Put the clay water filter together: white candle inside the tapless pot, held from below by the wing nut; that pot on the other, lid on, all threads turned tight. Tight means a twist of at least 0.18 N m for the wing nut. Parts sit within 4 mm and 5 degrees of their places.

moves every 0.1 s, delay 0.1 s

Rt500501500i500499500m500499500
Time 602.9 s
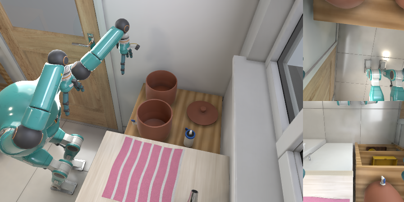C549 R411691420500600499517501599126t500425646i512574647m488574647e390669357 L463704501500600500482500402126t500575645i512426647m488426647e413681458

R502501495t500509500i500491500m500491500 L496500503501500500500
R506502488501499501500t500512500i500488500m500488500e498503490 L490499509502499500500
R513503474502498502500t500511500i500489500m500489500e494505481 L480498515505497500500
R520505460503496503500i500501500m500501500e490508473 L468497521509496501500
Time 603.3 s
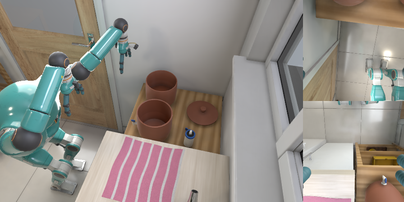C549 R412692417499600500516500599111t500435646i512563647m488563647e390670355 L460704504500600502483502401126t500575645i512426647m488426647e413681457

R525507451504496503500t500504502i500496501m500496501e489510470 L460496521514495503500
R529507449504496501500t500497499i500497499m500497499e488509472 L457494518517493504500
R533506450504497498500t500500499i500497499m500497499e490509477 L455493512520492504500
R535505452503498495500t500502499i500498499m500498499e495511482 L455493505522492505500e488529469
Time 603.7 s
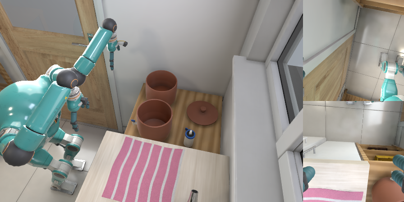C549 R424694396496600506511494599104t500438646i512559647m488559647e386674343 L443702512496597522492522403126t500575645i512426647m488426647e408683449

R537504455502499492500t500507501i500495501m500495501e498512485 L455493497525491506500e495546468
R539503458501500490500t500516501i500487501m500487501e499511488 L455493491527490506500e499559470
R536502464501501489500t500502500i500497500m500497500e499508491 L458493487527491505500e499562475
R531501472500502489500t500496499i500504499m500504499 L462493486525492504500e499558481
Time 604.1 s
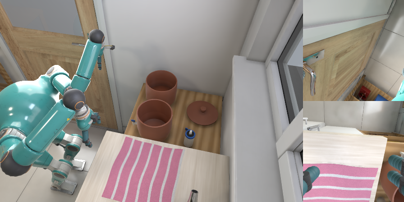C549 R441696378507599510509489599086t500448647i512552647m488552647e384678337 L423699511484583554501555416126t500575645i512426647m488426647e405700436

R522500482500501491500 L470495488520493503500e498546489
R512500491500501494500t500496499 L481497493513495502500e498530494
R505500497 L490498497507498502500e500517498
Le501506500
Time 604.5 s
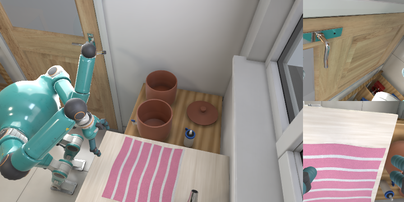C549 R449696371518598511509487599099t500441646i512557646m488557646e384680334 L412696507477566571505574433126t500575645i512426647m488426647e404719431

L500500500501499501500
hold
hold
hold
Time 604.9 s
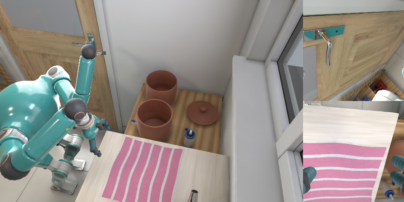C549 R450696371518598511509488599100t500441645i512558646m488558646e384681334 L411696507475565572505575434126t500575645i512426647m488426647e404721431

R500499500
R500495500e506503500 L500496500e508502506
R499487500e511503500 L499489500500500499500e515500512
R499481500500500499500e511497501 L499482500e516494515
R499476500e506488504 L499477500e515487515
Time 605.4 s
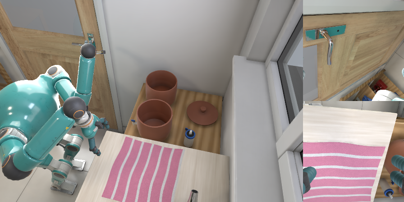C549 R449693371518598511509488599100t500441645i512558646m488558646e386681334 L411694507476565572505575434126t500575645i512426647m488426647e407721433

R499473500e503481507 L500473500e514483515
R500476500e500479506 L500476500e510482513
R501479501e499479504 L500479500e507483510
R500479500e498479503 L500479500e505483509
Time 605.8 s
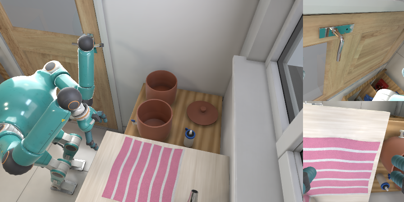C549 R449682371519598511509487599100t500441645i512558646m488558646e387674336 L411683507476565572505575434126t500575645i512426647m488426647e413714439

R500478500e498478503 L500478500e504481508
R500479500e498478503 L500478500e504481508
R500479500e498478503 L500479500e504482509
R500478500e498478503 L500479500e503481509
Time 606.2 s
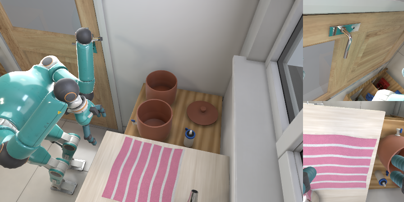C549 R449673371519598511509487599100t500441645i512558646m488558646e387665338 L411674507476565572505575434126t500575645i512426647m488426647e415707443

R500478500e498477504 L500478500e503480509
R501481500e498479503 L501480500e503483509
R502488499e498483500 L501487500e501489508
R502496499500500501500e499491498 L502495500e500496505
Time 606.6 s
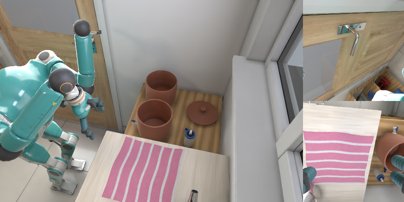C549 R449664371519598511509488599100t500441645i512558646m488558646e386655339 L411664507476565572505575434126t500575645i512426647m488426647e416699447

L502500500500500501500e500500502
R501502500 Le501501501
hold
hold
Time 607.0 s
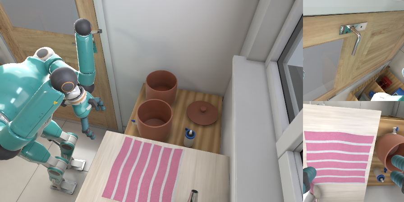C549 R450664371517598511509488599100t500441645i512558646m488558646e386653339 L412664507475564572504575434126t500575645i512426647m488426647e416698448

hold
B502499504
B508496514
B515493526
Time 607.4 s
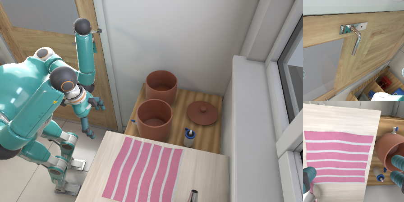C549 R450663371518598511509488599100t500441645i512558646m488558646e386653339 L411663507475565572505575434126t500575645i512426647m488426647e416698448

B522490539
B528487550
B533485559
B537484566
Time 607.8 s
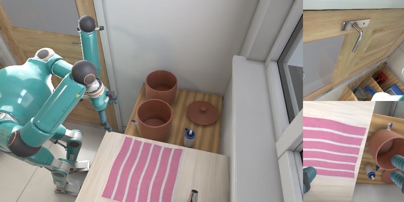C549 R465663380517598513498488599100t500441645i512558646m488558646e405653341 L412663512468565569512575435126t500575645i512426647m488426647e423698453

B541483572
B543482576
B544481578
B544482578
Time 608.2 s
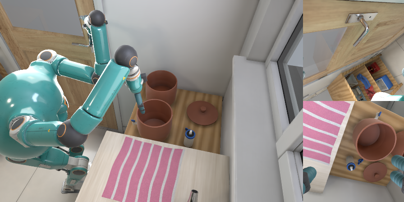C549 R492663402513598516477488597100t500441645i512558646m488558646e441653352 L412663519454565561525575439126t500575645i512426647m488426647e435698465

B542483574
B539483570
B535485562
B530487554
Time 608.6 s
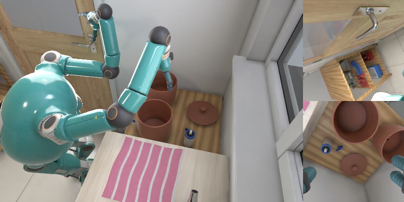C549 R514663431509598518456488589100t500441645i512558646m488558646e476653371 L411663528441565549538575446126t500575645i512426647m488426647e445698480

B524489543
B517492531
B510495519
hold
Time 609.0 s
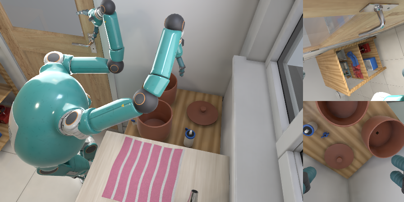C549 R525664451507598519445488582100t500441645i512558646m488558646e495653386 L409663533435565540545575452126t500575645i512426647m488426647e449698490

hold
R499500499t500502500i500499500m500499500 B500500500
R501507497t500508500i500494500m500494500e501501493
R503517494499500500500t500507500e501503485
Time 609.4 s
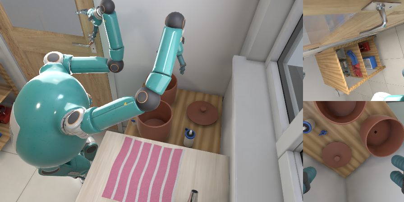C549 R524663453507598520443488582099t500441645i512558646m488558646e496653387 L408663533435565540546575453126t500575645i512426647m488426647e450698491

R504530487497499501500t500504500i500494500m500494500e500505475
R504541480497499501500i500494500m500494500e502511468
R506549476497499501500i500496500m500496500e504518466
R509552476497499501500t500501500
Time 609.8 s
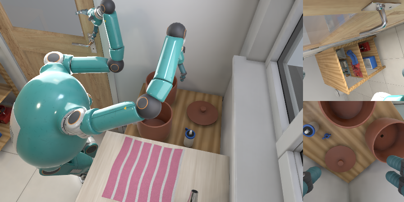C549 R526675448506598517443490581086t500448645i512551646m488551646e497656378 L408663533435565540546575453126t500575645i512426647m488426647e450698491

R511552476496499501500t500503500
R512552476496499501500i500496500m500496500
R514551476497499501500i500499500m500499500
R516550475497499501500t500503500i500497500m500497500
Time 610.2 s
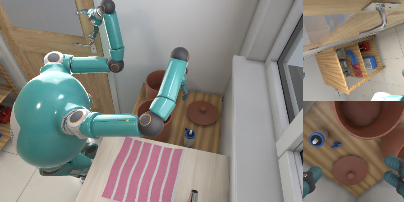C549 R531698437505599511442493581081t500450645i512548646m488548646e499666366 L408663533435565540546575453126t500575645i512426647m488426647e450698491

R518549475496499501500t500501500i500501500m500501500e499515484
R520549475496499501500e500515488
R522548476497499501500
R523546476497499500500
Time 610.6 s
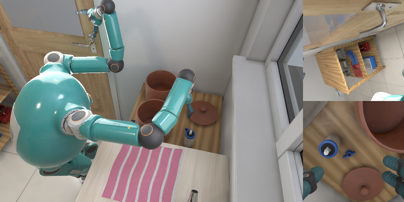C549 R539720427503600506441497580079t500451645i512547646m488547646e499673359 L408663533435565540546575453126t500575645i512426647m488426647e450698491

R521542477497499500500
R517535481497499500500
R512524487
R508515493499500500500
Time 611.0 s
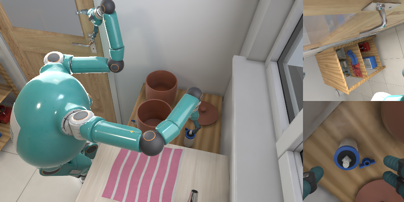C549 R548738417502600502440499580079t500451645i512547646m488547646e500680356 L408663533435565540546575453126t500575645i512426647m488426647e450698491

R504507497
hold
hold
hold
hold
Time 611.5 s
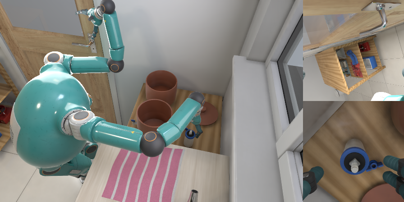C549 R550742415502600501440500580079t500451645i512547646m488547646e500681356 L408663533435565540546575453126t500575645i512426647m488426647e450698491

R500503500t500505500i500495500m500495500
R501508500
R501515501i500495500m500495500
R502521502t500503500i500496500m500496500
R502525503t500501500i500499500m500499500
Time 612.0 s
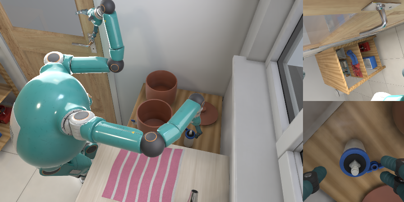C549 R550745416502600501440500580071t500455645i512543646m488543646e501682357 L408663533435565540546575453126t500575645i512426647m488426647e450698491

R503526503t500506500i500495500m500495500
R503523502t500502500i500498500m500498500
R502519501t500505500i500496500m500496500e502504503
R501513501t500499500i500501500m500501500
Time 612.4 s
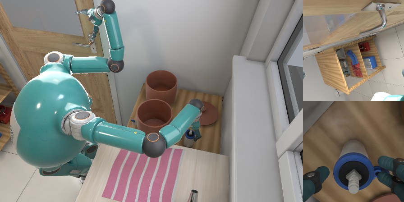C549 R551756417502600501440500580063t500459645i512539646m488539646e502687358 L408663533435565540546575453126t500575645i512426647m488426647e450698491

R500508502t500499500i500501500m500501500
R500504501
hold
hold
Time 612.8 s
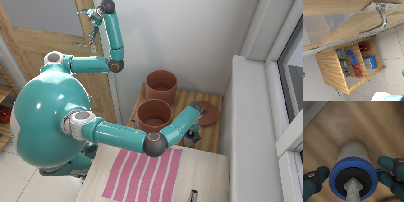C549 R552760417502600501440500580063t500459645i512540646m488540646e502688359 L408663533435565540546575453126t500575645i512426647m488426647e450698491

hold
Rt500505500i500495500m500495500 Lt500492500i500509500m500509500
Lt500488500i500512500m500512500
Rt500505500i500495500m500495500 Lt500489500i500511500m500511500
Rt500505500i500495500m500495500 Lt500491500i500511500m500511500
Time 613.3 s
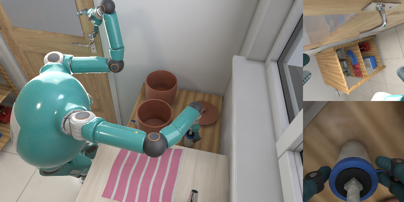C549 R552760417502600501440500580056t500463646i512536646m488536646e502688359 L408663533435565540546575453113t500566646i512436647m488436647e450698491

Rt500505500i500495500m500495500 Lt500493500i500511500m500511500
Rt500505500i500495500m500495500 Lt500494500i500511500m500511500
Rt500501500i500495500m500495500 Lt500494500i500504500m500504500
Rt500499500i500495500m500501500 Lt500494500i500504500m500504500
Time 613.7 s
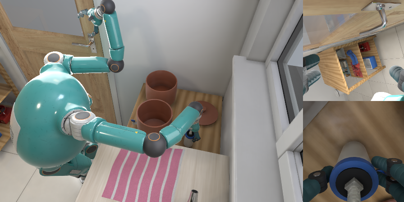C549 R552760417502600501440500580047t500467646i512531646m488532647e502688359 L408663533435565540546575453091t500557646i512448647m488448647e450698491

Rt500506499i500497500m500497500 Lt500495500i500499500m500499500
Rt500517496i500491498m500490498 Lt500498500i500506500m500506500
Rt500526491i500484495m500482495 Li500503500m500503500
Rt500527490i500481494m500480494 Li500501500m500501500
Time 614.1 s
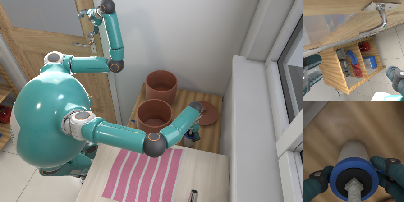C549 R552760417502600501440500580044t500469645i512530647m488531647e502688359 L408663533435565540546575453084t500552646i512451647m488451647e450698491

Rt500527491i500479494m500478494 Lt500488500i500508500m500508500
Rt500526491 Lt500497500i500500499m500500499
L501501500501501501500t500495500i500504500m500504500
L504502499502501503500t500503499i500496500m500496500
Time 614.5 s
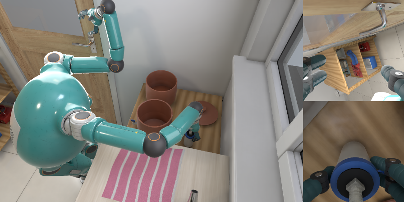C549 R552760417502600501440500580043t500470645i512529646m488531646e502688359 L408663533435564540546575453074t500546646i512455647m488455647e450698491

L509504496504503509500
L516506493508506516500
L523509491511509522500
L526511491513509525500e486557484
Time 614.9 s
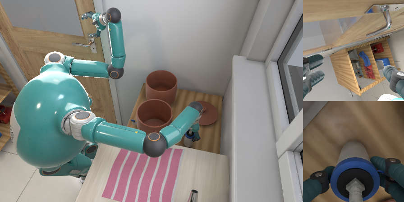C549 R552760417502600501440500580043t500470645i512529646m488531646e502688359 L413665532428549549528586457079t500549645i512452647m488452647e449707487

L526512491513508527500e482559496
L526512491513508528500e478558508
R500494501 L526512491513507528500e475555515
R500486501 L526512491513505528500e473549517
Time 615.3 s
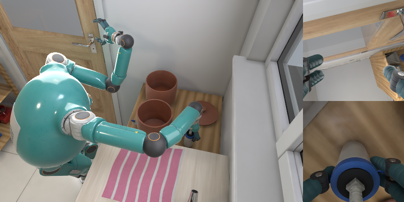C549 R552760417502600501440500580043t500470645i512529646m488531646e502687359 L425669528424506564486596474079t500549645i512452647m488452647e442731484

R498473505501502501500 L525513491513504528500e471545512
R494461511502504502500 L525512491514504528500
R491454519503506503500 L524512491514503528500
R487452526505509505500i500483495m500477494 L524513490515502527500
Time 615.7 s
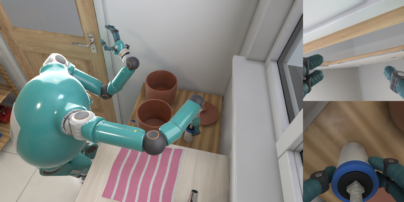C549 R550747420500600503443497582042t500470645i512526646m488531647e502684360 L436673524435462566446584495079t500549645i512452647m488452647e429751489

R485452531505511506500 L524513488515501527500
R484452533505512506500e502484517 L523513486516501527500
R483452534505512507500e502483520 L522514484517501526500
R482452533505513508500e502485521 L522515482517500525500
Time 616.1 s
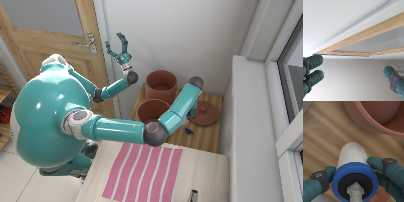C549 R543726434493599511457487590041t500470645i512525646m488531647e503678365 L447678518459427554417555512080t500549645i512452647m488452647e414765494

R480453533505514509500e501485521 L522515479518500525500
R477454532505514510500e500485520 L521515477519500525500e466513530
R474456531504515512500e499485520 L521515476520500524500e468507537
R471457530503517514500i500486496m500476493 L521516476520500524500e470503535
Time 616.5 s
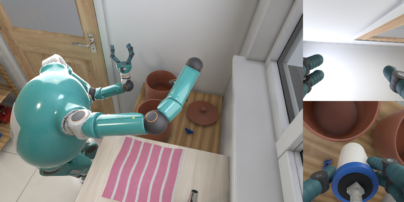C549 R533706448482596520479476595041t500470645i512525646m488531647e503671374 L458684509492405532404516521080t500549645i512452647m488452647e399773503

R468459529502519516500 L521515476520500524500e472501532
R465461527502520518500 L521515476521501523500e476495538
R463462526501520519500 L521514476522501523500e481491539
R461463526499520521500 L521514476522501522500e484490533
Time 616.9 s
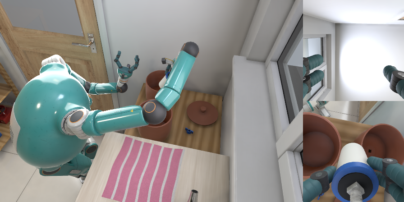C549 R518689460466589530513473595041t500470645i512525646m488531647e502665382 L468690498526403502405475520080t500549645i512452647m488452647e387773518

R461466524498519521500 L520513477521501520500e488490525
R465469521497516519500 L518511479520501518500
R473477516497512516500 L514509484516500514500
R482485511498508511500 L510506489510500510500
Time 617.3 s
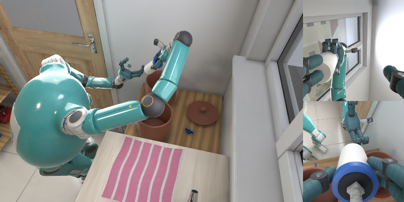C549 R502674470451579536543486589041t500470645i512525646m488531647e501661386 L477696488552418475417444509080t500549645i512452647m488452647e382769530

R491491505499505506500 L506503494505500505500
R497496502
hold
hold
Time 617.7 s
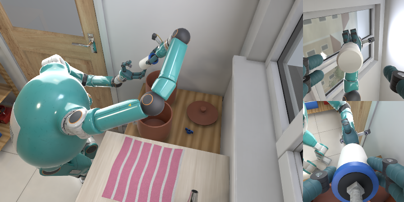C549 R498671472447576538549491586041t500470645i512525646m488531647e500660388 L479697485558424470421439505080t500549645i512452647m488452647e381767532

hold
L502497498t500494500i500505500m500505500
L505494496
L509489493500500501500
L512486491t500495500i500505500m500505500
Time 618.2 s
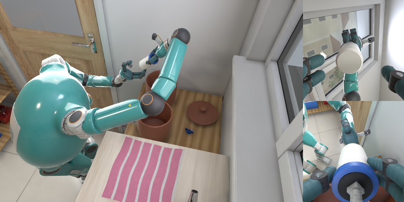C549 R498671472447576538549491587041t500470645i512525646m488531647e500660388 L480696485557424470421439505072t500545645i512455647m488455647e383767532

L514483489500499501500t500496500i500505500m500505500
L516483489499499501500t500496500i500505500m500505500
L515484489499499501500t500495500i500505500m500505500
L512487491t500495500i500505500m500505500
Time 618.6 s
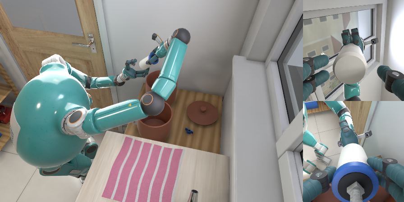C549 R498671472447576538549491587041t500470645i512525646m488531647e500660388 L486689480559424471422438505062t500540645i512460647m488460647e391768525

L507491494t500495500i500505500m500505500
L504494497t500495500i500505500m500505500
L502497498t500495500i500505500m500505500
L501499499t500495500i500505500m500505500
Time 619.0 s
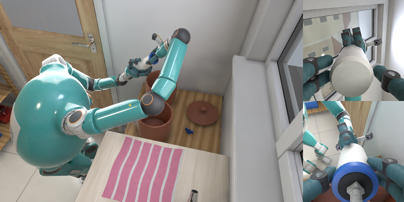C549 R498671472447576538549491587041t500470645i512525646m488531647e500660388 L490685478559425472422437504051t500534645i512466647m488466647e397768521

Lt500499500i500505500m500500499
Lt500499500i500501500m500501500
Lt500489497i500507498m500509498
Lt500479494i500515496m500517496
Rt500519495i500489497m500481495 Lt500473491i500520494m500521494
R500500500t500507499i500496499m500493499
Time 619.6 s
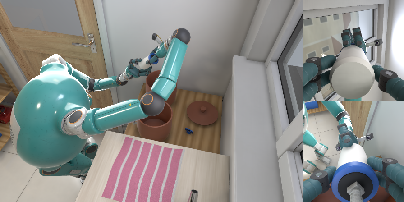C549 R498671472447576538549491587041t500470645i512525646m488531647e500660388 L490685477559425472422437504044t500530645i512470647m488468646e397768520

Rt500499500i500501500m500501500 Li500520494m500522494
Rt500498500i500502500m500502500
Rt500497500i500503500m500503500 L500500500m500522495
Rt500497500i500504500m500504500
Rt500490500i500513500m500509500
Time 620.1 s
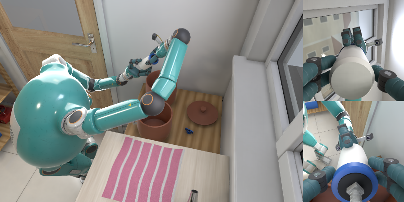C549 R498671472447576538549491587047t500467645i512528646m488534647e500660388 L490685477559425472422437504043t500530645i512470646m488468646e397768520

Rt500492500m500506500
hold
Ri500504500
hold
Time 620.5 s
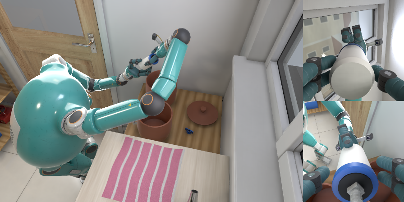C549 R498671472447576538549491587064t500459645i512539646m488541647e500660388 L490685477559425472422437504043t500530645i512470646m488468646e397768520

R501498498 L499501501
R504494496 L497503502500499500500
R510486492 L494507504500499501500
R516482488 L493511506502498503500
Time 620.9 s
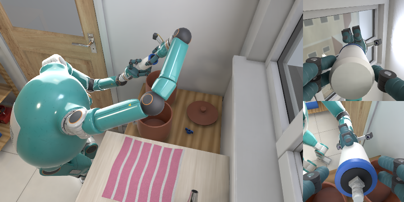C549 R500670471447576538549491587065t500459645i512540646m488541647e500660388 L489686478560425472423437504043t500530645i512470646m488468646e396768521

R520490485498500498500 L495512508505497508500
R521504482495499496500 L500510509508495513500
R522523480492499494500e501501497 L506506508513493518500
R522538480491499493500e503507489 L510504507516491522500e509507473
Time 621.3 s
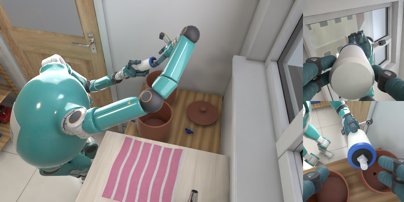C549 R508668464450579534548493587065t500459645i512540646m488541647e499658390 L489691481572438470433426493043t500530645i512470646m488468646e389772519

R521548480490499492500e505512486 L512504508518491524500e521497484
R521552481490499492500e506515486 L514504509519492525500
R522553482490500492500e505514487 L515505508519494525500
R523554483491500491500e505513489 L515505508519494526500
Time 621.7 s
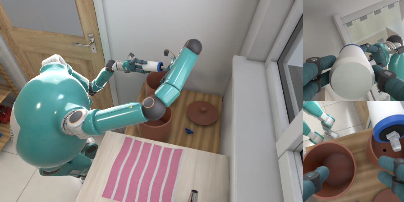C549 R518689455459589522547500588065t500459645i512540646m488541647e501663385 L494694485592476468465413465043t500530645i512470646m488468646e397771514

R523553484492500491500 L515504508519495526500
R524553485492501492500 L515504508520497526500
R525552487493502492500 L515504508520499525500
R526554489495502491500 L515504509520500526500
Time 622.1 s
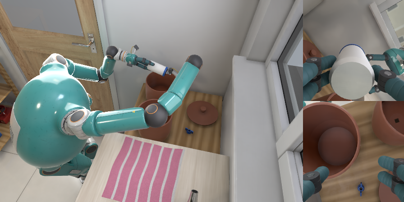C549 R529712448471595511548504588065t500459645i512540646m488541647e503669381 L501697488594521473500420440043t500530645i512470646m488468646e415753527

R526553490496502491500e504516496 L513503509520502526500
R526553490496502492500e504515499 L511502508520504526500e525434517
R527553491496503492500e504517502 L510502509520506526500e517427520
R527554492497503491500e504519503 L510502512519508526500e512424516
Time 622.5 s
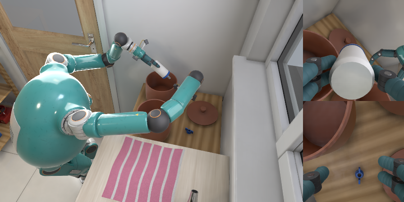C549 R540736444483598506551504586065t500458645i512540646m488541647e505677380 L506699492577562482524446419043t500530645i512470646m488468646e429726535

R527553492497503491500 L508501513518511527500e509426507
R495491502500500502500 L500502500500500501500
hold
hold
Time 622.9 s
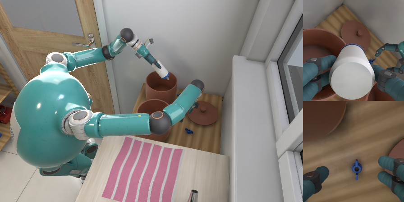C549 R545743444486599505553503585065t500458645i512540646m488541647e507682381 L508700494568571485528456415043t500530645i512470646m488468646e431714538

R499501499500500500500
hold
R500499500
R501503499 L499498495498496502500e502491501
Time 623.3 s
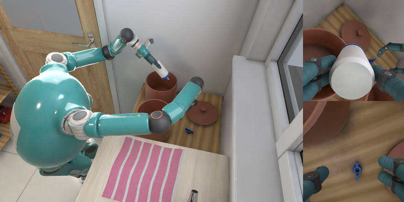C549 R544742443486599504552503585065t500458645i512540646m488541647e506680380 L507700493569571485528456415043t500530645i512470646m488468646e431714538

R504509498499500499500 L500496490496490506500e506479498
R509518496499501497500 L502494485492482512500e511463493
R513525495499501495500 L504493481490474517500e515452485
R514531494498501495500 L506494483489468520500e516445478
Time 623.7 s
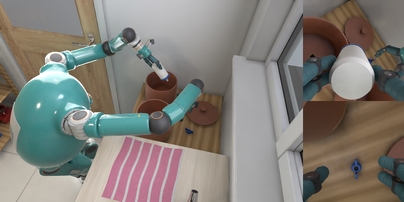C549 R547748442489599504553503585065t500458645i512540646m488541647e507682381 L508699489561578491549454426043t500530645i512470646m488468646e434705537

R515530494498502495500 L507495488490465522500e512441475
R514530494498502495500 L509498499492465522500e509443472
R513527495499501495500 L511501508495466521500e506452470
R509519497499501496500e500505501 L512504516497472518500e505464469
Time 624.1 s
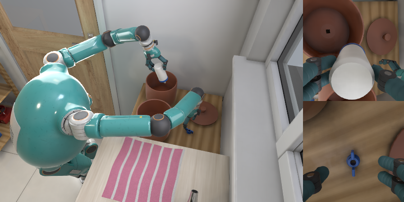C549 R553761440497600501555501583065t500458645i512540646m488541647e508687382 L511698486534594505589469467043t500530645i512470646m488468647e439681527

R506513497e501505501 L512506521498477517500e507474467
R504506498500500498500 L511511523499481514500e508486466
R503501500 L510517520501485511500
R500503499 L507532517501489509500
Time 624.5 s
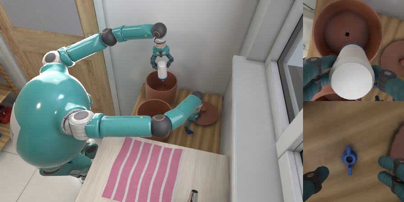C549 R556765439500600501556499583065t500458645i512540646m488541647e508690383 L515702494508599509600492500043t500530645i512470646m488468647e442669512

L504538510501494505500
L502545505
L500547501
L500545500
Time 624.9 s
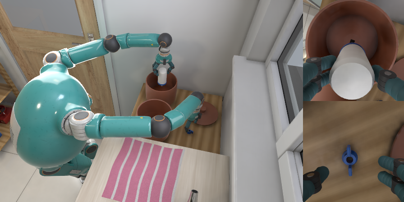C549 R556766439500600501556499583065t500458645i512540646m488541647e508690382 L516720498501599510600499507043t500530645i512470646m488469647e445677509

L500540500
L500532499
L499521499
L500511500
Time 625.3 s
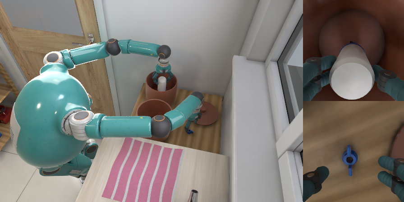C549 R556766439500600501556499583065t500458645i512540646m488541647e508690382 L516736498501599510600498508043t500530645i512470646m488469647e445687515

hold
L500500500
hold
hold
hold
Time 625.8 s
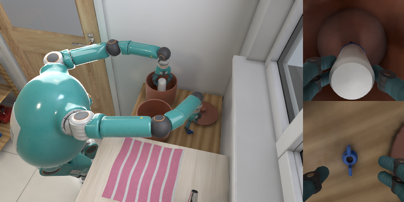C549 R556766439500600501556499583065t500458645i512540646m488541647e508690382 L516738498501599510600498507043t500530645i512470646m488469647e445688516

hold
L500498500
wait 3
R500503500t500508500i500492500m500493499 L500502503499500500500
R499508499t500503500i500498500m500498499 L499504507499500501500
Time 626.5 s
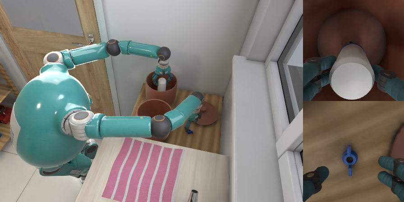C549 R556766439500600501556499583065t500458645i512540646m488541647e508690382 L516737498501599510600498507043t500530645i512470646m488469647e445688515

R499515498t500511499i500491500m500492499 L499508510499500501500
R499520497t500505500i500495500m500495500 L499509509499500501500
R499521497499500501500t500504500 L499507506
R499519497i500499500m500499500 L500503502
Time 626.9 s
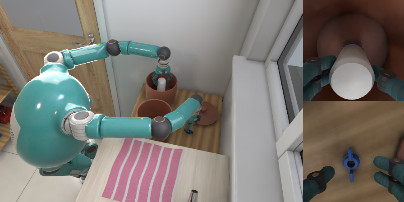C549 R556771438500600500556499583049t500467645i512533646m488534646e508693382 L516741501500600509600500507043t500530645i512470646m488469647e445690518

R499513499500500500500t500510498i500493499m500493499 L500501500
R499508499t500501500i500498500m500497500
Rt500505500i500495500m500496500
Rt500496501i500501501m500501501
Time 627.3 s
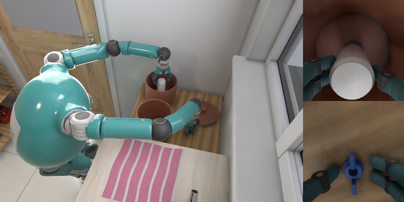C549 R555777437500600500556500583039t500473644i512529646m488529646e508696383 L516742502499600509600500507043t500530645i512470646m488469647e444691518

hold
Ri500502501
R500502500t500504500i500497500m500497500
Rt500511500i500488500m500489500 L500502500
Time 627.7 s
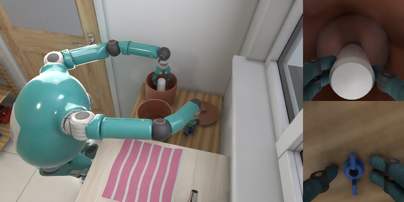C549 R555777437500600500556500583042t500470645i512529646m488529646e508696382 L516742502500600509600500507043t500530645i512470646m488469647e444691518

Rt500511500m500489500 L500504500
Rt500511500i500488500m500489500 L500505500
Rt500505499i500496499m500497499 L500505500
Rt500515494i500490496m500489496 L500505500499499500500
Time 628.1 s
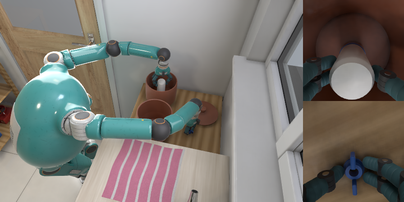C549 R555777437500600500556500583022t500480645i512519646m488519646e508696383 L516743502500600509600500507043t500530645i512470646m488469647e444691518

Rt500511496i500493497m500492497 L501506500
Rt500504499i500497499m500496499 L501506500
Rt500502500i500499500m500498500 L500505499
Rt500504499i500498500 L500505499
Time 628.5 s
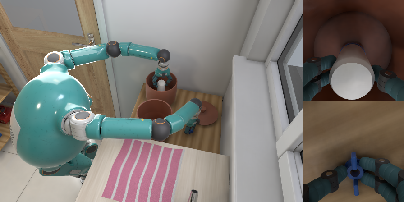C549 R555777437500600500556500583015t500484644i512516645m488516645e508696383 L516746502499600508600500508043t500530645i512470646m488469647e444693518

Ri500497500m500497500 L500505500
Rt500506498i500496499m500496499 L500505500
Rt500507498i500495499m500495499 L500505500
Rt500508497i500495499m500494499 L500507500
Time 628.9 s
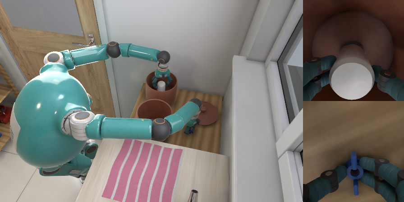C549 R555777437500600500556500583015t500484645i512516645m488516646e508696383 L516748502500600508600500508043t500530645i512470646m488469647e444694519

R500500500500500500500t500509496i500494498m500493498 L501500500
R501501500t500510496i500493498m500492498 L500500500
R501501500t500511496i500492497m500492497
Rt500511496m500491497
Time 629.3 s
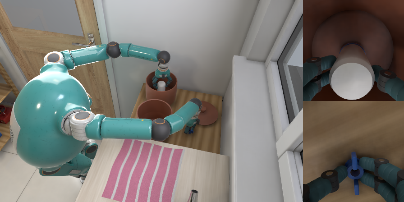C549 R555777437500600500556500583014t500484644i512515646m488516646e508696382 L516748502500600508600500508043t500530645i512470646m488468647e444694518

Rt500512496i500491497m500490497
hold
Rt500514494i500489496m500489496
Rt500515494i500488496m500487496 L500502500
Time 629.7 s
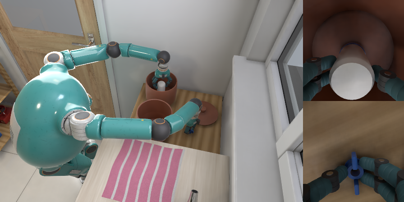C549 R555777437500600500556500583014t500485645i512516646m488516646e508696382 L516748502500600508600500508043t500530645i512470646m488468647e444694519

Rt500515493i500487496m500487495 L501503500
Rt500515494i500488496
Rt500513494i500489496m500488495 L500504500
Rt500512495m500489496 L500504500
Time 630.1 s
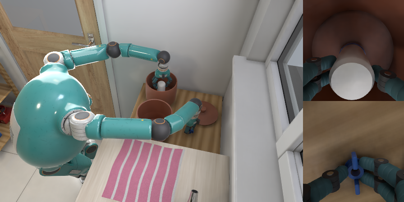C549 R555777437500600500556499583013t500485644i512515646m488516646e508696382 L516748502500600508600500508043t500530645i512470646m488468647e444694518

Rt500511495i500490496 L501503500
L501502499
Rt500511496i500491497m500490496
L499501500
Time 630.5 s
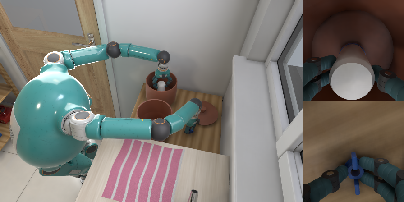C549 R555777437500600500556499583013t500485644i512515646m488516646e508696382 L516748502500600508600500508043t500530645i512470646m488468647e444694518

hold
L500501501
L500500502
hold
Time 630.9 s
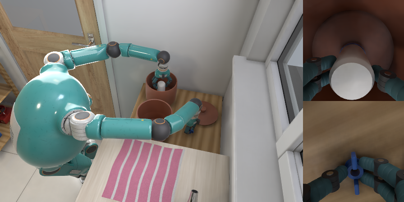C549 R555777437500600500556499583014t500485645i512515646m488516646e508696382 L516748502500600508600500508043t500530645i512470646m488469647e444694519

Rt500510496i500492497m500491497 L501501500
L501502500
L500503500
L499503501
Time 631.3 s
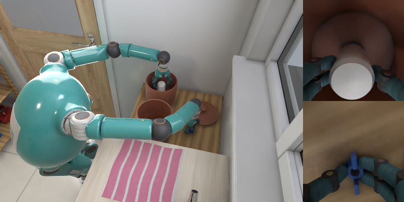C549 R555777437500600500556499583014t500485645i512515646m488516646e508696382 L516749502499600508600500508043t500530645i512470646m488469647e444694519

L500503500
L500503500
L500504500500500499500
L500505500
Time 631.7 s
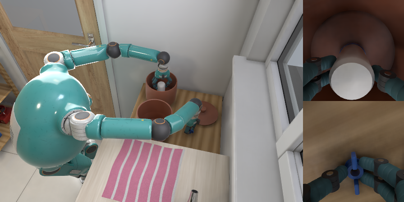C549 R555777437500600500556499583014t500485645i512515646m488516646e508696382 L516749502500600508600500508043t500530645i512470646m488468647e444695519

L500506500
hold
L500506500500500501500t500474491i500519496m500522494
hold
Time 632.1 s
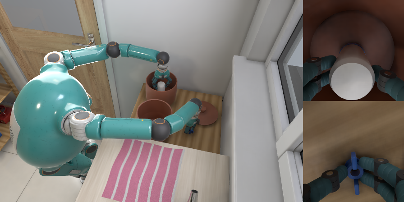C549 R555777437500600500556499583014t500485645i512515646m488516646e508696382 L515750502501600508600499508043t500530645i512470646m488469646e444695520

L501505500500500502500
hold
R501501500 L501501500500500500500
hold
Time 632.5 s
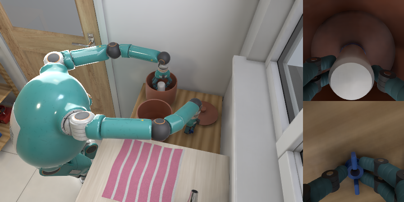C549 R555777437500600500556499583014t500485645i512515646m488516646e508696382 L516750502499600508600500508043t500529645i512470647m488468646e445695518

hold
L500501500
hold
Rt500508497i500494498m500493498 Lt500479493i500516496m500518495
Rt500503499i500498499m500497499 Lt500492498i500506499m500507499
R500502501t500499500i500501500m500501500 Lt500501500i500499500m500499500
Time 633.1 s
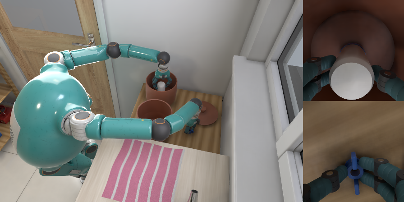C549 R555777437500600500556500583014t500485645i512515646m488516646e508696383 L516749502500600508600500508043t500530645i512470647m488468646e444695519

Rt500498500i500502500m500502500 Lt500502500i500498500m500498500
R501503501t500497500i500504500m500504500 Lt500503500i500497500m500497500
Rt500497500m500504500 Lt500503500i500496500m500496500
Ri500503500 Lt500507500i500494500m500494500
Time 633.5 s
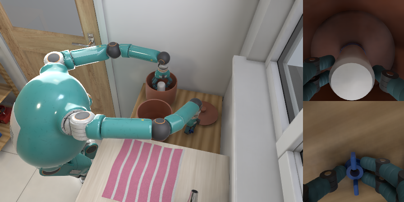C549 R556777438500600500556500583019t500482645i512518646m488518646e508696383 L516750502499600508600500508049t500533645i512467647m488465647e444695519

Rt500497500 Lm500497500
R500501499
hold
hold
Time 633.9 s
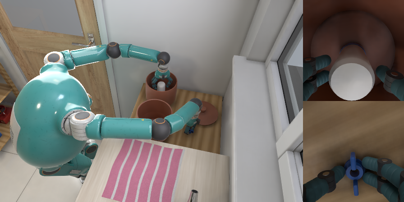C549 R556777438500600500556500583023t500480644i512519646m488520646e508696383 L516750502499600508600500508060t500539645i512462647m488462647e444695519

Lt500500501
Rt500499501 L500501500
Rm500501501
Ri500501501
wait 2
Rt500503500i500496500m500496500
Rt500504500
Ri500495500m500495500
Rt500502499i500498499m500498499 L501500500
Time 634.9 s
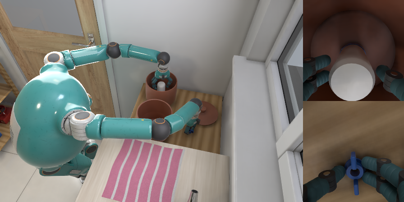C549 R556777438500600500556500583020t500481645i512518646m488518646e508696383 L516750502499600508600500508060t500539646i512462647m488462647e444695519

Rt500504499i500497499m500497499
Rt500506498i500496499m500496499
R500500500i500497499 L500499500
R500498501 L500497500
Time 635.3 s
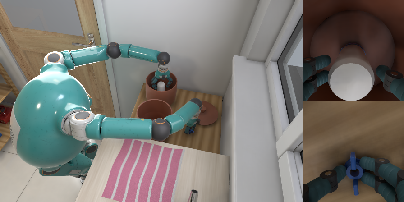C549 R556777437500600500556500583017t500483645i512516646m488517646e508696383 L516750502499600508600500508060t500539646i512462647m488462647e444695519

R500491501500499500500t500504499i500497499 L500489500
R501480501500498500500t500504499m500496499 L500476500
R501469503500493499500t500505498i500496499 L500465500500501500500
R502464506500484499500t500506498i500495499m500495498 L499460499500504499500
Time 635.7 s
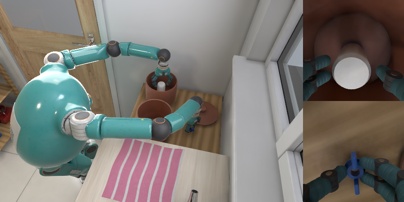C549 R556772438500600500554500584015t500484645i512516646m488516646e508695382 L516743502500600508600500508060t500539646i512462647m488462647e444692518

R504463508500474499500t500507498m500494498 L497463497501510499500
R506464512500464499500t500508497i500494498e499486509 L495471495503519499500
R507467514500458498500t500509497i500493498m500493498e500487513 L493482492505529500500
R507468515499455497500i500492497m500492497e499488513 L491491489507539500500
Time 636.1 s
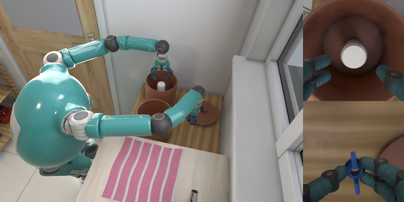C549 R558756442502600501513499599014t500484645i512515646m488516646e508688384 L514728500503599510599498487060t500539646i512462647m488462647e443684519

R506468515499454497500t500510496m500491497e498489512 L489498488508544501500
R506466514499453496500t500511496i500491497m500490497e498489510 L488500487509545501500
R505467512499453494500i500490496m500489496e498488505 L488500487510546502500
R503468510499453493500e498487501 L488500486511546504500
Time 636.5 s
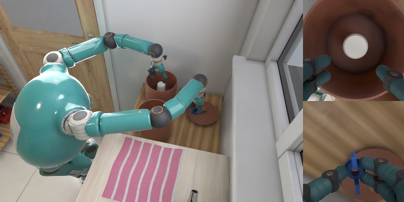C549 R560742448506600503448501585014t500485645i512515646m488516646e507683389 L510727495512597519571505430060t500539646i512462647m488462647e441682523

R502466509498453491500i500491497m500490497e497486496 L489499486513545505500
R502467508497454489500t500510496m500491497e496485493 L489500486514545505500
R501467506497454488500 L488500487514544506500
R500467505496454486500t500509497i500492497 L488500487516544508500
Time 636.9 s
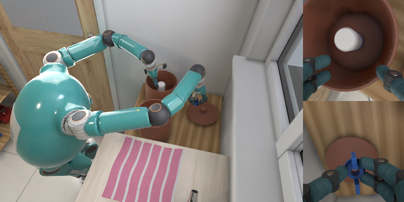C549 R561727452517598508406514532013t500485645i512515646m488516647e506677388 L505727489521594528512526404060t500539646i512462647m488462647e440679525

R499469504495458486500t500508497m500492497 L489499487516541508500
R499473503495464487500 L491500488515536508500
R499479503496472490500i500493497 L493500492512528507500
R499488502497482493500t500508497 L495500495508519505500
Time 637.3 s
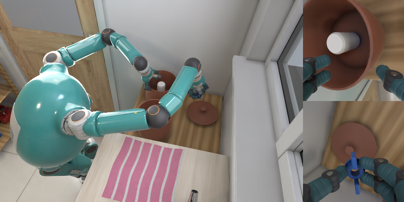C549 R561715454529594515409532475014t500485645i512515646m488515647e505673382 L501727484528589535456544422060t500539646i512462647m488462647e439676524

R500494501498491496500 L497500497504511503500
Ri500493498 L499500499502504501500
hold
R500500500
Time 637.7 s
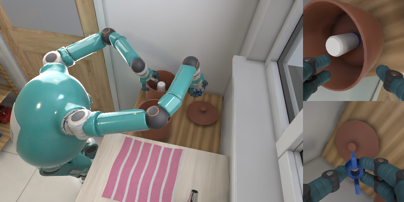C549 R561712454532593517414536463014t500485645i512515646m488516647e504672380 L500727483530588537444547432060t500539646i512462647m488462647e439675523

hold
L500502500t500492500i500508500m500508500
Rt500507498m500493498 L500506499t500488500i500512500m500512500
L500513499t500488500i500512500m500512500
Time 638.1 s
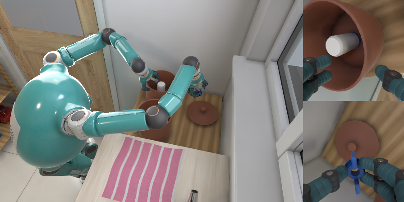C549 R561712454532593517414536464014t500485645i512515647m488516647e504672380 L500727483530588537445547431053t500535646i512465647m488465647e440675523

Ri500494498 L499521499t500497500i500502500m500502500
Rt500507498m500494498 L499527499t500489497i500508498m500508498
Rt500506498i500495498 L499530499t500495500i500505500m500505500
Rt500505498i500496498m500495498 L500529499t500490497i500507498m500507498
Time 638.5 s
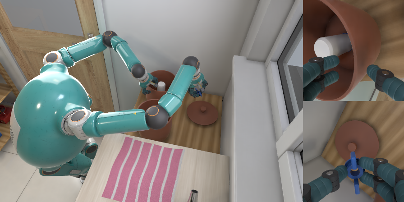C549 R561712454532593517414536464014t500484645i512515647m488515647e504672380 L500737483530588537445547431032t500524645i512475646m488475646e441679523

L500526499t500501501i500500501m500500501
Rt500504498m500496498 L500520499i500500501m500500501
Rt500505498i500496499 L499514499m500500501
Rt500506498i500495499m500495498 L499507499
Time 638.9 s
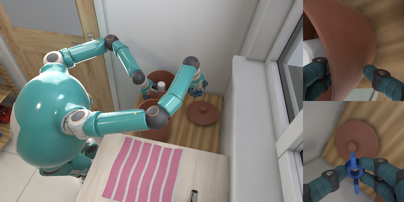C549 R561712454532593517414536464014t500484645i512515646m488515646e504672380 L500747483530588537445547431028t500522645i512477647m488477647e442685523

Rt500508497i500494498m500493498 L500503500
hold
Rt500508497
hold
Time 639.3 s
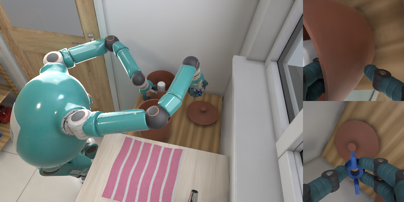C549 R561712454532593517414536464014t500484645i512515647m488515647e504672380 L500748482530588537445547431028t500523646i512478647m488478647e442686523

Lt500495500i500506500m500505500
hold
Rt500507498 Lt500495500i500506500m500505500
Lt500495500i500506500m500505500
Lt500495500i500506500m500505500
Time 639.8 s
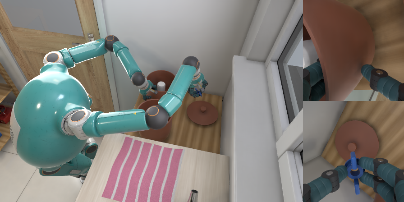C549 R561712454532593517414536464014t500484645i512515647m488515647e504672380 L500748482530588537445547431019t500518646i512483647m488482647e442686523

Ri500495498m500494498 Lt500495500i500506500m500505500
Rt500506498 Lt500495500i500506500m500505500
Lt500495500i500506500m500505500
Rt500505498i500496498m500495498 Lt500499499i500502499m500501499
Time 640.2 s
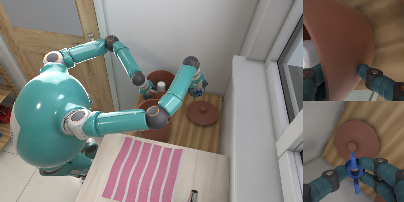C549 R561712454532593517414536464014t500484645i512515647m488515647e504672380 L500748482530588537445547431008t500513646i512489648m488488647e442686523

Lt500491496i500508496m500507497
Ri500496499 Lt500481490i500515492m500514493
Rt500506498i500495499m500494498 Lt500475486i500520490m500519491
Rt500507498 L500498499
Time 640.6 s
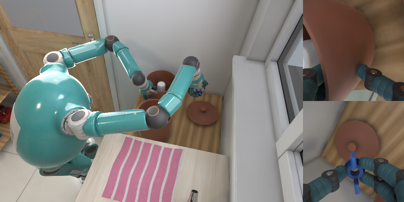C549 R561712454532593517414536464014t500484645i512515646m488515647e504672380 L500748483530588537445547431004t500511645i512490647m488489646e442686523

L500496499501500499500i500520490
Ri500495498 L500491499503501497500
Rt500505498 L500485499505501495500
Ri500496498m500495498 L499479499506500494500
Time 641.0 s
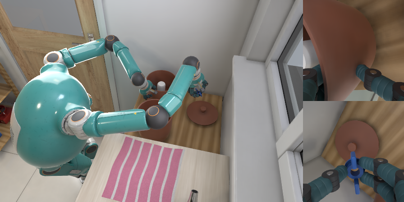C549 R561712454532593517414536464014t500484645i512515647m488516647e504672381 L500747483532587538445550433004t500511645i512490647m488489646e442686523

Rt500504498 L499472498507500494500
Ri500497499 L500466499508500493500
Rt500506498i500496499 L499461499
Rt500508497i500495498m500494498 L498468498506500495500
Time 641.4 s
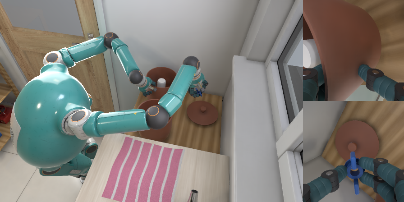C549 R561712454532593517414536464014t500484645i512515646m488515646e504672380 L500738483535583543447555436005t500514645i512492646m488491646e442681522

Ri500494498m500493498 L499478498
L500488499
L500492499
hold
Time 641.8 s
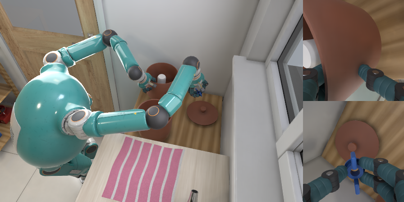C549 R561712454532593517414536464014t500484645i512515646m488515647e504672380 L500731482536583544447556436005t500514645i512492646m488491646e441676521

hold
R500497501501498496500e499496497 L498491499
R502493503502497491500 L498486500504500496500
R504488506503495483500 L497477501504501496500
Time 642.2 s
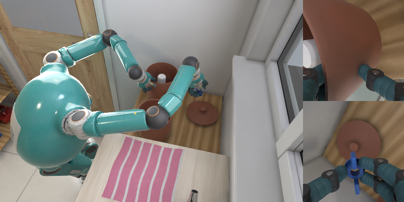C549 R562712455535592518416540462014t500484645i512515646m488515647e504672380 L500730482535583543447556436005t500514645i512492646m488491646e441676521

R506484509503493476500 L497469502504502496500
R507482511502492471500 L496459502505504496500e491473500
R508481512502492469500 L496453502505504496500e486463499
R509481513501493469500t500506498i500495498 L495448503504504495500e485464499
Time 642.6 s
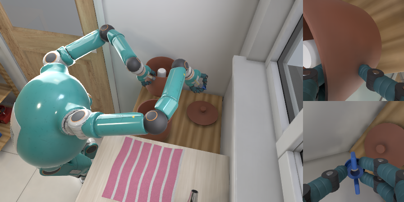C549 R566704459563573527440568457014t500484645i512515646m488515647e503670374 L499717484537583542445556438005t500514645i512492646m488491646e438670523

R509481512500494468500 L495447504504504495500e486471500
R510480513500495467500 L496445504504505496500e485472500
R510481513499497468500 L496445504504505496500e486475499
R510481513498498468500 L495446503504504495500e486476498
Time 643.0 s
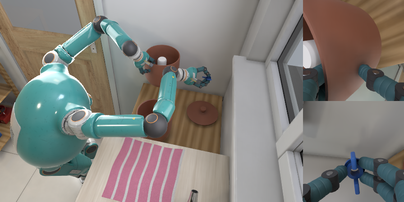C549 R571696465586537534481587454014t500484645i512515646m488515647e503672371 L497697486540583539441556442005t500514645i512492646m488491646e432658524

R511481512498499467500 L495446503504504495500e485476497
R509481513498501467500 L495446503505505495500e485477497
R507482514497502467500 L495447504504506496500e485479497
R502483515496504467500 L495448505504507495500e484480499
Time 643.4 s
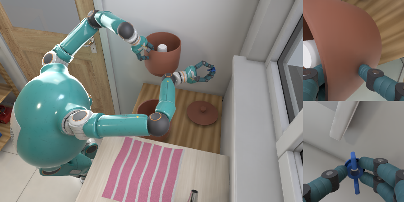C549 R575687471594494534522585452014t500484645i512515646m488515647e505678377 L496676488543583536437556446005t500514645i512492646m488491646e427649524

R496486516495505467500 L495450506504508495500e483483501
R488486518495507467500 L494450508504509495500e483483501
R480490519494509467500 L494452509503511495500e483485503
R472491521494511468500 L493454509503512494500e484487505
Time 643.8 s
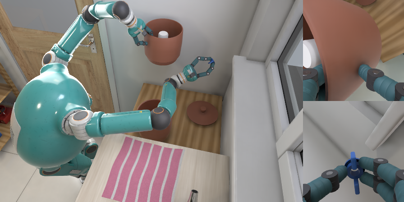C549 R572681479584453528554562444014t500484645i512515646m488515647e508686389 L494657491547583530431556455005t500514645i512492646m488491646e421643523

R465494522494513469500 L494454510503513494500e484489505
R456496523495515469500 L493455511503514494500e484490505
R451497524495517469500 L493457512503515494500e485491505
R449497526496518470500 L494458511502515494500e486492504
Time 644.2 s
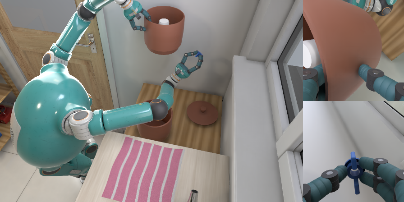C549 R555678488559421519563529428014t500484645i512515646m488515647e506692407 L492640496553582520423557469005t500514645i512492646m488491646e416638523

R448496526498519471500e484521544 L494461510502513494500e488492501
R447496525501521472500e482530540 L495466508502511494500e490494500
R449497524502521473500e479533537 L496471507502510494500e491495500
R457493521503518477500e479525532 L496476505502507494500e492496501
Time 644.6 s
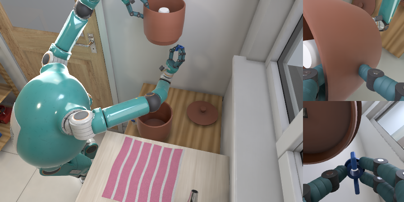C549 R532676498524403507546505411014t500484645i512515646m488515647e499702425 L490627500556582509419557484005t500514645i512492646m488491646e414635521

R465490517503515481500e480515528 L496480503502505494500e492497502
R477487510503510488500e487503518 L498485501501503494500e493499504
R487485505502506493500 L499490500e494501507
R494487502 L499493499e495502508
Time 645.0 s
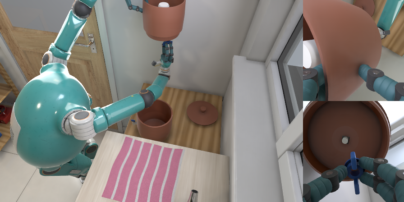C549 R518671504502400500529501404014t500484645i512515646m488515647e491709437 L489622502557582506419557490005t500514645i512492646m488491646e413632519

R498491500 L499493499501500495500e494502509
R499495499 Le493501509
R499497499
hold
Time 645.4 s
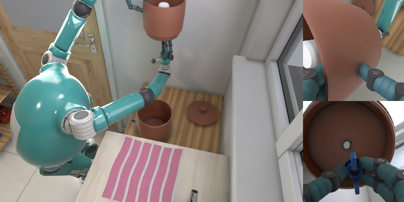C549 R518668505500400500527501404014t500484645i512515646m488515647e490706438 L489622502557582506418557490005t500514645i512492646m488491646e413632518

hold
hold
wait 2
R498498499
hold
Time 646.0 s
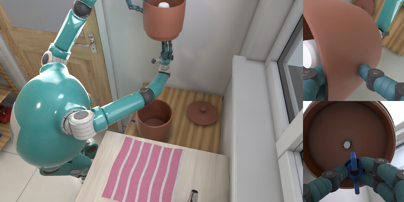C549 R518668505500400500527500404014t500484645i512515646m488515647e490706438 L489622502556582506418557490005t500514645i512492646m488491646e413632518

hold
hold
R493500500500500501500
R487500502501500502500e504502496
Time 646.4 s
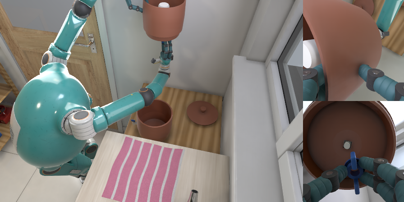C549 R517668505500400500527500404014t500484645i512515646m488515647e491706437 L489622502556582506418557490005t500514645i512492646m488491646e413632518

R484493503e504501496
R485486503501500501500
R490478501501500501500
R496479500
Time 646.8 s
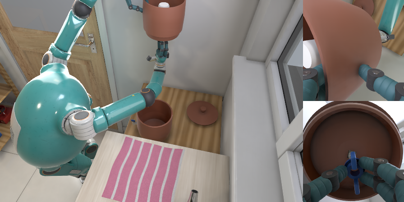C549 R512664506503400498527502404014t500484645i512515646m488515647e492705436 L489622502557582506418557490005t500514645i512492646m488491646e413632517

R499482500
R499489500
hold
R499498499
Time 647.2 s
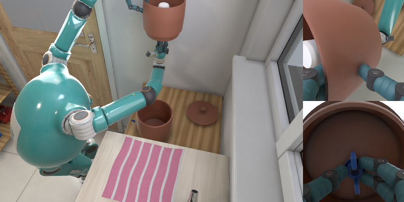C549 R511658506504400498527503404014t500484645i512515646m488515647e493701435 L489622502556582506418557490006t500514645i512492646m488491646e413632518

hold
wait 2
R500498500
R500497500
R499496499
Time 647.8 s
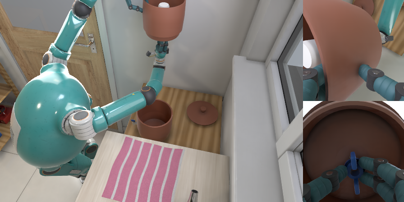C549 R512658506504400498527503404014t500484645i512515646m488515647e493701435 L489622502556582506418557490006t500514645i512492646m488491646e413632518

R498496499
R499495499
hold
hold
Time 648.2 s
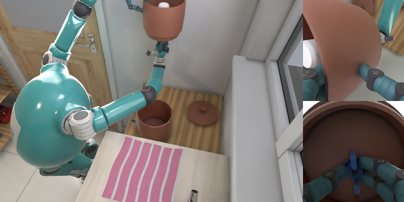C549 R512656506504400498527503404014t500484645i512515646m488515647e493700435 L489622502557582506418557490005t500514645i512492646m488491646e413632518

hold
R498497500
R498494500
R499493500
R499495500500497499500
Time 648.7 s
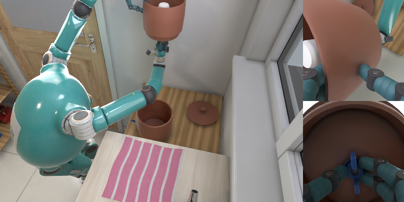C549 R512655506504400498527503404014t500484645i512515646m488515647e493700435 L489622502557582506418557490006t500514645i512492646m488491646e413632518

R498497499500480500500
R497498499500461500500
R498498498500449500500
R498499498499443500500i500496499m500493497
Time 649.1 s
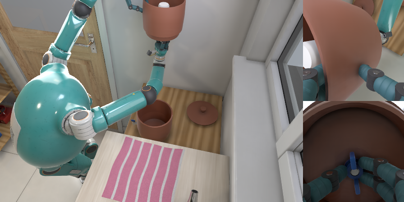C549 R511654506504400499554503416014t500484645i512515646m488515647e494699434 L489622502557582506418557490006t500514645i512492646m488491646e413632518

R498499497499440500500e506497491
R498499497499439500500
R498498498499439500500
R498499498499439501500
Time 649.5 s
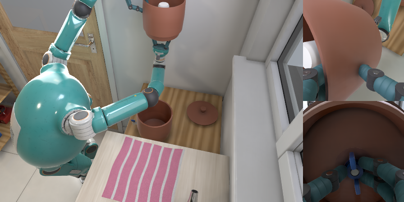C549 R511654506503400504599503486014t500484645i512515646m488516646e497699430 L489622502556582506418557490006t500514645i512492646m488491646e413632518

R499499498500439501500e502498497
R500498498500439500500
R500498498499439500500
R500498498499439500500
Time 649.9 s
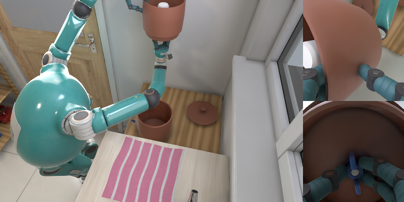C549 R512654505500400507573504569014t500484645i512515646m488516646e498699428 L489622502556582506418557490006t500514645i512492646m488491646e413632517

R500499499500439501500e497500505
R500499500500440501500
R499498500499446500500
R499499500499454500500
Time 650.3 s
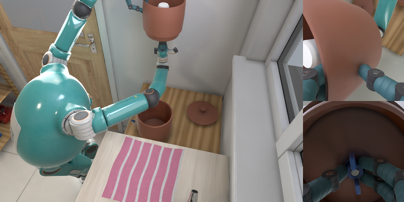C549 R512654505495400505492506600014t500484645i512515646m488516646e497700430 L489622502556582506418557490006t500514645i512492646m488491646e413632517

R499499499500472500500
hold
hold
hold
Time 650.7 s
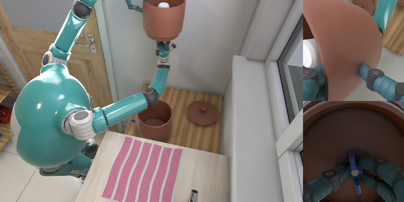C549 R512654505494400503451506587014t500484645i512515646m488515646e496700431 L489622502556582506418557490006t500514645i512492646m488491646e413632517

Rt500503499i500498500m500496499
Rt500501500i500499500m500500501
Rt500498500i500502500m500502500
Rt500497500i500503500m500503500
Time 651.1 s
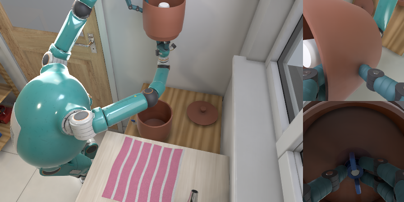C549 R512654505494400503451506587015t500484645i512515647m488516647e496700431 L489622502556582506418557490006t500514645i512492646m488491646e413632517

Rt500497500i500503500m500503499
Rm500502500
Ri500502500
hold
R498501500501505502500
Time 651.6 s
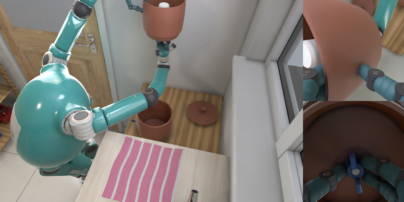C549 R512654505493400503451506587021t500481645i512518646m488519647e496700431 L489622502556582506418557490006t500514645i512492646m488491646e413632517

R498506500502513504500
R497510500502522504500
R498510500502528502500t500499500e497504502
R498510499501537500500e498503503
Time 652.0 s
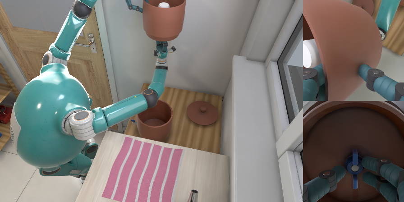C549 R512657505499400502472502596021t500481645i512519647m488519647e496702431 L489622502556582506418557490006t500514645i512492646m488491646e413632517

R498510499501549499500e498504502
R499508499501557499500e499504501
R499503500500557499500e500501501
R498499500501556499500
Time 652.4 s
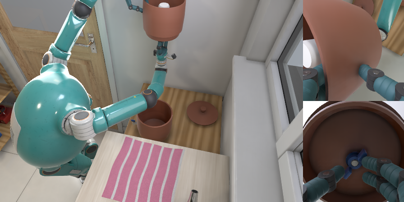C549 R512661505499400502543501590022t500480645i512519647m488519647e495704432 L489622502556582506418557490006t500514645i512492646m488491646e413632517

R498499499501556499500
R499500500501557500500
R499499500501557500500
R498499500500556499500e500496501
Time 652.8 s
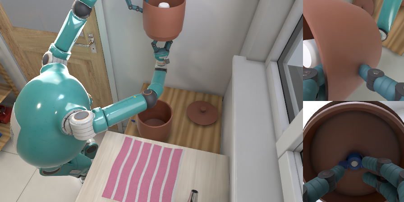C549 R512661506499400501596500529022t500480645i512519647m488519647e495704433 L489622502556582506418557490006t500514645i512492646m488491646e413632518

R498499500500555499500
R499498500501556499500
R499500500501557499500
R499497500500553499500
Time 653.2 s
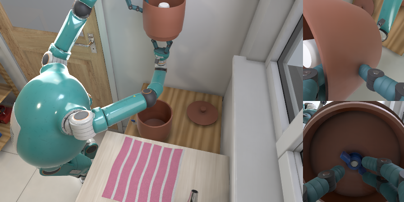C549 R511661506499400501586499449022t500480645i512519647m488519647e494703433 L489622502556582506418557490006t500514645i512492646m488491646e413632518

R499492499500546499500e502492499
R499486499500532499500
R499483500500515500500
R499486499500504500500
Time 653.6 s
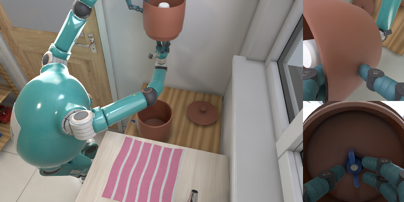C549 R512657506499400502544498410022t500480645i512519647m488519647e495701433 L489622502556582506418557490006t500514645i512492646m488491646e413632518

hold
hold
hold
R498500500500482500500
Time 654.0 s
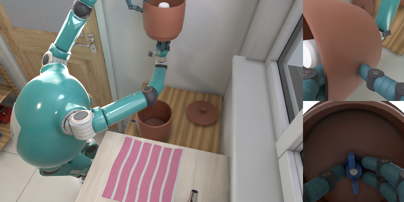C549 R512655506499400502543498410022t500480645i512519647m488519647e495699432 L489622502556582506418557490006t500514645i512492646m488491646e413632518

R498501499500463501500
R498500498500452501500
R498499497500447500500
R499499497500445500500
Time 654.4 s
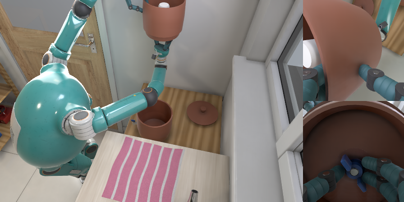C549 R511655506499400501584498445022t500480645i512519647m488519647e495700432 L489622502556582506418557490006t500514645i512492646m488491646e413632518

R499500498500445501500e500499499
R500499499500444501500
R500499499500444500500m500499499
R500500499499445500500
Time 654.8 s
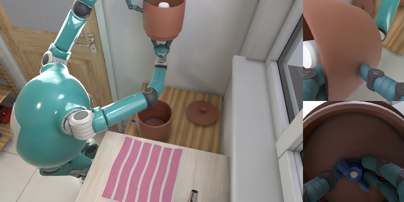C549 R512655505499400501597500524023t500479645i512519647m488521647e495700432 L489622502556582506418557490006t500514645i512492646m488491646e413632518

R500499500499445500500m500498499
R500498500500445501500
R499499500500445501500m500497499e499498502
R499499500499445500500
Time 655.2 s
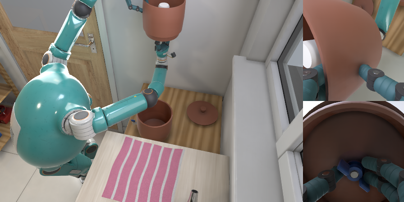C549 R512655505500400501549501587024t500479645i512519647m488521647e495702432 L489622502556583506418556490006t500515645i512492646m488491646e413632518

R499499501499445500500m500496499
R500499501500445501500
R499499501500444501500
R498499500500444500500
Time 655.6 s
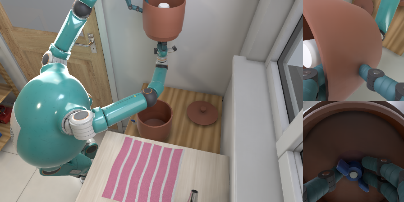C549 R513655506499400501471501596023t500479645i512519647m488520646e495702433 L489622502556583506418556490006t500515645i512492646m488491646e413632518

R498500500499446500500
R499500500499451501500e501498501
R499500500500458501500
R498499500500475500500
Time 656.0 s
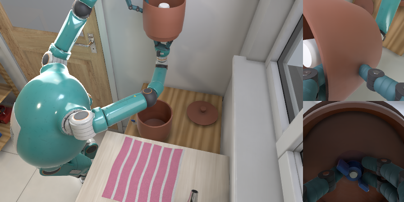C549 R512655506499400502413501549023t500479646i512519647m488520646e495702433 L489622502556582506418557490006t500515645i512493646m488491646e413632518

R499499499500491500500m500497500
R499499499
hold
R499500499500504499500
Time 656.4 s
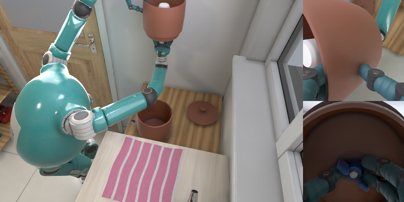C549 R512655506499400501407501536023t500479646i512519647m488520647e495702433 L489622502557582506418557490006t500515645i512493646m488491646e413632518

R498504497500522499500m500497499
R498509496500543499500
R498511496501555499500
R499510498501559499500m500500499e499503501
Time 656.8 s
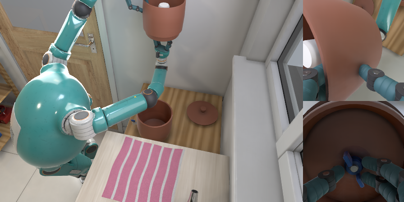C549 R512657506499400502430502571022t500479645i512519647m488518646e495703432 L489622502557582506418557490006t500515645i512492646m488491646e413632518

R498508499501561499500m500502500e499501502
R498506499501561499500e499502501
R498504500501561499500e499502501
R498500500501561499500e499500501
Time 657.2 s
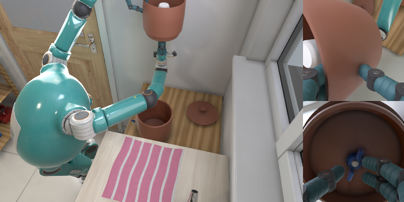C549 R512661505499400502511501599022t500479645i512519647m488519646e495704432 L489622502556582506418557490006t500515645i512492646m488491646e413632518

R498499500501561499500
R498499500501560499500
R498500500501561499500
R499499500501561499500e499497500
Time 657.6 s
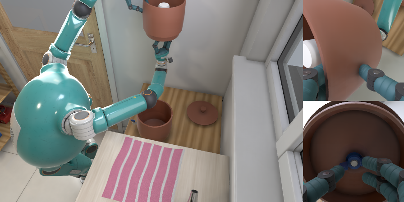C549 R512661506498400501584499554023t500479645i512519647m488519646e494705433 L489622502556582506418557490006t500515645i512492646m488491646e413632518

R499499500501561499500
R498499500501560499500
R499500500501560500500
R499498499501560499500
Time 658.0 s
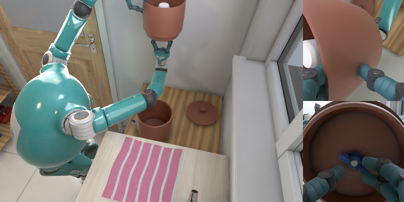C549 R512661506499400501595498468023t500479645i512519647m488519646e494704433 L489622502556582506418557490006t500515645i512492646m488491646e413632518

R499493499500553499500e502493500
R499489500500543499500
R499485500501526499500
R499485500
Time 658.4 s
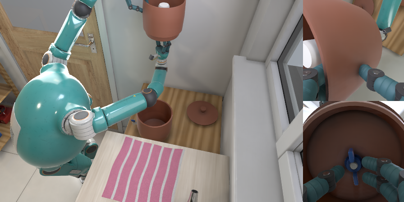C549 R512658506498400502551498414023t500479645i512519647m488519646e494702433 L489622502556582506418557490006t500515645i512492646m488491646e413632518

R498489499500501500500
hold
R499499499
hold
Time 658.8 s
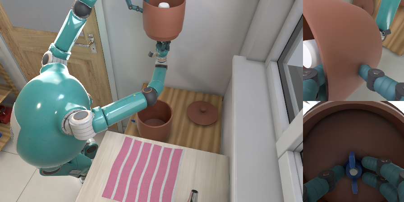C549 R512655506498400502548498412023t500479645i512519647m488519646e495700433 L489622502556582506418557490006t500515645i512492646m488491646e413632518

R499499499500497500500
R499500499500480501500
R498500498500461501500
R498500498499448501500
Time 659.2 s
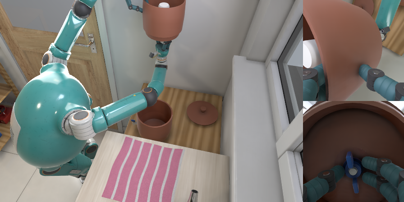C549 R512655506499400501565498424023t500479645i512519647m488519646e495700432 L489622502556582506418557490006t500515645i512492646m488491646e413632518

R499499497499443501500e503498497
R499499497500440501500
R499499499500439500500
R500499499500438500500
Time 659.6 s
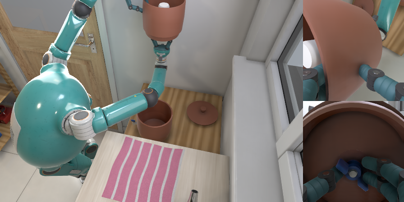C549 R512655505499400501600499497023t500479646i512519647m488520647e496701431 L489622502556582506418557490006t500515645i512492646m488491646e413632518

R500499500499439501500m500499500
R500499500499439501500e500499500
R500499500500439501500
R499498500500439501500m500498500
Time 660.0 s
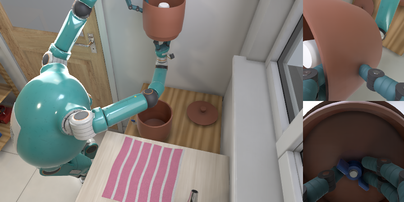C549 R512655505499400502564501577024t500479646i512519647m488521647e496701431 L489622502556582506418557490006t500515645i512492646m488491646e413632517

R499499500500439501500
R499499500500439500500m500497500
R499499501500439500500e498498502
R499499501499439501500m500497499
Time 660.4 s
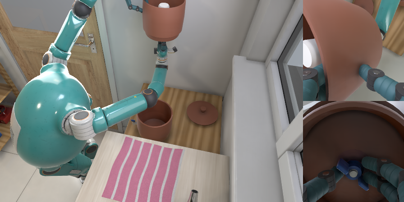C549 R513655506499400501480501598023t500479646i512519647m488520647e495702432 L489622502556582506418557490006t500515645i512493646m488491646e413632517

R499499501499440501500
R499499500500445501500
R498499500500454501500
R499499500500473500500m500497499
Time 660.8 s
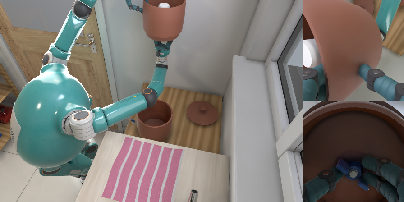C549 R512655506499400501414501551023t500479646i512519647m488520647e495702433 L489622502557582506418557490006t500515645i512493646m488491646e413632517

R499500499500490500500
R499500499
hold
R499500499500504499500
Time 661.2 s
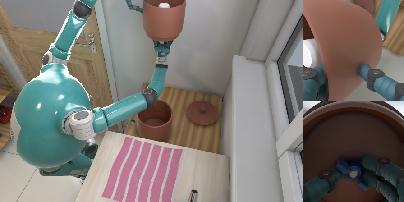C549 R512655506499400501407501537023t500479646i512519647m488520647e495703433 L489622502557582506418557490006t500515645i512493646m488491646e413632518

R498504498500522499500
R498508496500542499500e502501497
R498510496500555499500e502501498
R498510497501559499500m500500499
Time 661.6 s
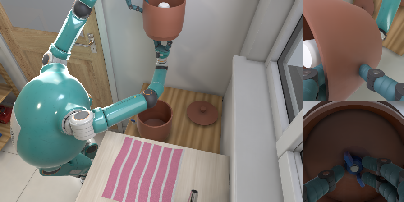C549 R512657506499400502430502571022t500479646i512519647m488518646e495703432 L489622502557582506418557490006t500515645i512492646m488491646e413632518

R499509499501561499500m500501500
R499506500501561499500m500502501
R498502499501561499500
R497501499501561499500e500498501
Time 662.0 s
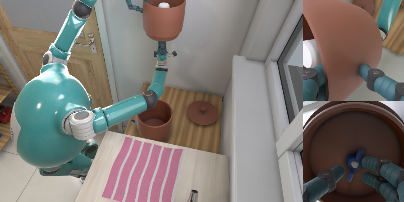C549 R512661505499400502512502599023t500479646i512519647m488519646e495705432 L489622502556582506418557490006t500515645i512492646m488491646e413632518

R498500500501560498500
R498499500501560499500
R498499500501561499500
R499499500500561499500
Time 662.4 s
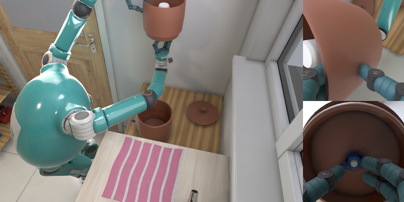C549 R512661505499400501585500553023t500479646i512519647m488520647e495705433 L489622502556582506418557490006t500515645i512492646m488491646e413632517

R499499500501560499500e499497501
R499499500501561499500
R499499500501561499500
R499499500501560499500
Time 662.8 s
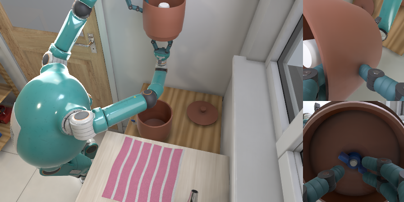C549 R512661506499400502594498467023t500479646i512519647m488520647e494704433 L489622502556582506418557490006t500515645i512492646m488491646e413632518

R499494500501553499500
R499488500500544499500e502491499
R499484499500526499500e502488498
R498485499e502490498
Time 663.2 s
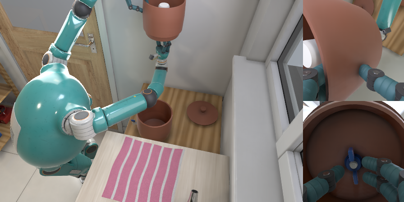C549 R512658506498400502549497413023t500479646i512519647m488520647e495703433 L489622502556582506418557490006t500515645i512492646m488491646e413632518

R499490499
R499496500500500500500
hold
hold
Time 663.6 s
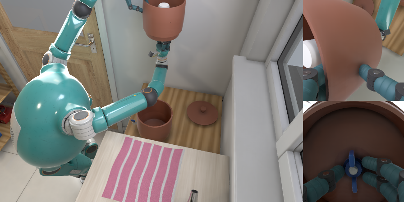C549 R512655506498400502547498412023t500479646i512519647m488520647e495701432 L489622502556582506418557490006t500515645i512492646m488491646e413632517

R497500498500482501500
R497500498500463501500
R497500497500452501500
R498499497500448501500
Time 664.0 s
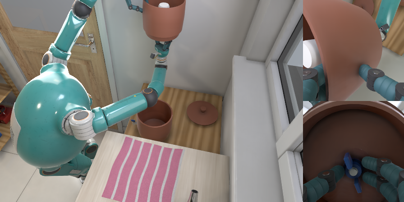C549 R511655506499400501574498433023t500479646i512519647m488520647e495701432 L489622502556582506418557490006t500515645i512492646m488491646e413632517

R499499497500446501500
R499499498500446500500e500498499
R499499499500445500500
R500498499499445500500
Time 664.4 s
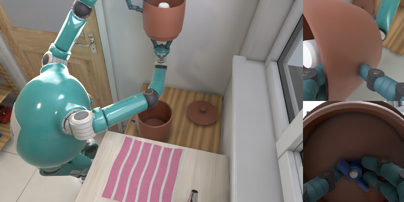C549 R512655505499400501600499506023t500479646i512519647m488521647e496702431 L489622502556582506418557490006t500515645i512492646m488491646e413632517

R500499500499445501500m500498499
R500499500500445501500
R500499500500445501500e499499502
R500499500500446500500
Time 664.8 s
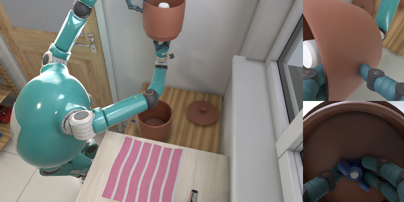C549 R512655505500400502565501576024t500479646i512519647m488521647e496702431 L489622502556583506418557490006t500515645i512492646m488491646e413632518

R499499500500445500500m500497499
R499500501500445501500
R499499501499445501500m500497499
R499499500499445500500e500498501
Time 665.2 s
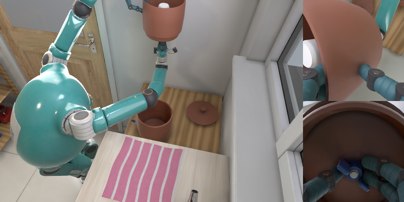C549 R512655506499400501490501599023t500479646i512519647m488520646e495702432 L489622502556583506418556490006t500515645i512493646m488491646e413632517

R499499500500446500500
R499499501500447501500m500497500
R498500501499451501500
R498500500499458501500
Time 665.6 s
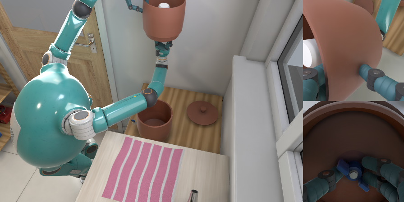C549 R512655506499400501422502563023t500479646i512519647m488520647e495702433 L489622502556582506418557490006t500515645i512493646m488491646e413632518

R499499499500475500500
R499499499
Rm500497499
R499500499500500500500
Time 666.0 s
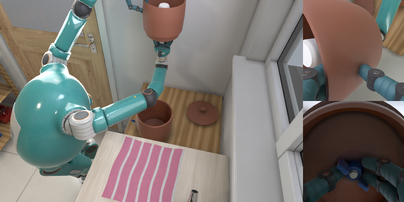C549 R512655506499400501407501537023t500479646i512519647m488520647e495703433 L489622502557582506418557490006t500515645i512493646m488491646e413632518

R499500499500503500500
R498504497500522500500
R498508496500543499500e502501497
R498510497500555499500e501502499
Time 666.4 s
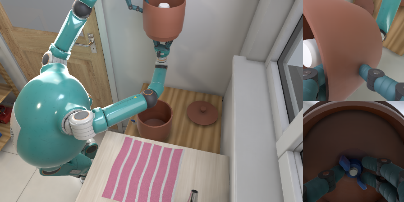C549 R512656506499400502417501556022t500479646i512519647m488518646e495703432 L489622502557582506418557490006t500515645i512493646m488491646e413632518

R498509498501559499500m500500499e499504501
R498510499501561499500m500502500e499505502
R498507500501561499500
R498503499501560499500m500502501
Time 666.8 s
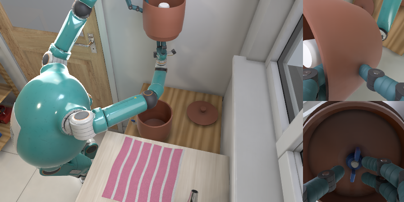C549 R512661505499400502490502599022t500479646i512519647m488518646e495705432 L489622502556582506418557490006t500515645i512493646m488491646e413632518

R498500499500560499500
R498499500500561499500
R499499500501560499500e498498502
R499499500501560499500
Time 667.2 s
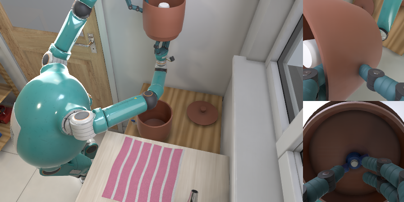C549 R512661505499400502571501571023t500479646i512519647m488520647e495706432 L489622502556582506418557490006t500515645i512493646m488491646e413632517

R498499500500561499500
R498500500500561499500
R499499499501560499500e500498501
R499499500501560499500
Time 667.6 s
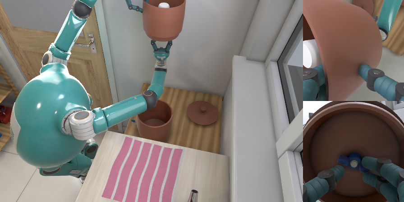C549 R512661506499400502599499489023t500479646i512519647m488520647e495705432 L489622502556582506418557490006t500515645i512493646m488491646e413632518

R499498500500560499500
R499493500500553499500
R499489499501544499500
R499485500501525499500
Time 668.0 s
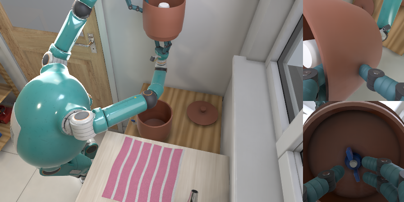C549 R512659506499400502560498420023t500479646i512519647m488520647e495705432 L489622502556582506418557490006t500515645i512493646m488491646e413632517

R499485500500509500500
R499490499
R499496499
hold
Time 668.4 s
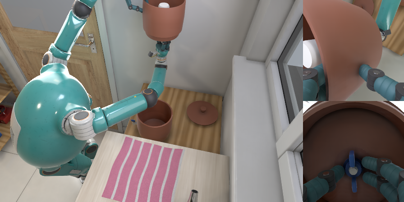C549 R512655506499400501547498412023t500479646i512519647m488520647e495702432 L489622502556582506418557490006t500515645i512493646m488491646e413632517

hold
R497499499500482500500e500496499
R497499498499463500500
R497498497499453500500
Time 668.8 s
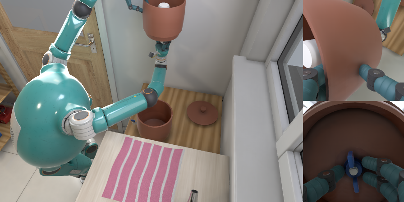C549 R511655506499400502562498422023t500479646i512519647m488520647e495702432 L489622502556582506418557490006t500515645i512493646m488491646e413632517

R498499497500448500500
R499499498500445500500
R499500499499445501500
R500499499499446501500e501498499
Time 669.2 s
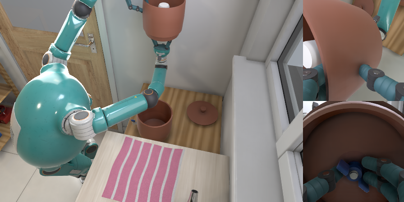C549 R511655505498400502599498487023t500479646i512519647m488521647e496702431 L489622502556582506418557490006t500515645i512492646m488492646e413632518

R500499499500446501500
R500499499500446501500m500498499
R500499500499445500500
R500499500499445500500m500497499
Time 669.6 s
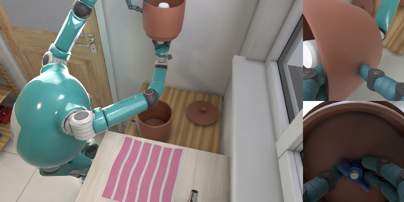C549 R512654505499400502579500562024t500479646i512519647m488521647e496702431 L489622502556582506418557490006t500515645i512492646m488491646e413632517

R500499500499445501500e499498502
R499500500499445501500
R499499501500446501500m500496499
R499500501499446501500
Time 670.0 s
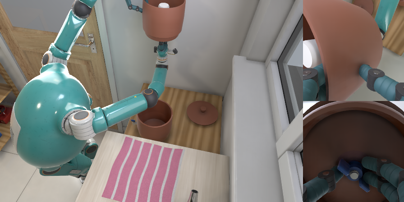C549 R512654505499400502509502600023t500479646i512519647m488521647e496702431 L489622502556583506418556490006t500515645i512493646m488491646e413632517

R499499501499445500500
R499499500499445501500
R498500500499446501500e500498501
R498500500500451501500
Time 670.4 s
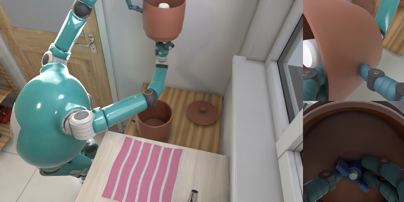C549 R512654506499400502435502576023t500479646i512519647m488519647e495703432 L489622502556583506418556490006t500515645i512493646m488491646e413632518

R499499500500459500500
R499499500500475500500
hold
hold
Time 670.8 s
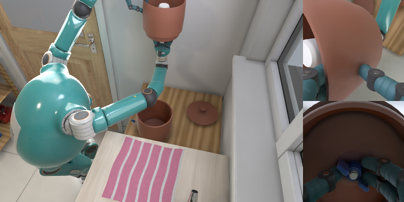C549 R512654506499400501407502536023t500479646i512519647m488519647e495702433 L489622502556582506418557490006t500515645i512493646m488491646e413632518

hold
R498504497500522500500
R498509496500545500500
R498511496500556499500
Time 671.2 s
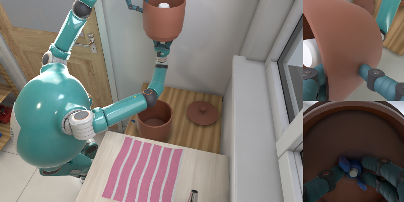C549 R512656506499400502417502556022t500479646i512519647m488518646e495703432 L489622502557582506418557490006t500515645i512493646m488491646e413632518

R498510498501559499500m500501500e499503500
R498509499501561499500e499501501
R498507499501561499500m500502501
R498503499500561499500
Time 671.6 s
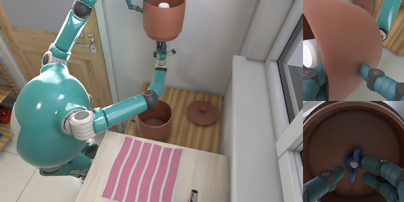C549 R512660505499400502489502599022t500479646i512519647m488518646e495705432 L489622502557582506418557490006t500515645i512493646m488491646e413632518

R498500499500560499500
R498499499501561498500
R499500500501561498500e498498502
R499500500501560499500
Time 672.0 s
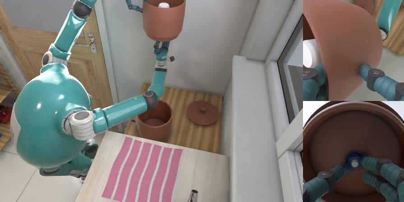C549 R512661505499400502571500571023t500479646i512519647m488520647e495706431 L489622502557582506418557490006t500515645i512493646m488491646e413632517

R498499500501560499500
R498499500500560499500
R499499500500561499500
R500499500501560499500e499498502
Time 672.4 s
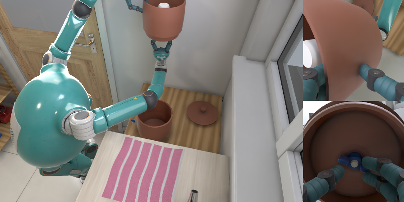C549 R511661506499400502600499490023t500479646i512519647m488520647e495706432 L489622502556582506418557490006t500515645i512493646m488491646e413632518

R499498500501559499500
R498494500501553499500
R499489499500544499500
R499485500500526499500
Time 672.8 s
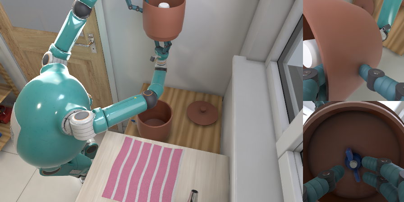C549 R512660506499400502561498421023t500479646i512519647m488520647e495705432 L489622502556582506418557490006t500515645i512493646m488491646e413632517

R499484500
R498489499500501500500
R499496499
hold
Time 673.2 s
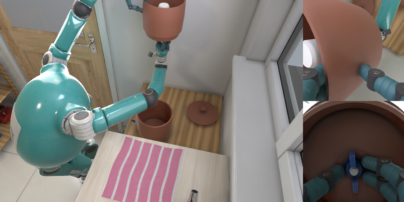C549 R511655506499400502548498412023t500479646i512519647m488520647e495702432 L489622502557582506418557490006t500515645i512493646m488491646e413632517

hold
R498499499500482500500
R497499499500463500500e500497501
R497499498500452500500
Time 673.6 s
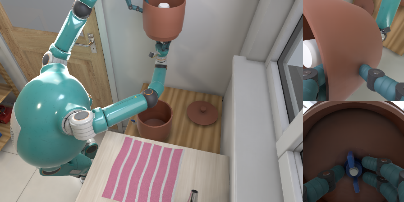C549 R511655506499400502563498422023t500479646i512519647m488520647e495702432 L489622502556582506418557490006t500515645i512493646m488491646e413632517

R498499497500447501500
R499499497499445501500
R500499498499445500500
R500499499500445501500m500499499e499498501
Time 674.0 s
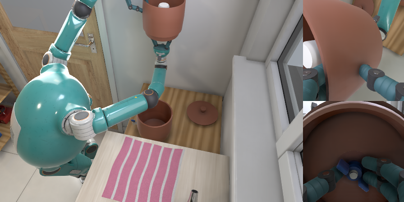C549 R511655505499400502599499489023t500479646i512519647m488520647e496702431 L489622502556582506418557490006t500515645i512493646m488492646e413632517

R500499500500444501500
R500499500500444501500
R500500499499445500500m500498499
R500499500499444500500
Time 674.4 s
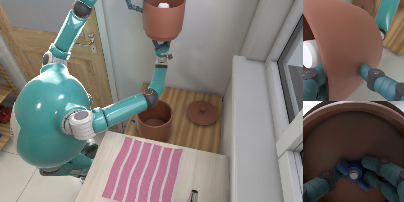C549 R512655505499400501576500565024t500479646i512519647m488521647e496702431 L489622502556582506418557490006t500515645i512493646m488492646e413632517

R500499500499444501500m500497499
R499499501499444501500e499498502
R499499500500445501500m500497500
R499499501500445501500m500496500
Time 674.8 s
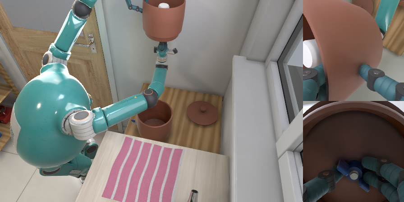C549 R512654506499400502504502600023t500479646i512519647m488521646e495702431 L489622502556583506418556490006t500515645i512493646m488491646e413632517

R499500501499445501500
R499500500499450500500
R499499500500457500500
R499499500500466500500m500497499
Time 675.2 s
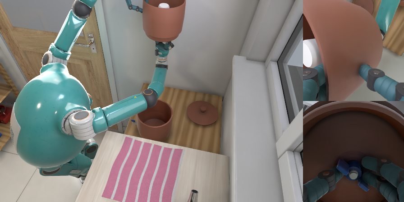C549 R512654506499400502435502576023t500479646i512519647m488520647e495703432 L489622502556583506418556490006t500515645i512493646m488491646e413632518

R498499500500474500500
R498500499500478501500
R498500499500478501500e501497500
R499500500500478500500
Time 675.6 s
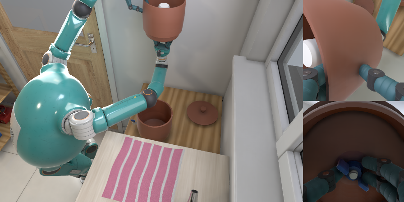C549 R512654506499400501410501545023t500479646i512519647m488519647e495703433 L489622502556582506418557490006t500515645i512493646m488491646e413632518

R499499500500479500500
R498499500500479500500
R498499499500478500500m500497498
R498500499499478500500
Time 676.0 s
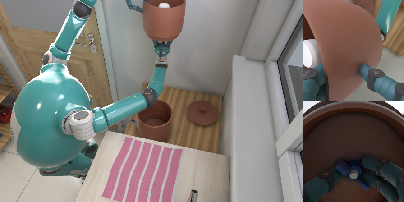C549 R512654507499400501401501514024t500479646i512519647m488520647e494703433 L489622502557582506418557490006t500515645i512493646m488491646e413632518

R499500499499479500500m500496498
R499499499500501500500 L497495499500500500500
R499499499m500494498
Rt500501500
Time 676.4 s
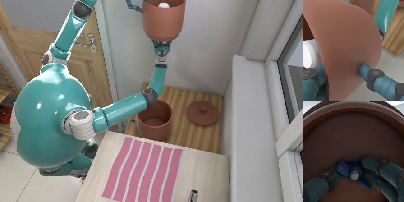C549 R512654507499400502400501502024t500479646i512519647m488522646e495703433 L489622502554584505416554489005t500515645i512493646m488491646e413632516

Rt500501500m500493499
hold
Rm500493499
Rm500492498 B501501496
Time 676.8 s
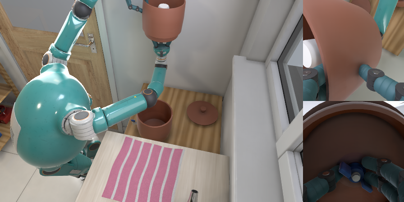C549 R512655507499400502400501503024t500479646i512519647m488521647e495703433 L489622502554584505416554490005t500515645i512493646m488491646e414632515

B502503485
Rm500492498 B503505471
B505508458
Rm500492498 B507510447
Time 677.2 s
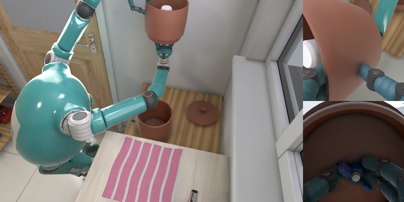C549 R516655501499400502400501508024t500479646i512519647m488521647e495703429 L493622497554584502416554494005t500515645i512493646m488491646e417632515

Rm500491498 B508512438
B509513431
B509514426
L498494499 B509514423
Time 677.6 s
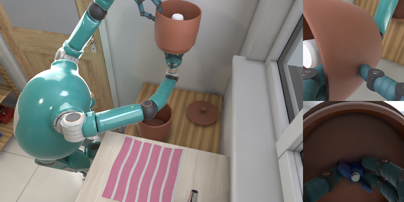C549 R528655480499400502404501527024t500479646i512519647m488520647e494703414 L505622481553584491416554510005t500515645i512493646m488491646e433632513

Rt500502499 B510514424
B510513427
B509512433
Rm500491497 B507511442
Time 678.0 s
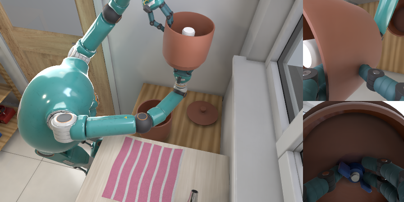C549 R537655452500400502412501548024t500479646i512519647m488520647e489703396 L515622458550584480421554529005t500515645i512493646m488491646e451632505

B506509451
B504507463
B502505477
Rt500503499 B501502490
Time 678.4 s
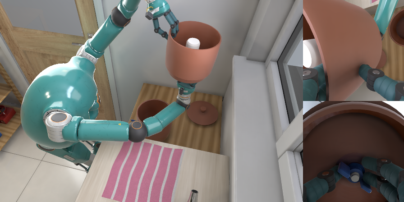C549 R539655435500400502420501559023t500479645i512519647m488519647e483703384 L518623444547584473425554539005t500515645i512493646m488491646e463632498

hold
hold
hold
hold
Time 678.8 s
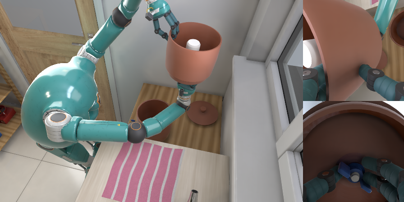C549 R539654434500400502420501560023t500479645i512519647m488519647e482703383 L518622443547584473426554540005t500515645i512493646m488491646e464632497

R499505500500504500500 L497495501500500500500
R499512500500509500500
R500521496499516499500t500503500
R501526491497520497500t500501500
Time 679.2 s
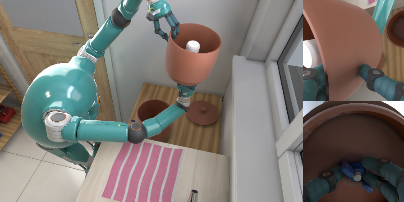C549 R539658434500400502426502567021t500481645i512519647m488520647e482704384 L518623443544586474424551540006t500515645i512493646m488491646e463631495

R500524482493518494500t500498501 L497492501
R499516472489513492500m500502501
R498507459485508489500m500506502
R497502451483505487500m500507502 L497495499
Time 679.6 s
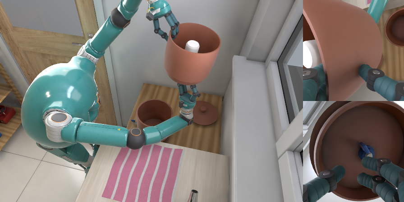C549 R539667425492401515444517581019t500480646i512519647m488513645e481708379 L518623443543587475424550541006t500515645i512492646m488491646e463631494

R494500446483504486500 L492499499497498495500
R491502448485504487500 L487504500496495493500
R490504455489505488500 L481511500497493493500
R491504465493504490500 L475518500497491494500
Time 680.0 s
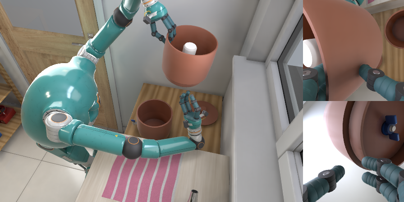C549 R537668403475411538456546577022t500480646i512519647m488519646e480705366 L514626443546585476423552537006t500515645i512493646m488491646e465633499

R493503478497503493500 L470526499497489495500
R495502488499502496500 L468530498497488495500
L468534498498488495500
L470535497498488494500
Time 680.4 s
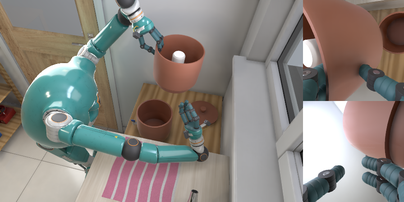C549 R535670395469416544463553576022t500480646i512519647m488519646e479705364 L502640442551585484419553524006t500515645i512493646m488491646e469637509

L473536497498489494500
L476537496498490495500
L478539496499491495500
R499499500 L480541496499491494500e504504498
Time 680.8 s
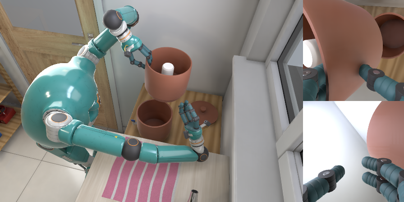C549 R535670395469415544463553577022t500480646i512519647m488519646e479705364 L492658440554584492417554511006t500515645i512492646m488491646e471640513

L481541496499491494500e504504495
L481541495499492494500e504504490
L482540495499492494500e504503488
L484539495499492494500e504503484
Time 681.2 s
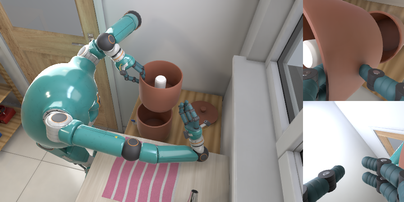C549 R535670395469415543463553577022t500480646i512519647m488519646e479705364 L485678438556583498417556501006t500515645i512492646m488491646e475643510

L487534497500494494500e504503484
L490529498500496495500e503504486
L493519499e501502490
L496511500500499494500e500500492
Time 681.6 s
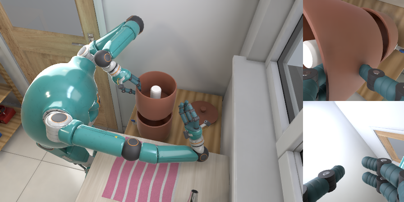C549 R535670395469415543463553577022t500480646i512519647m488519646e479705364 L480695437555583502417555494006t500515645i512492646m488491646e478647505

L498504500e499498494
L498501500e498497495
Le497496496
hold
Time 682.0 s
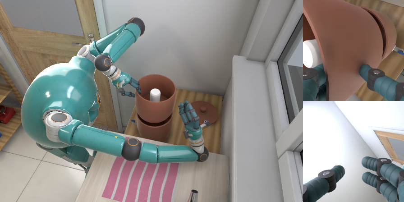C549 R535670395469415543463553577022t500480646i512519647m488519646e479705364 L480699437556583502417556493006t500515645i512492646m488491646e479649503

hold
hold
hold
L499494500
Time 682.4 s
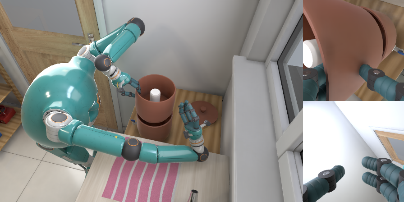C549 R535670395469415543463553577022t500480646i512519647m488519646e479705364 L480699437556583502417556493006t500515645i512493646m488491646e479649503

L498493500
hold
hold
hold
L498496500
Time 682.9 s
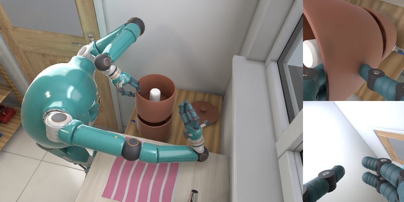C549 R535670395469415543463553577022t500480646i512519647m488519646e479705364 L480698437556583502417556493006t500515645i512493646m488491646e479649503

L498498499
L498499498501500494500
L498500498502500493500
L498500498
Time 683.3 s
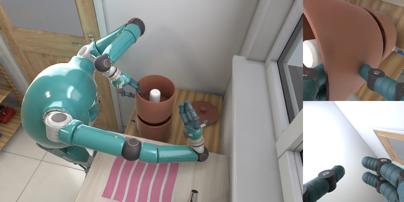C549 R535670395469415543463553577022t500480646i512519647m488519646e479705364 L480699436556583503417556494006t500515645i512493646m488491646e479649503

L498500498501500491500
L498500498501500491500e497495491
L498500499501500492500e498496493
L498500499501500493500e498496495
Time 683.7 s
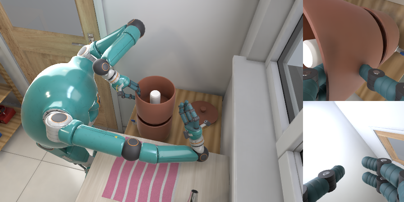C549 R535670395469415543463553577022t500480646i512519647m488519646e479705364 L480701436559581504420559494006t500515645i512493646m488491646e479649500

L498500500e498496495
L498500500501500493500e499496496
L498501500e499496497
L498501500e499497497
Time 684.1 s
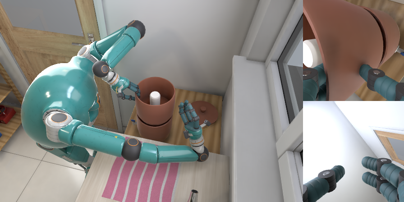C549 R535669395469415543463553577022t500480646i512519647m488519646e479705364 L480704436560580505420560495006t500515645i512493646m488491646e480650499

L498501499e499496497
L498500499500499493500e499496497
Re500498503 L498500500e499497497
L498500500e500496498
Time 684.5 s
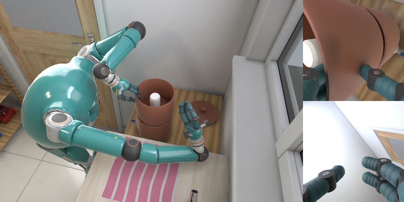C549 R535670395469415543463553577022t500480646i512519647m488519646e479705364 L480706436560580505421561494006t500515645i512493646m488491646e480651498

L498500500e500496498
L498502500e500498498
Re500500503 L499501499e500496498
L498501499e500495497
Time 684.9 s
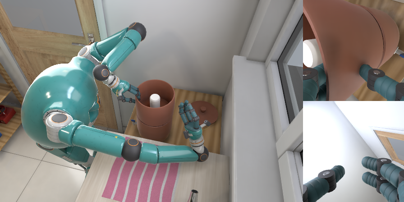C549 R535670394469415544463553577022t500480646i512519647m488519646e479705364 L480708436560579505421561494006t500515645i512493646m488491646e481652498

L498501500e498492498
L498502500e496491499
R499499500 L498496500e501500500
Re500501501 Le503503498
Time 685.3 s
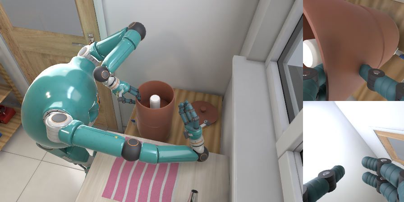C549 R535670395469415543463553577022t500480646i512519647m488519646e479705364 L480710436561579505421561494006t500515645i512493646m488491646e480651498

Le501499498
Le499494497
Le498496499
Le497495499
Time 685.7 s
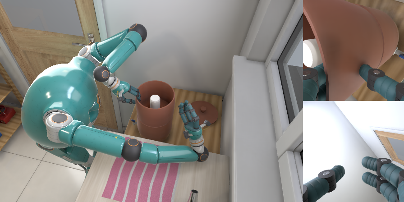C549 R535670395469415543463553577022t500480646i512519647m488519646e479705364 L480710436561579505421561494006t500515645i512493646m488491646e482654497

Le497494499
Le498494499
L500500499500500500500t500476489i500515493m500514493e497494499
Lt500490496i500506497m500506497e496492500
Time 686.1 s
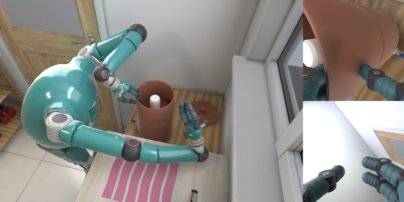C549 R535670395469415543463553577022t500480646i512519647m488519646e479705363 L480710436560580505421560494006t500515645i512493646m488491646e482654497

L498499500501500497500t500501500i500499500m500499500
Lt500502500i500498500m500498500e494491495
L498499500t500503500i500498500m500498500
Lt500503500i500497500m500497500
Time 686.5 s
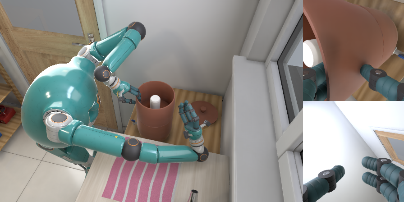C549 R535670395469415543463553577022t500480646i512519647m488519646e479705364 L480710436560580505420560494012t500518645i512489647m488488646e480651498

Lt500510500i500486500m500488500
Lt500521500i500476499m500479500
L500499500i500476499m500477500
L500492500t500509500i500486500m500486500e495492503
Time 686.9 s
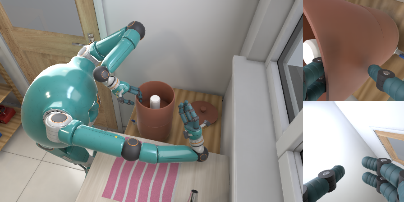C549 R535670395469415543463553577022t500480646i512519647m488519646e479705364 L480710436561579505421561495042t500532646i512473646m488474646e480650497

R500500500 L500482500e491486506
L500470500e489483509
L502461500499498501500
L511460501496492504500
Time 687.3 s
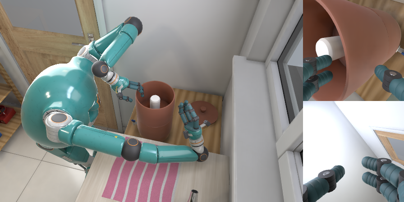C549 R535670395469415543463553577022t500480646i512519647m488519646e479705364 L480700436561579505421561494056t500537646i512464646m488464646e477646499

L521462502493484507500
L536467504490473511500
L548472506488462514500
L554482508489458514500
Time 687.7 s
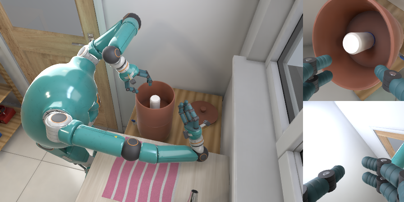C549 R535670395469415543463553577022t500480646i512519647m488519646e479705364 L491685437547588512420548463056t500537646i512464646m488464646e475643504

L555488509491458512500e504506486
L554497510493461509500e501502484
L550505511495465505500e502504483
L547515513496471502500e507512488
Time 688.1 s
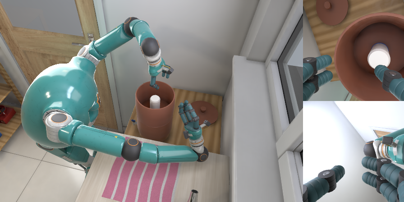C549 R535670395469415543463553577022t500480646i512519647m488519646e479705364 L513681442521596520451528418056t500537646i512464646m488464646e477646499

L545524515496476500500
L541532516496483497500
L537540517496488495500
L535545518495491494500
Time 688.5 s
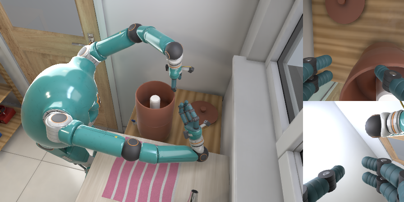C549 R535670395469415543463553577022t500480646i512519647m488519646e479705364 L531693449514597520480523405056t500537646i512464646m488464646e481653496

L534548519495492494500
L534549519495493494500
L534549518495493493500
L534549518494493493500
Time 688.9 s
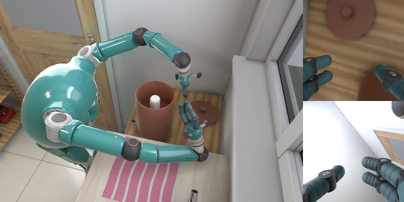C549 R535670395469415544463553577022t500480646i512519647m488519646e479705364 L546714457520597515493517402056t500537646i512464646m488464646e487663504

L534549518494493494500
L534549518494494495500
L533548518494494494500
L531544517494494494500
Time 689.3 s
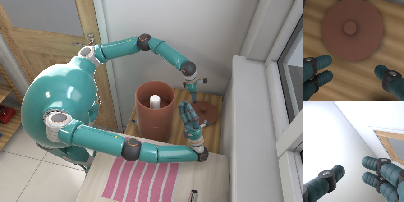C549 R535670395469415543463553577022t500480646i512519647m488519646e479705364 L561735465527596509504508400056t500537646i512464646m488464646e491675510

L527539515495494495500
L520529510496496497500
L512518506498497498500
L506508503
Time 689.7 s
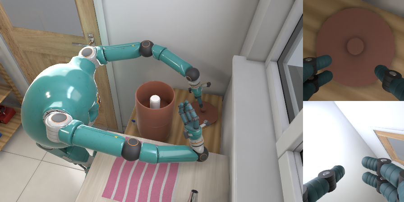C549 R535670395469415543463553577022t500480646i512519647m488519646e479705364 L572750470532595505512501401056t500537646i512464646m488464646e493686511

hold
hold
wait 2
L500500500499500500500
L500501500
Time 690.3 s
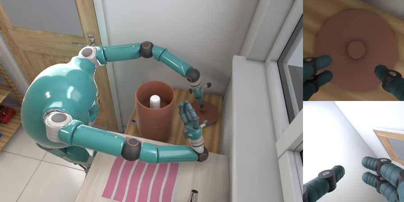C549 R535670395469415543463553577022t500480646i512519647m488519646e479705364 L573751471533594505513501401056t500537646i512464646m488464646e493688511

hold
hold
hold
L503505499t500495500i500505500m500505500
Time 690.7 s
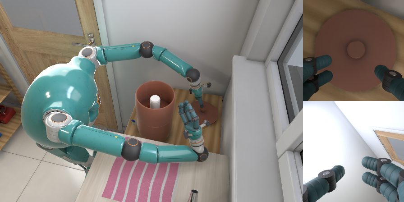C549 R535670395469415543463553577022t500480646i512519647m488519646e479705364 L573751471533594505513500401056t500537646i512464646m488464646e493688511

L507512499
L512521499i500505500
L515527498t500497499
L514528499t500492498i500505499m500505499
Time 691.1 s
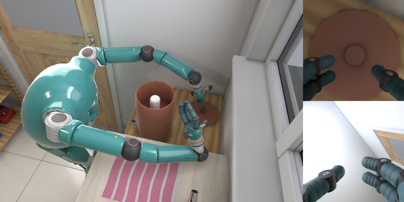C549 R535670395469415543463553577022t500480646i512519647m488519646e479705364 L576757470532594505513500401047t500533646i512468647m488469646e493692507

L510524500t500499500i500501500m500501500
L506517501
L503510500
L502504500t500502500
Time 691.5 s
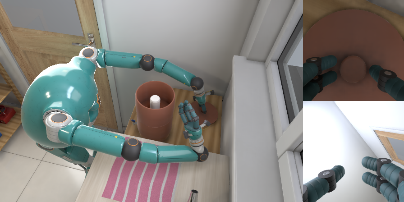C549 R535670395469415543463553577022t500480646i512519647m488519646e479705364 L580767471532594505513500401043t500530645i512470646m488470646e494701498

L501501500t500501500
hold
hold
Lt500496500i500504500m500504500
Lt500495500i500505500
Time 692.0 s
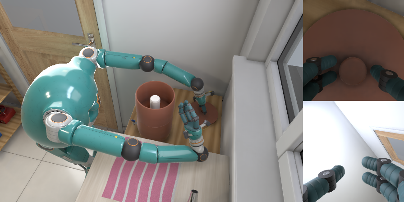C549 R535670395469415543463553577022t500480646i512519647m488519646e479705364 L580767470533594505513500401044t500531645i512470647m488470646e493702497

Li500505500m500504500
Lt500495500i500505500m500504500
Lt500495500i500505500m500504500
Li500505500m500504500
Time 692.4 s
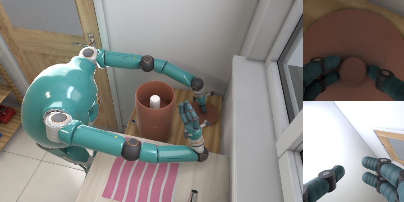C549 R535670395469415543463553577022t500480646i512519647m488519646e479705364 L580767470533594505513500401034t500526645i512475646m488475646e493701497

Lt500501500i500505500m500504500
Lt500499500i500501500m500499500
Lt500490497i500506498m500506498
Lt500479493i500513496m500513496
Lt500474488i500519492m500519493
L500498500t500475489i500519493
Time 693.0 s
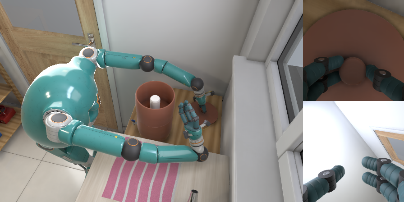C549 R535670395469415543463553577022t500480646i512519647m488519646e479705364 L581767470533594505513500401026t500522645i512480646m488478646e493701497

L500493500i500520492m500520493
L499480499
L497466498
L492453497
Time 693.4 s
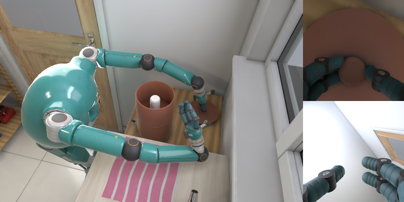C549 R535670395469415543463553577022t500480646i512519647m488519646e479705364 L580762470533594505513500401025t500521645i512480646m488478646e494700498

L488448495500501500500
L485445493
L482447491500501500500
L481445490500501500500
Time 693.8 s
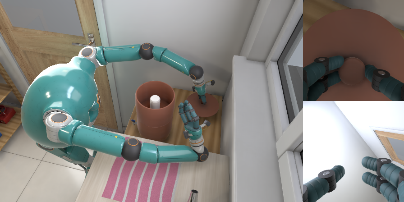C549 R535670395469415543463553577022t500480646i512519647m488519646e479705364 L575741468533594504512500401025t500521645i512480646m488478646e493686505

L480445491500501500500
L480446491500501500500
L481446491500501500500
L481446490500502501500
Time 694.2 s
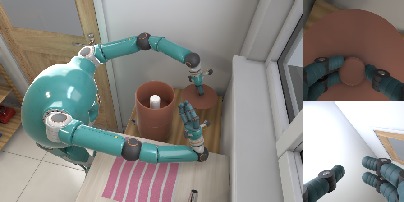C549 R535670395469415543463553577022t500480646i512519647m488519646e479705364 L567719464533594504510500401025t500521645i512480646m488478646e490673509

L481445491
L480446491500501500500
L479447490500501500500
L477452489500502500500e487474492
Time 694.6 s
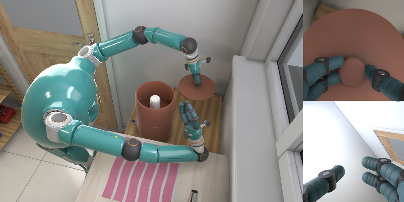C549 R535670395469415543463553577022t500480646i512519647m488519646e479705364 L558696460533594503508500400025t500521645i512480646m488478646e486662507

L474458488
L470464487500502500500
L466471486500503500500
L462478485500503500500
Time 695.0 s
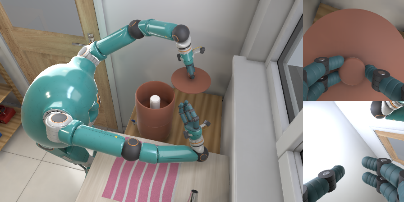C549 R535670395469415543463553577022t500480646i512519647m488519646e479705364 L547679454533594502505500400025t500521645i512480646m488478646e481652505

L457484483500503500500
L453492481500504501500
L450497480500504501500
L449501479500504500500
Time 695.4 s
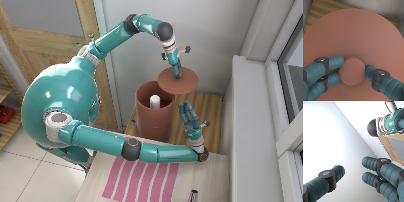C549 R535670395469415543463553577022t500480646i512519647m488519646e479705364 L528675446533594500500500400025t500521645i512480646m488478646e477647508

L450502480500504500500e492489502
L457507483500504501500e494492500
L466510486500503501500e497496499
L478514491500502501500e500501499
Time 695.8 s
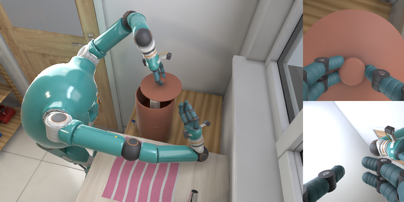C549 R535670395469415543463553577022t500480646i512519647m488519646e479705364 L508677438533594498494500400025t500521645i512480646m488478646e474643509

L489514495e501502501
L496511499
L499506500
L500502500
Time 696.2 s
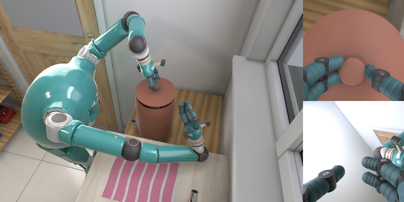C549 R535670395469415543463553577022t500480646i512519647m488519646e479705364 L504683436533594498493500400025t500521645i512480646m488478646e475644509

hold
hold
hold
L499500501501500500500
L499503502502500501500
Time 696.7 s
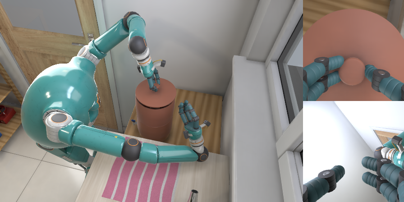C549 R535670395469415543463553577022t500480646i512519647m488519646e479705364 L504684436533594498493500400025t500521645i512480646m488478646e475644510

L499504502
L499504502502500501500
L499503501
L499504500
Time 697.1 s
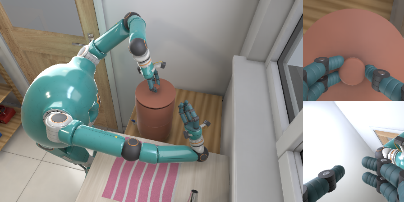C549 R535670395469415543463553577022t500480646i512519647m488519646e479705364 L504686437531595501493503400025t500521645i512480646m488478646e476645509

L500504500
L500504500
L499504500
L499504500
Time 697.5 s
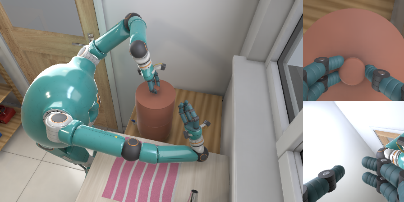C549 R535670395469415543463553577022t500480646i512519647m488519646e479705364 L504688437531595501493503400025t500521645i512480646m488478646e476646509

L499504501
L500498500
L500498500
hold
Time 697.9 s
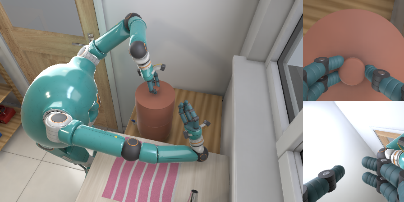C549 R535670395469415543463553577022t500480646i512519647m488519646e479705364 L504689437531595501493503400025t500521645i512480646m488478646e476646510

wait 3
L500499500t500485495i500512496m500513496
Lt500497499i500502499m500502499
Lt500501500i500499500m500499500
Lt500502500i500498500m500498500
Lt500503500i500497500m500497500
Lt500506500i500493500m500494500
L499500500t500509500i500491500m500492500
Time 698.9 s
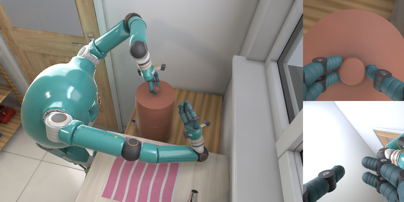C549 R535670395469415543463553577022t500480646i512519647m488519646e479705364 L504689437531595501493503400031t500524645i512477647m488475646e476646509

L499499500m500495500
L497492500
L495483500
L491471500
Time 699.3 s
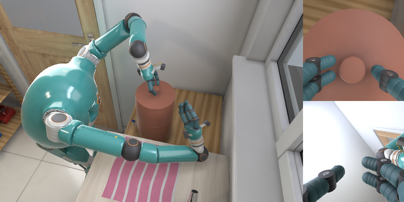C549 R535670395469415543463553577022t500480646i512519647m488519646e479705364 L503687437531595501493503400047t500532645i512468647m488468646e476645509

L487462500
L486460500
L489465500
L493475500
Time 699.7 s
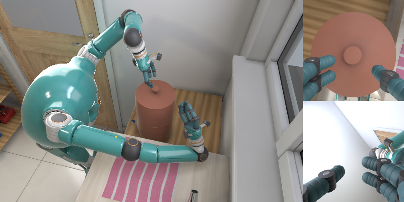C549 R535670395469415543463553577022t500480646i512519647m488519646e479705364 L498673437531595501493503400048t500533645i512468647m488468646e472640507

L495485500
L498493500
hold
L500500500
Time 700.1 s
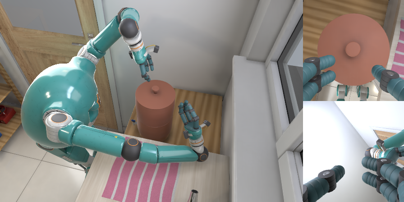C549 R535670395469415543463553577022t500480646i512519647m488519646e479705364 L496665437531595501493503400048t500533645i512468647m488468646e469637505

hold
hold
hold
hold
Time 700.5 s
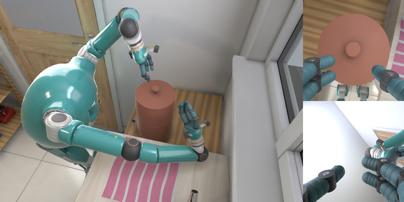C549 R535670395469415543463553577022t500480646i512519647m488519646e479705364 L496665437531595501493503400048t500533645i512468647m488468646e469637505

hold
hold
hold
hold
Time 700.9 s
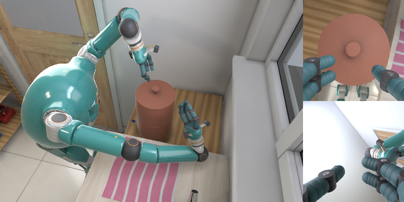C549 R535670395469415543463553577022t500480646i512519647m488519646e479705364 L496665437531595501493503400048t500533645i512468647m488468646e469637505

done
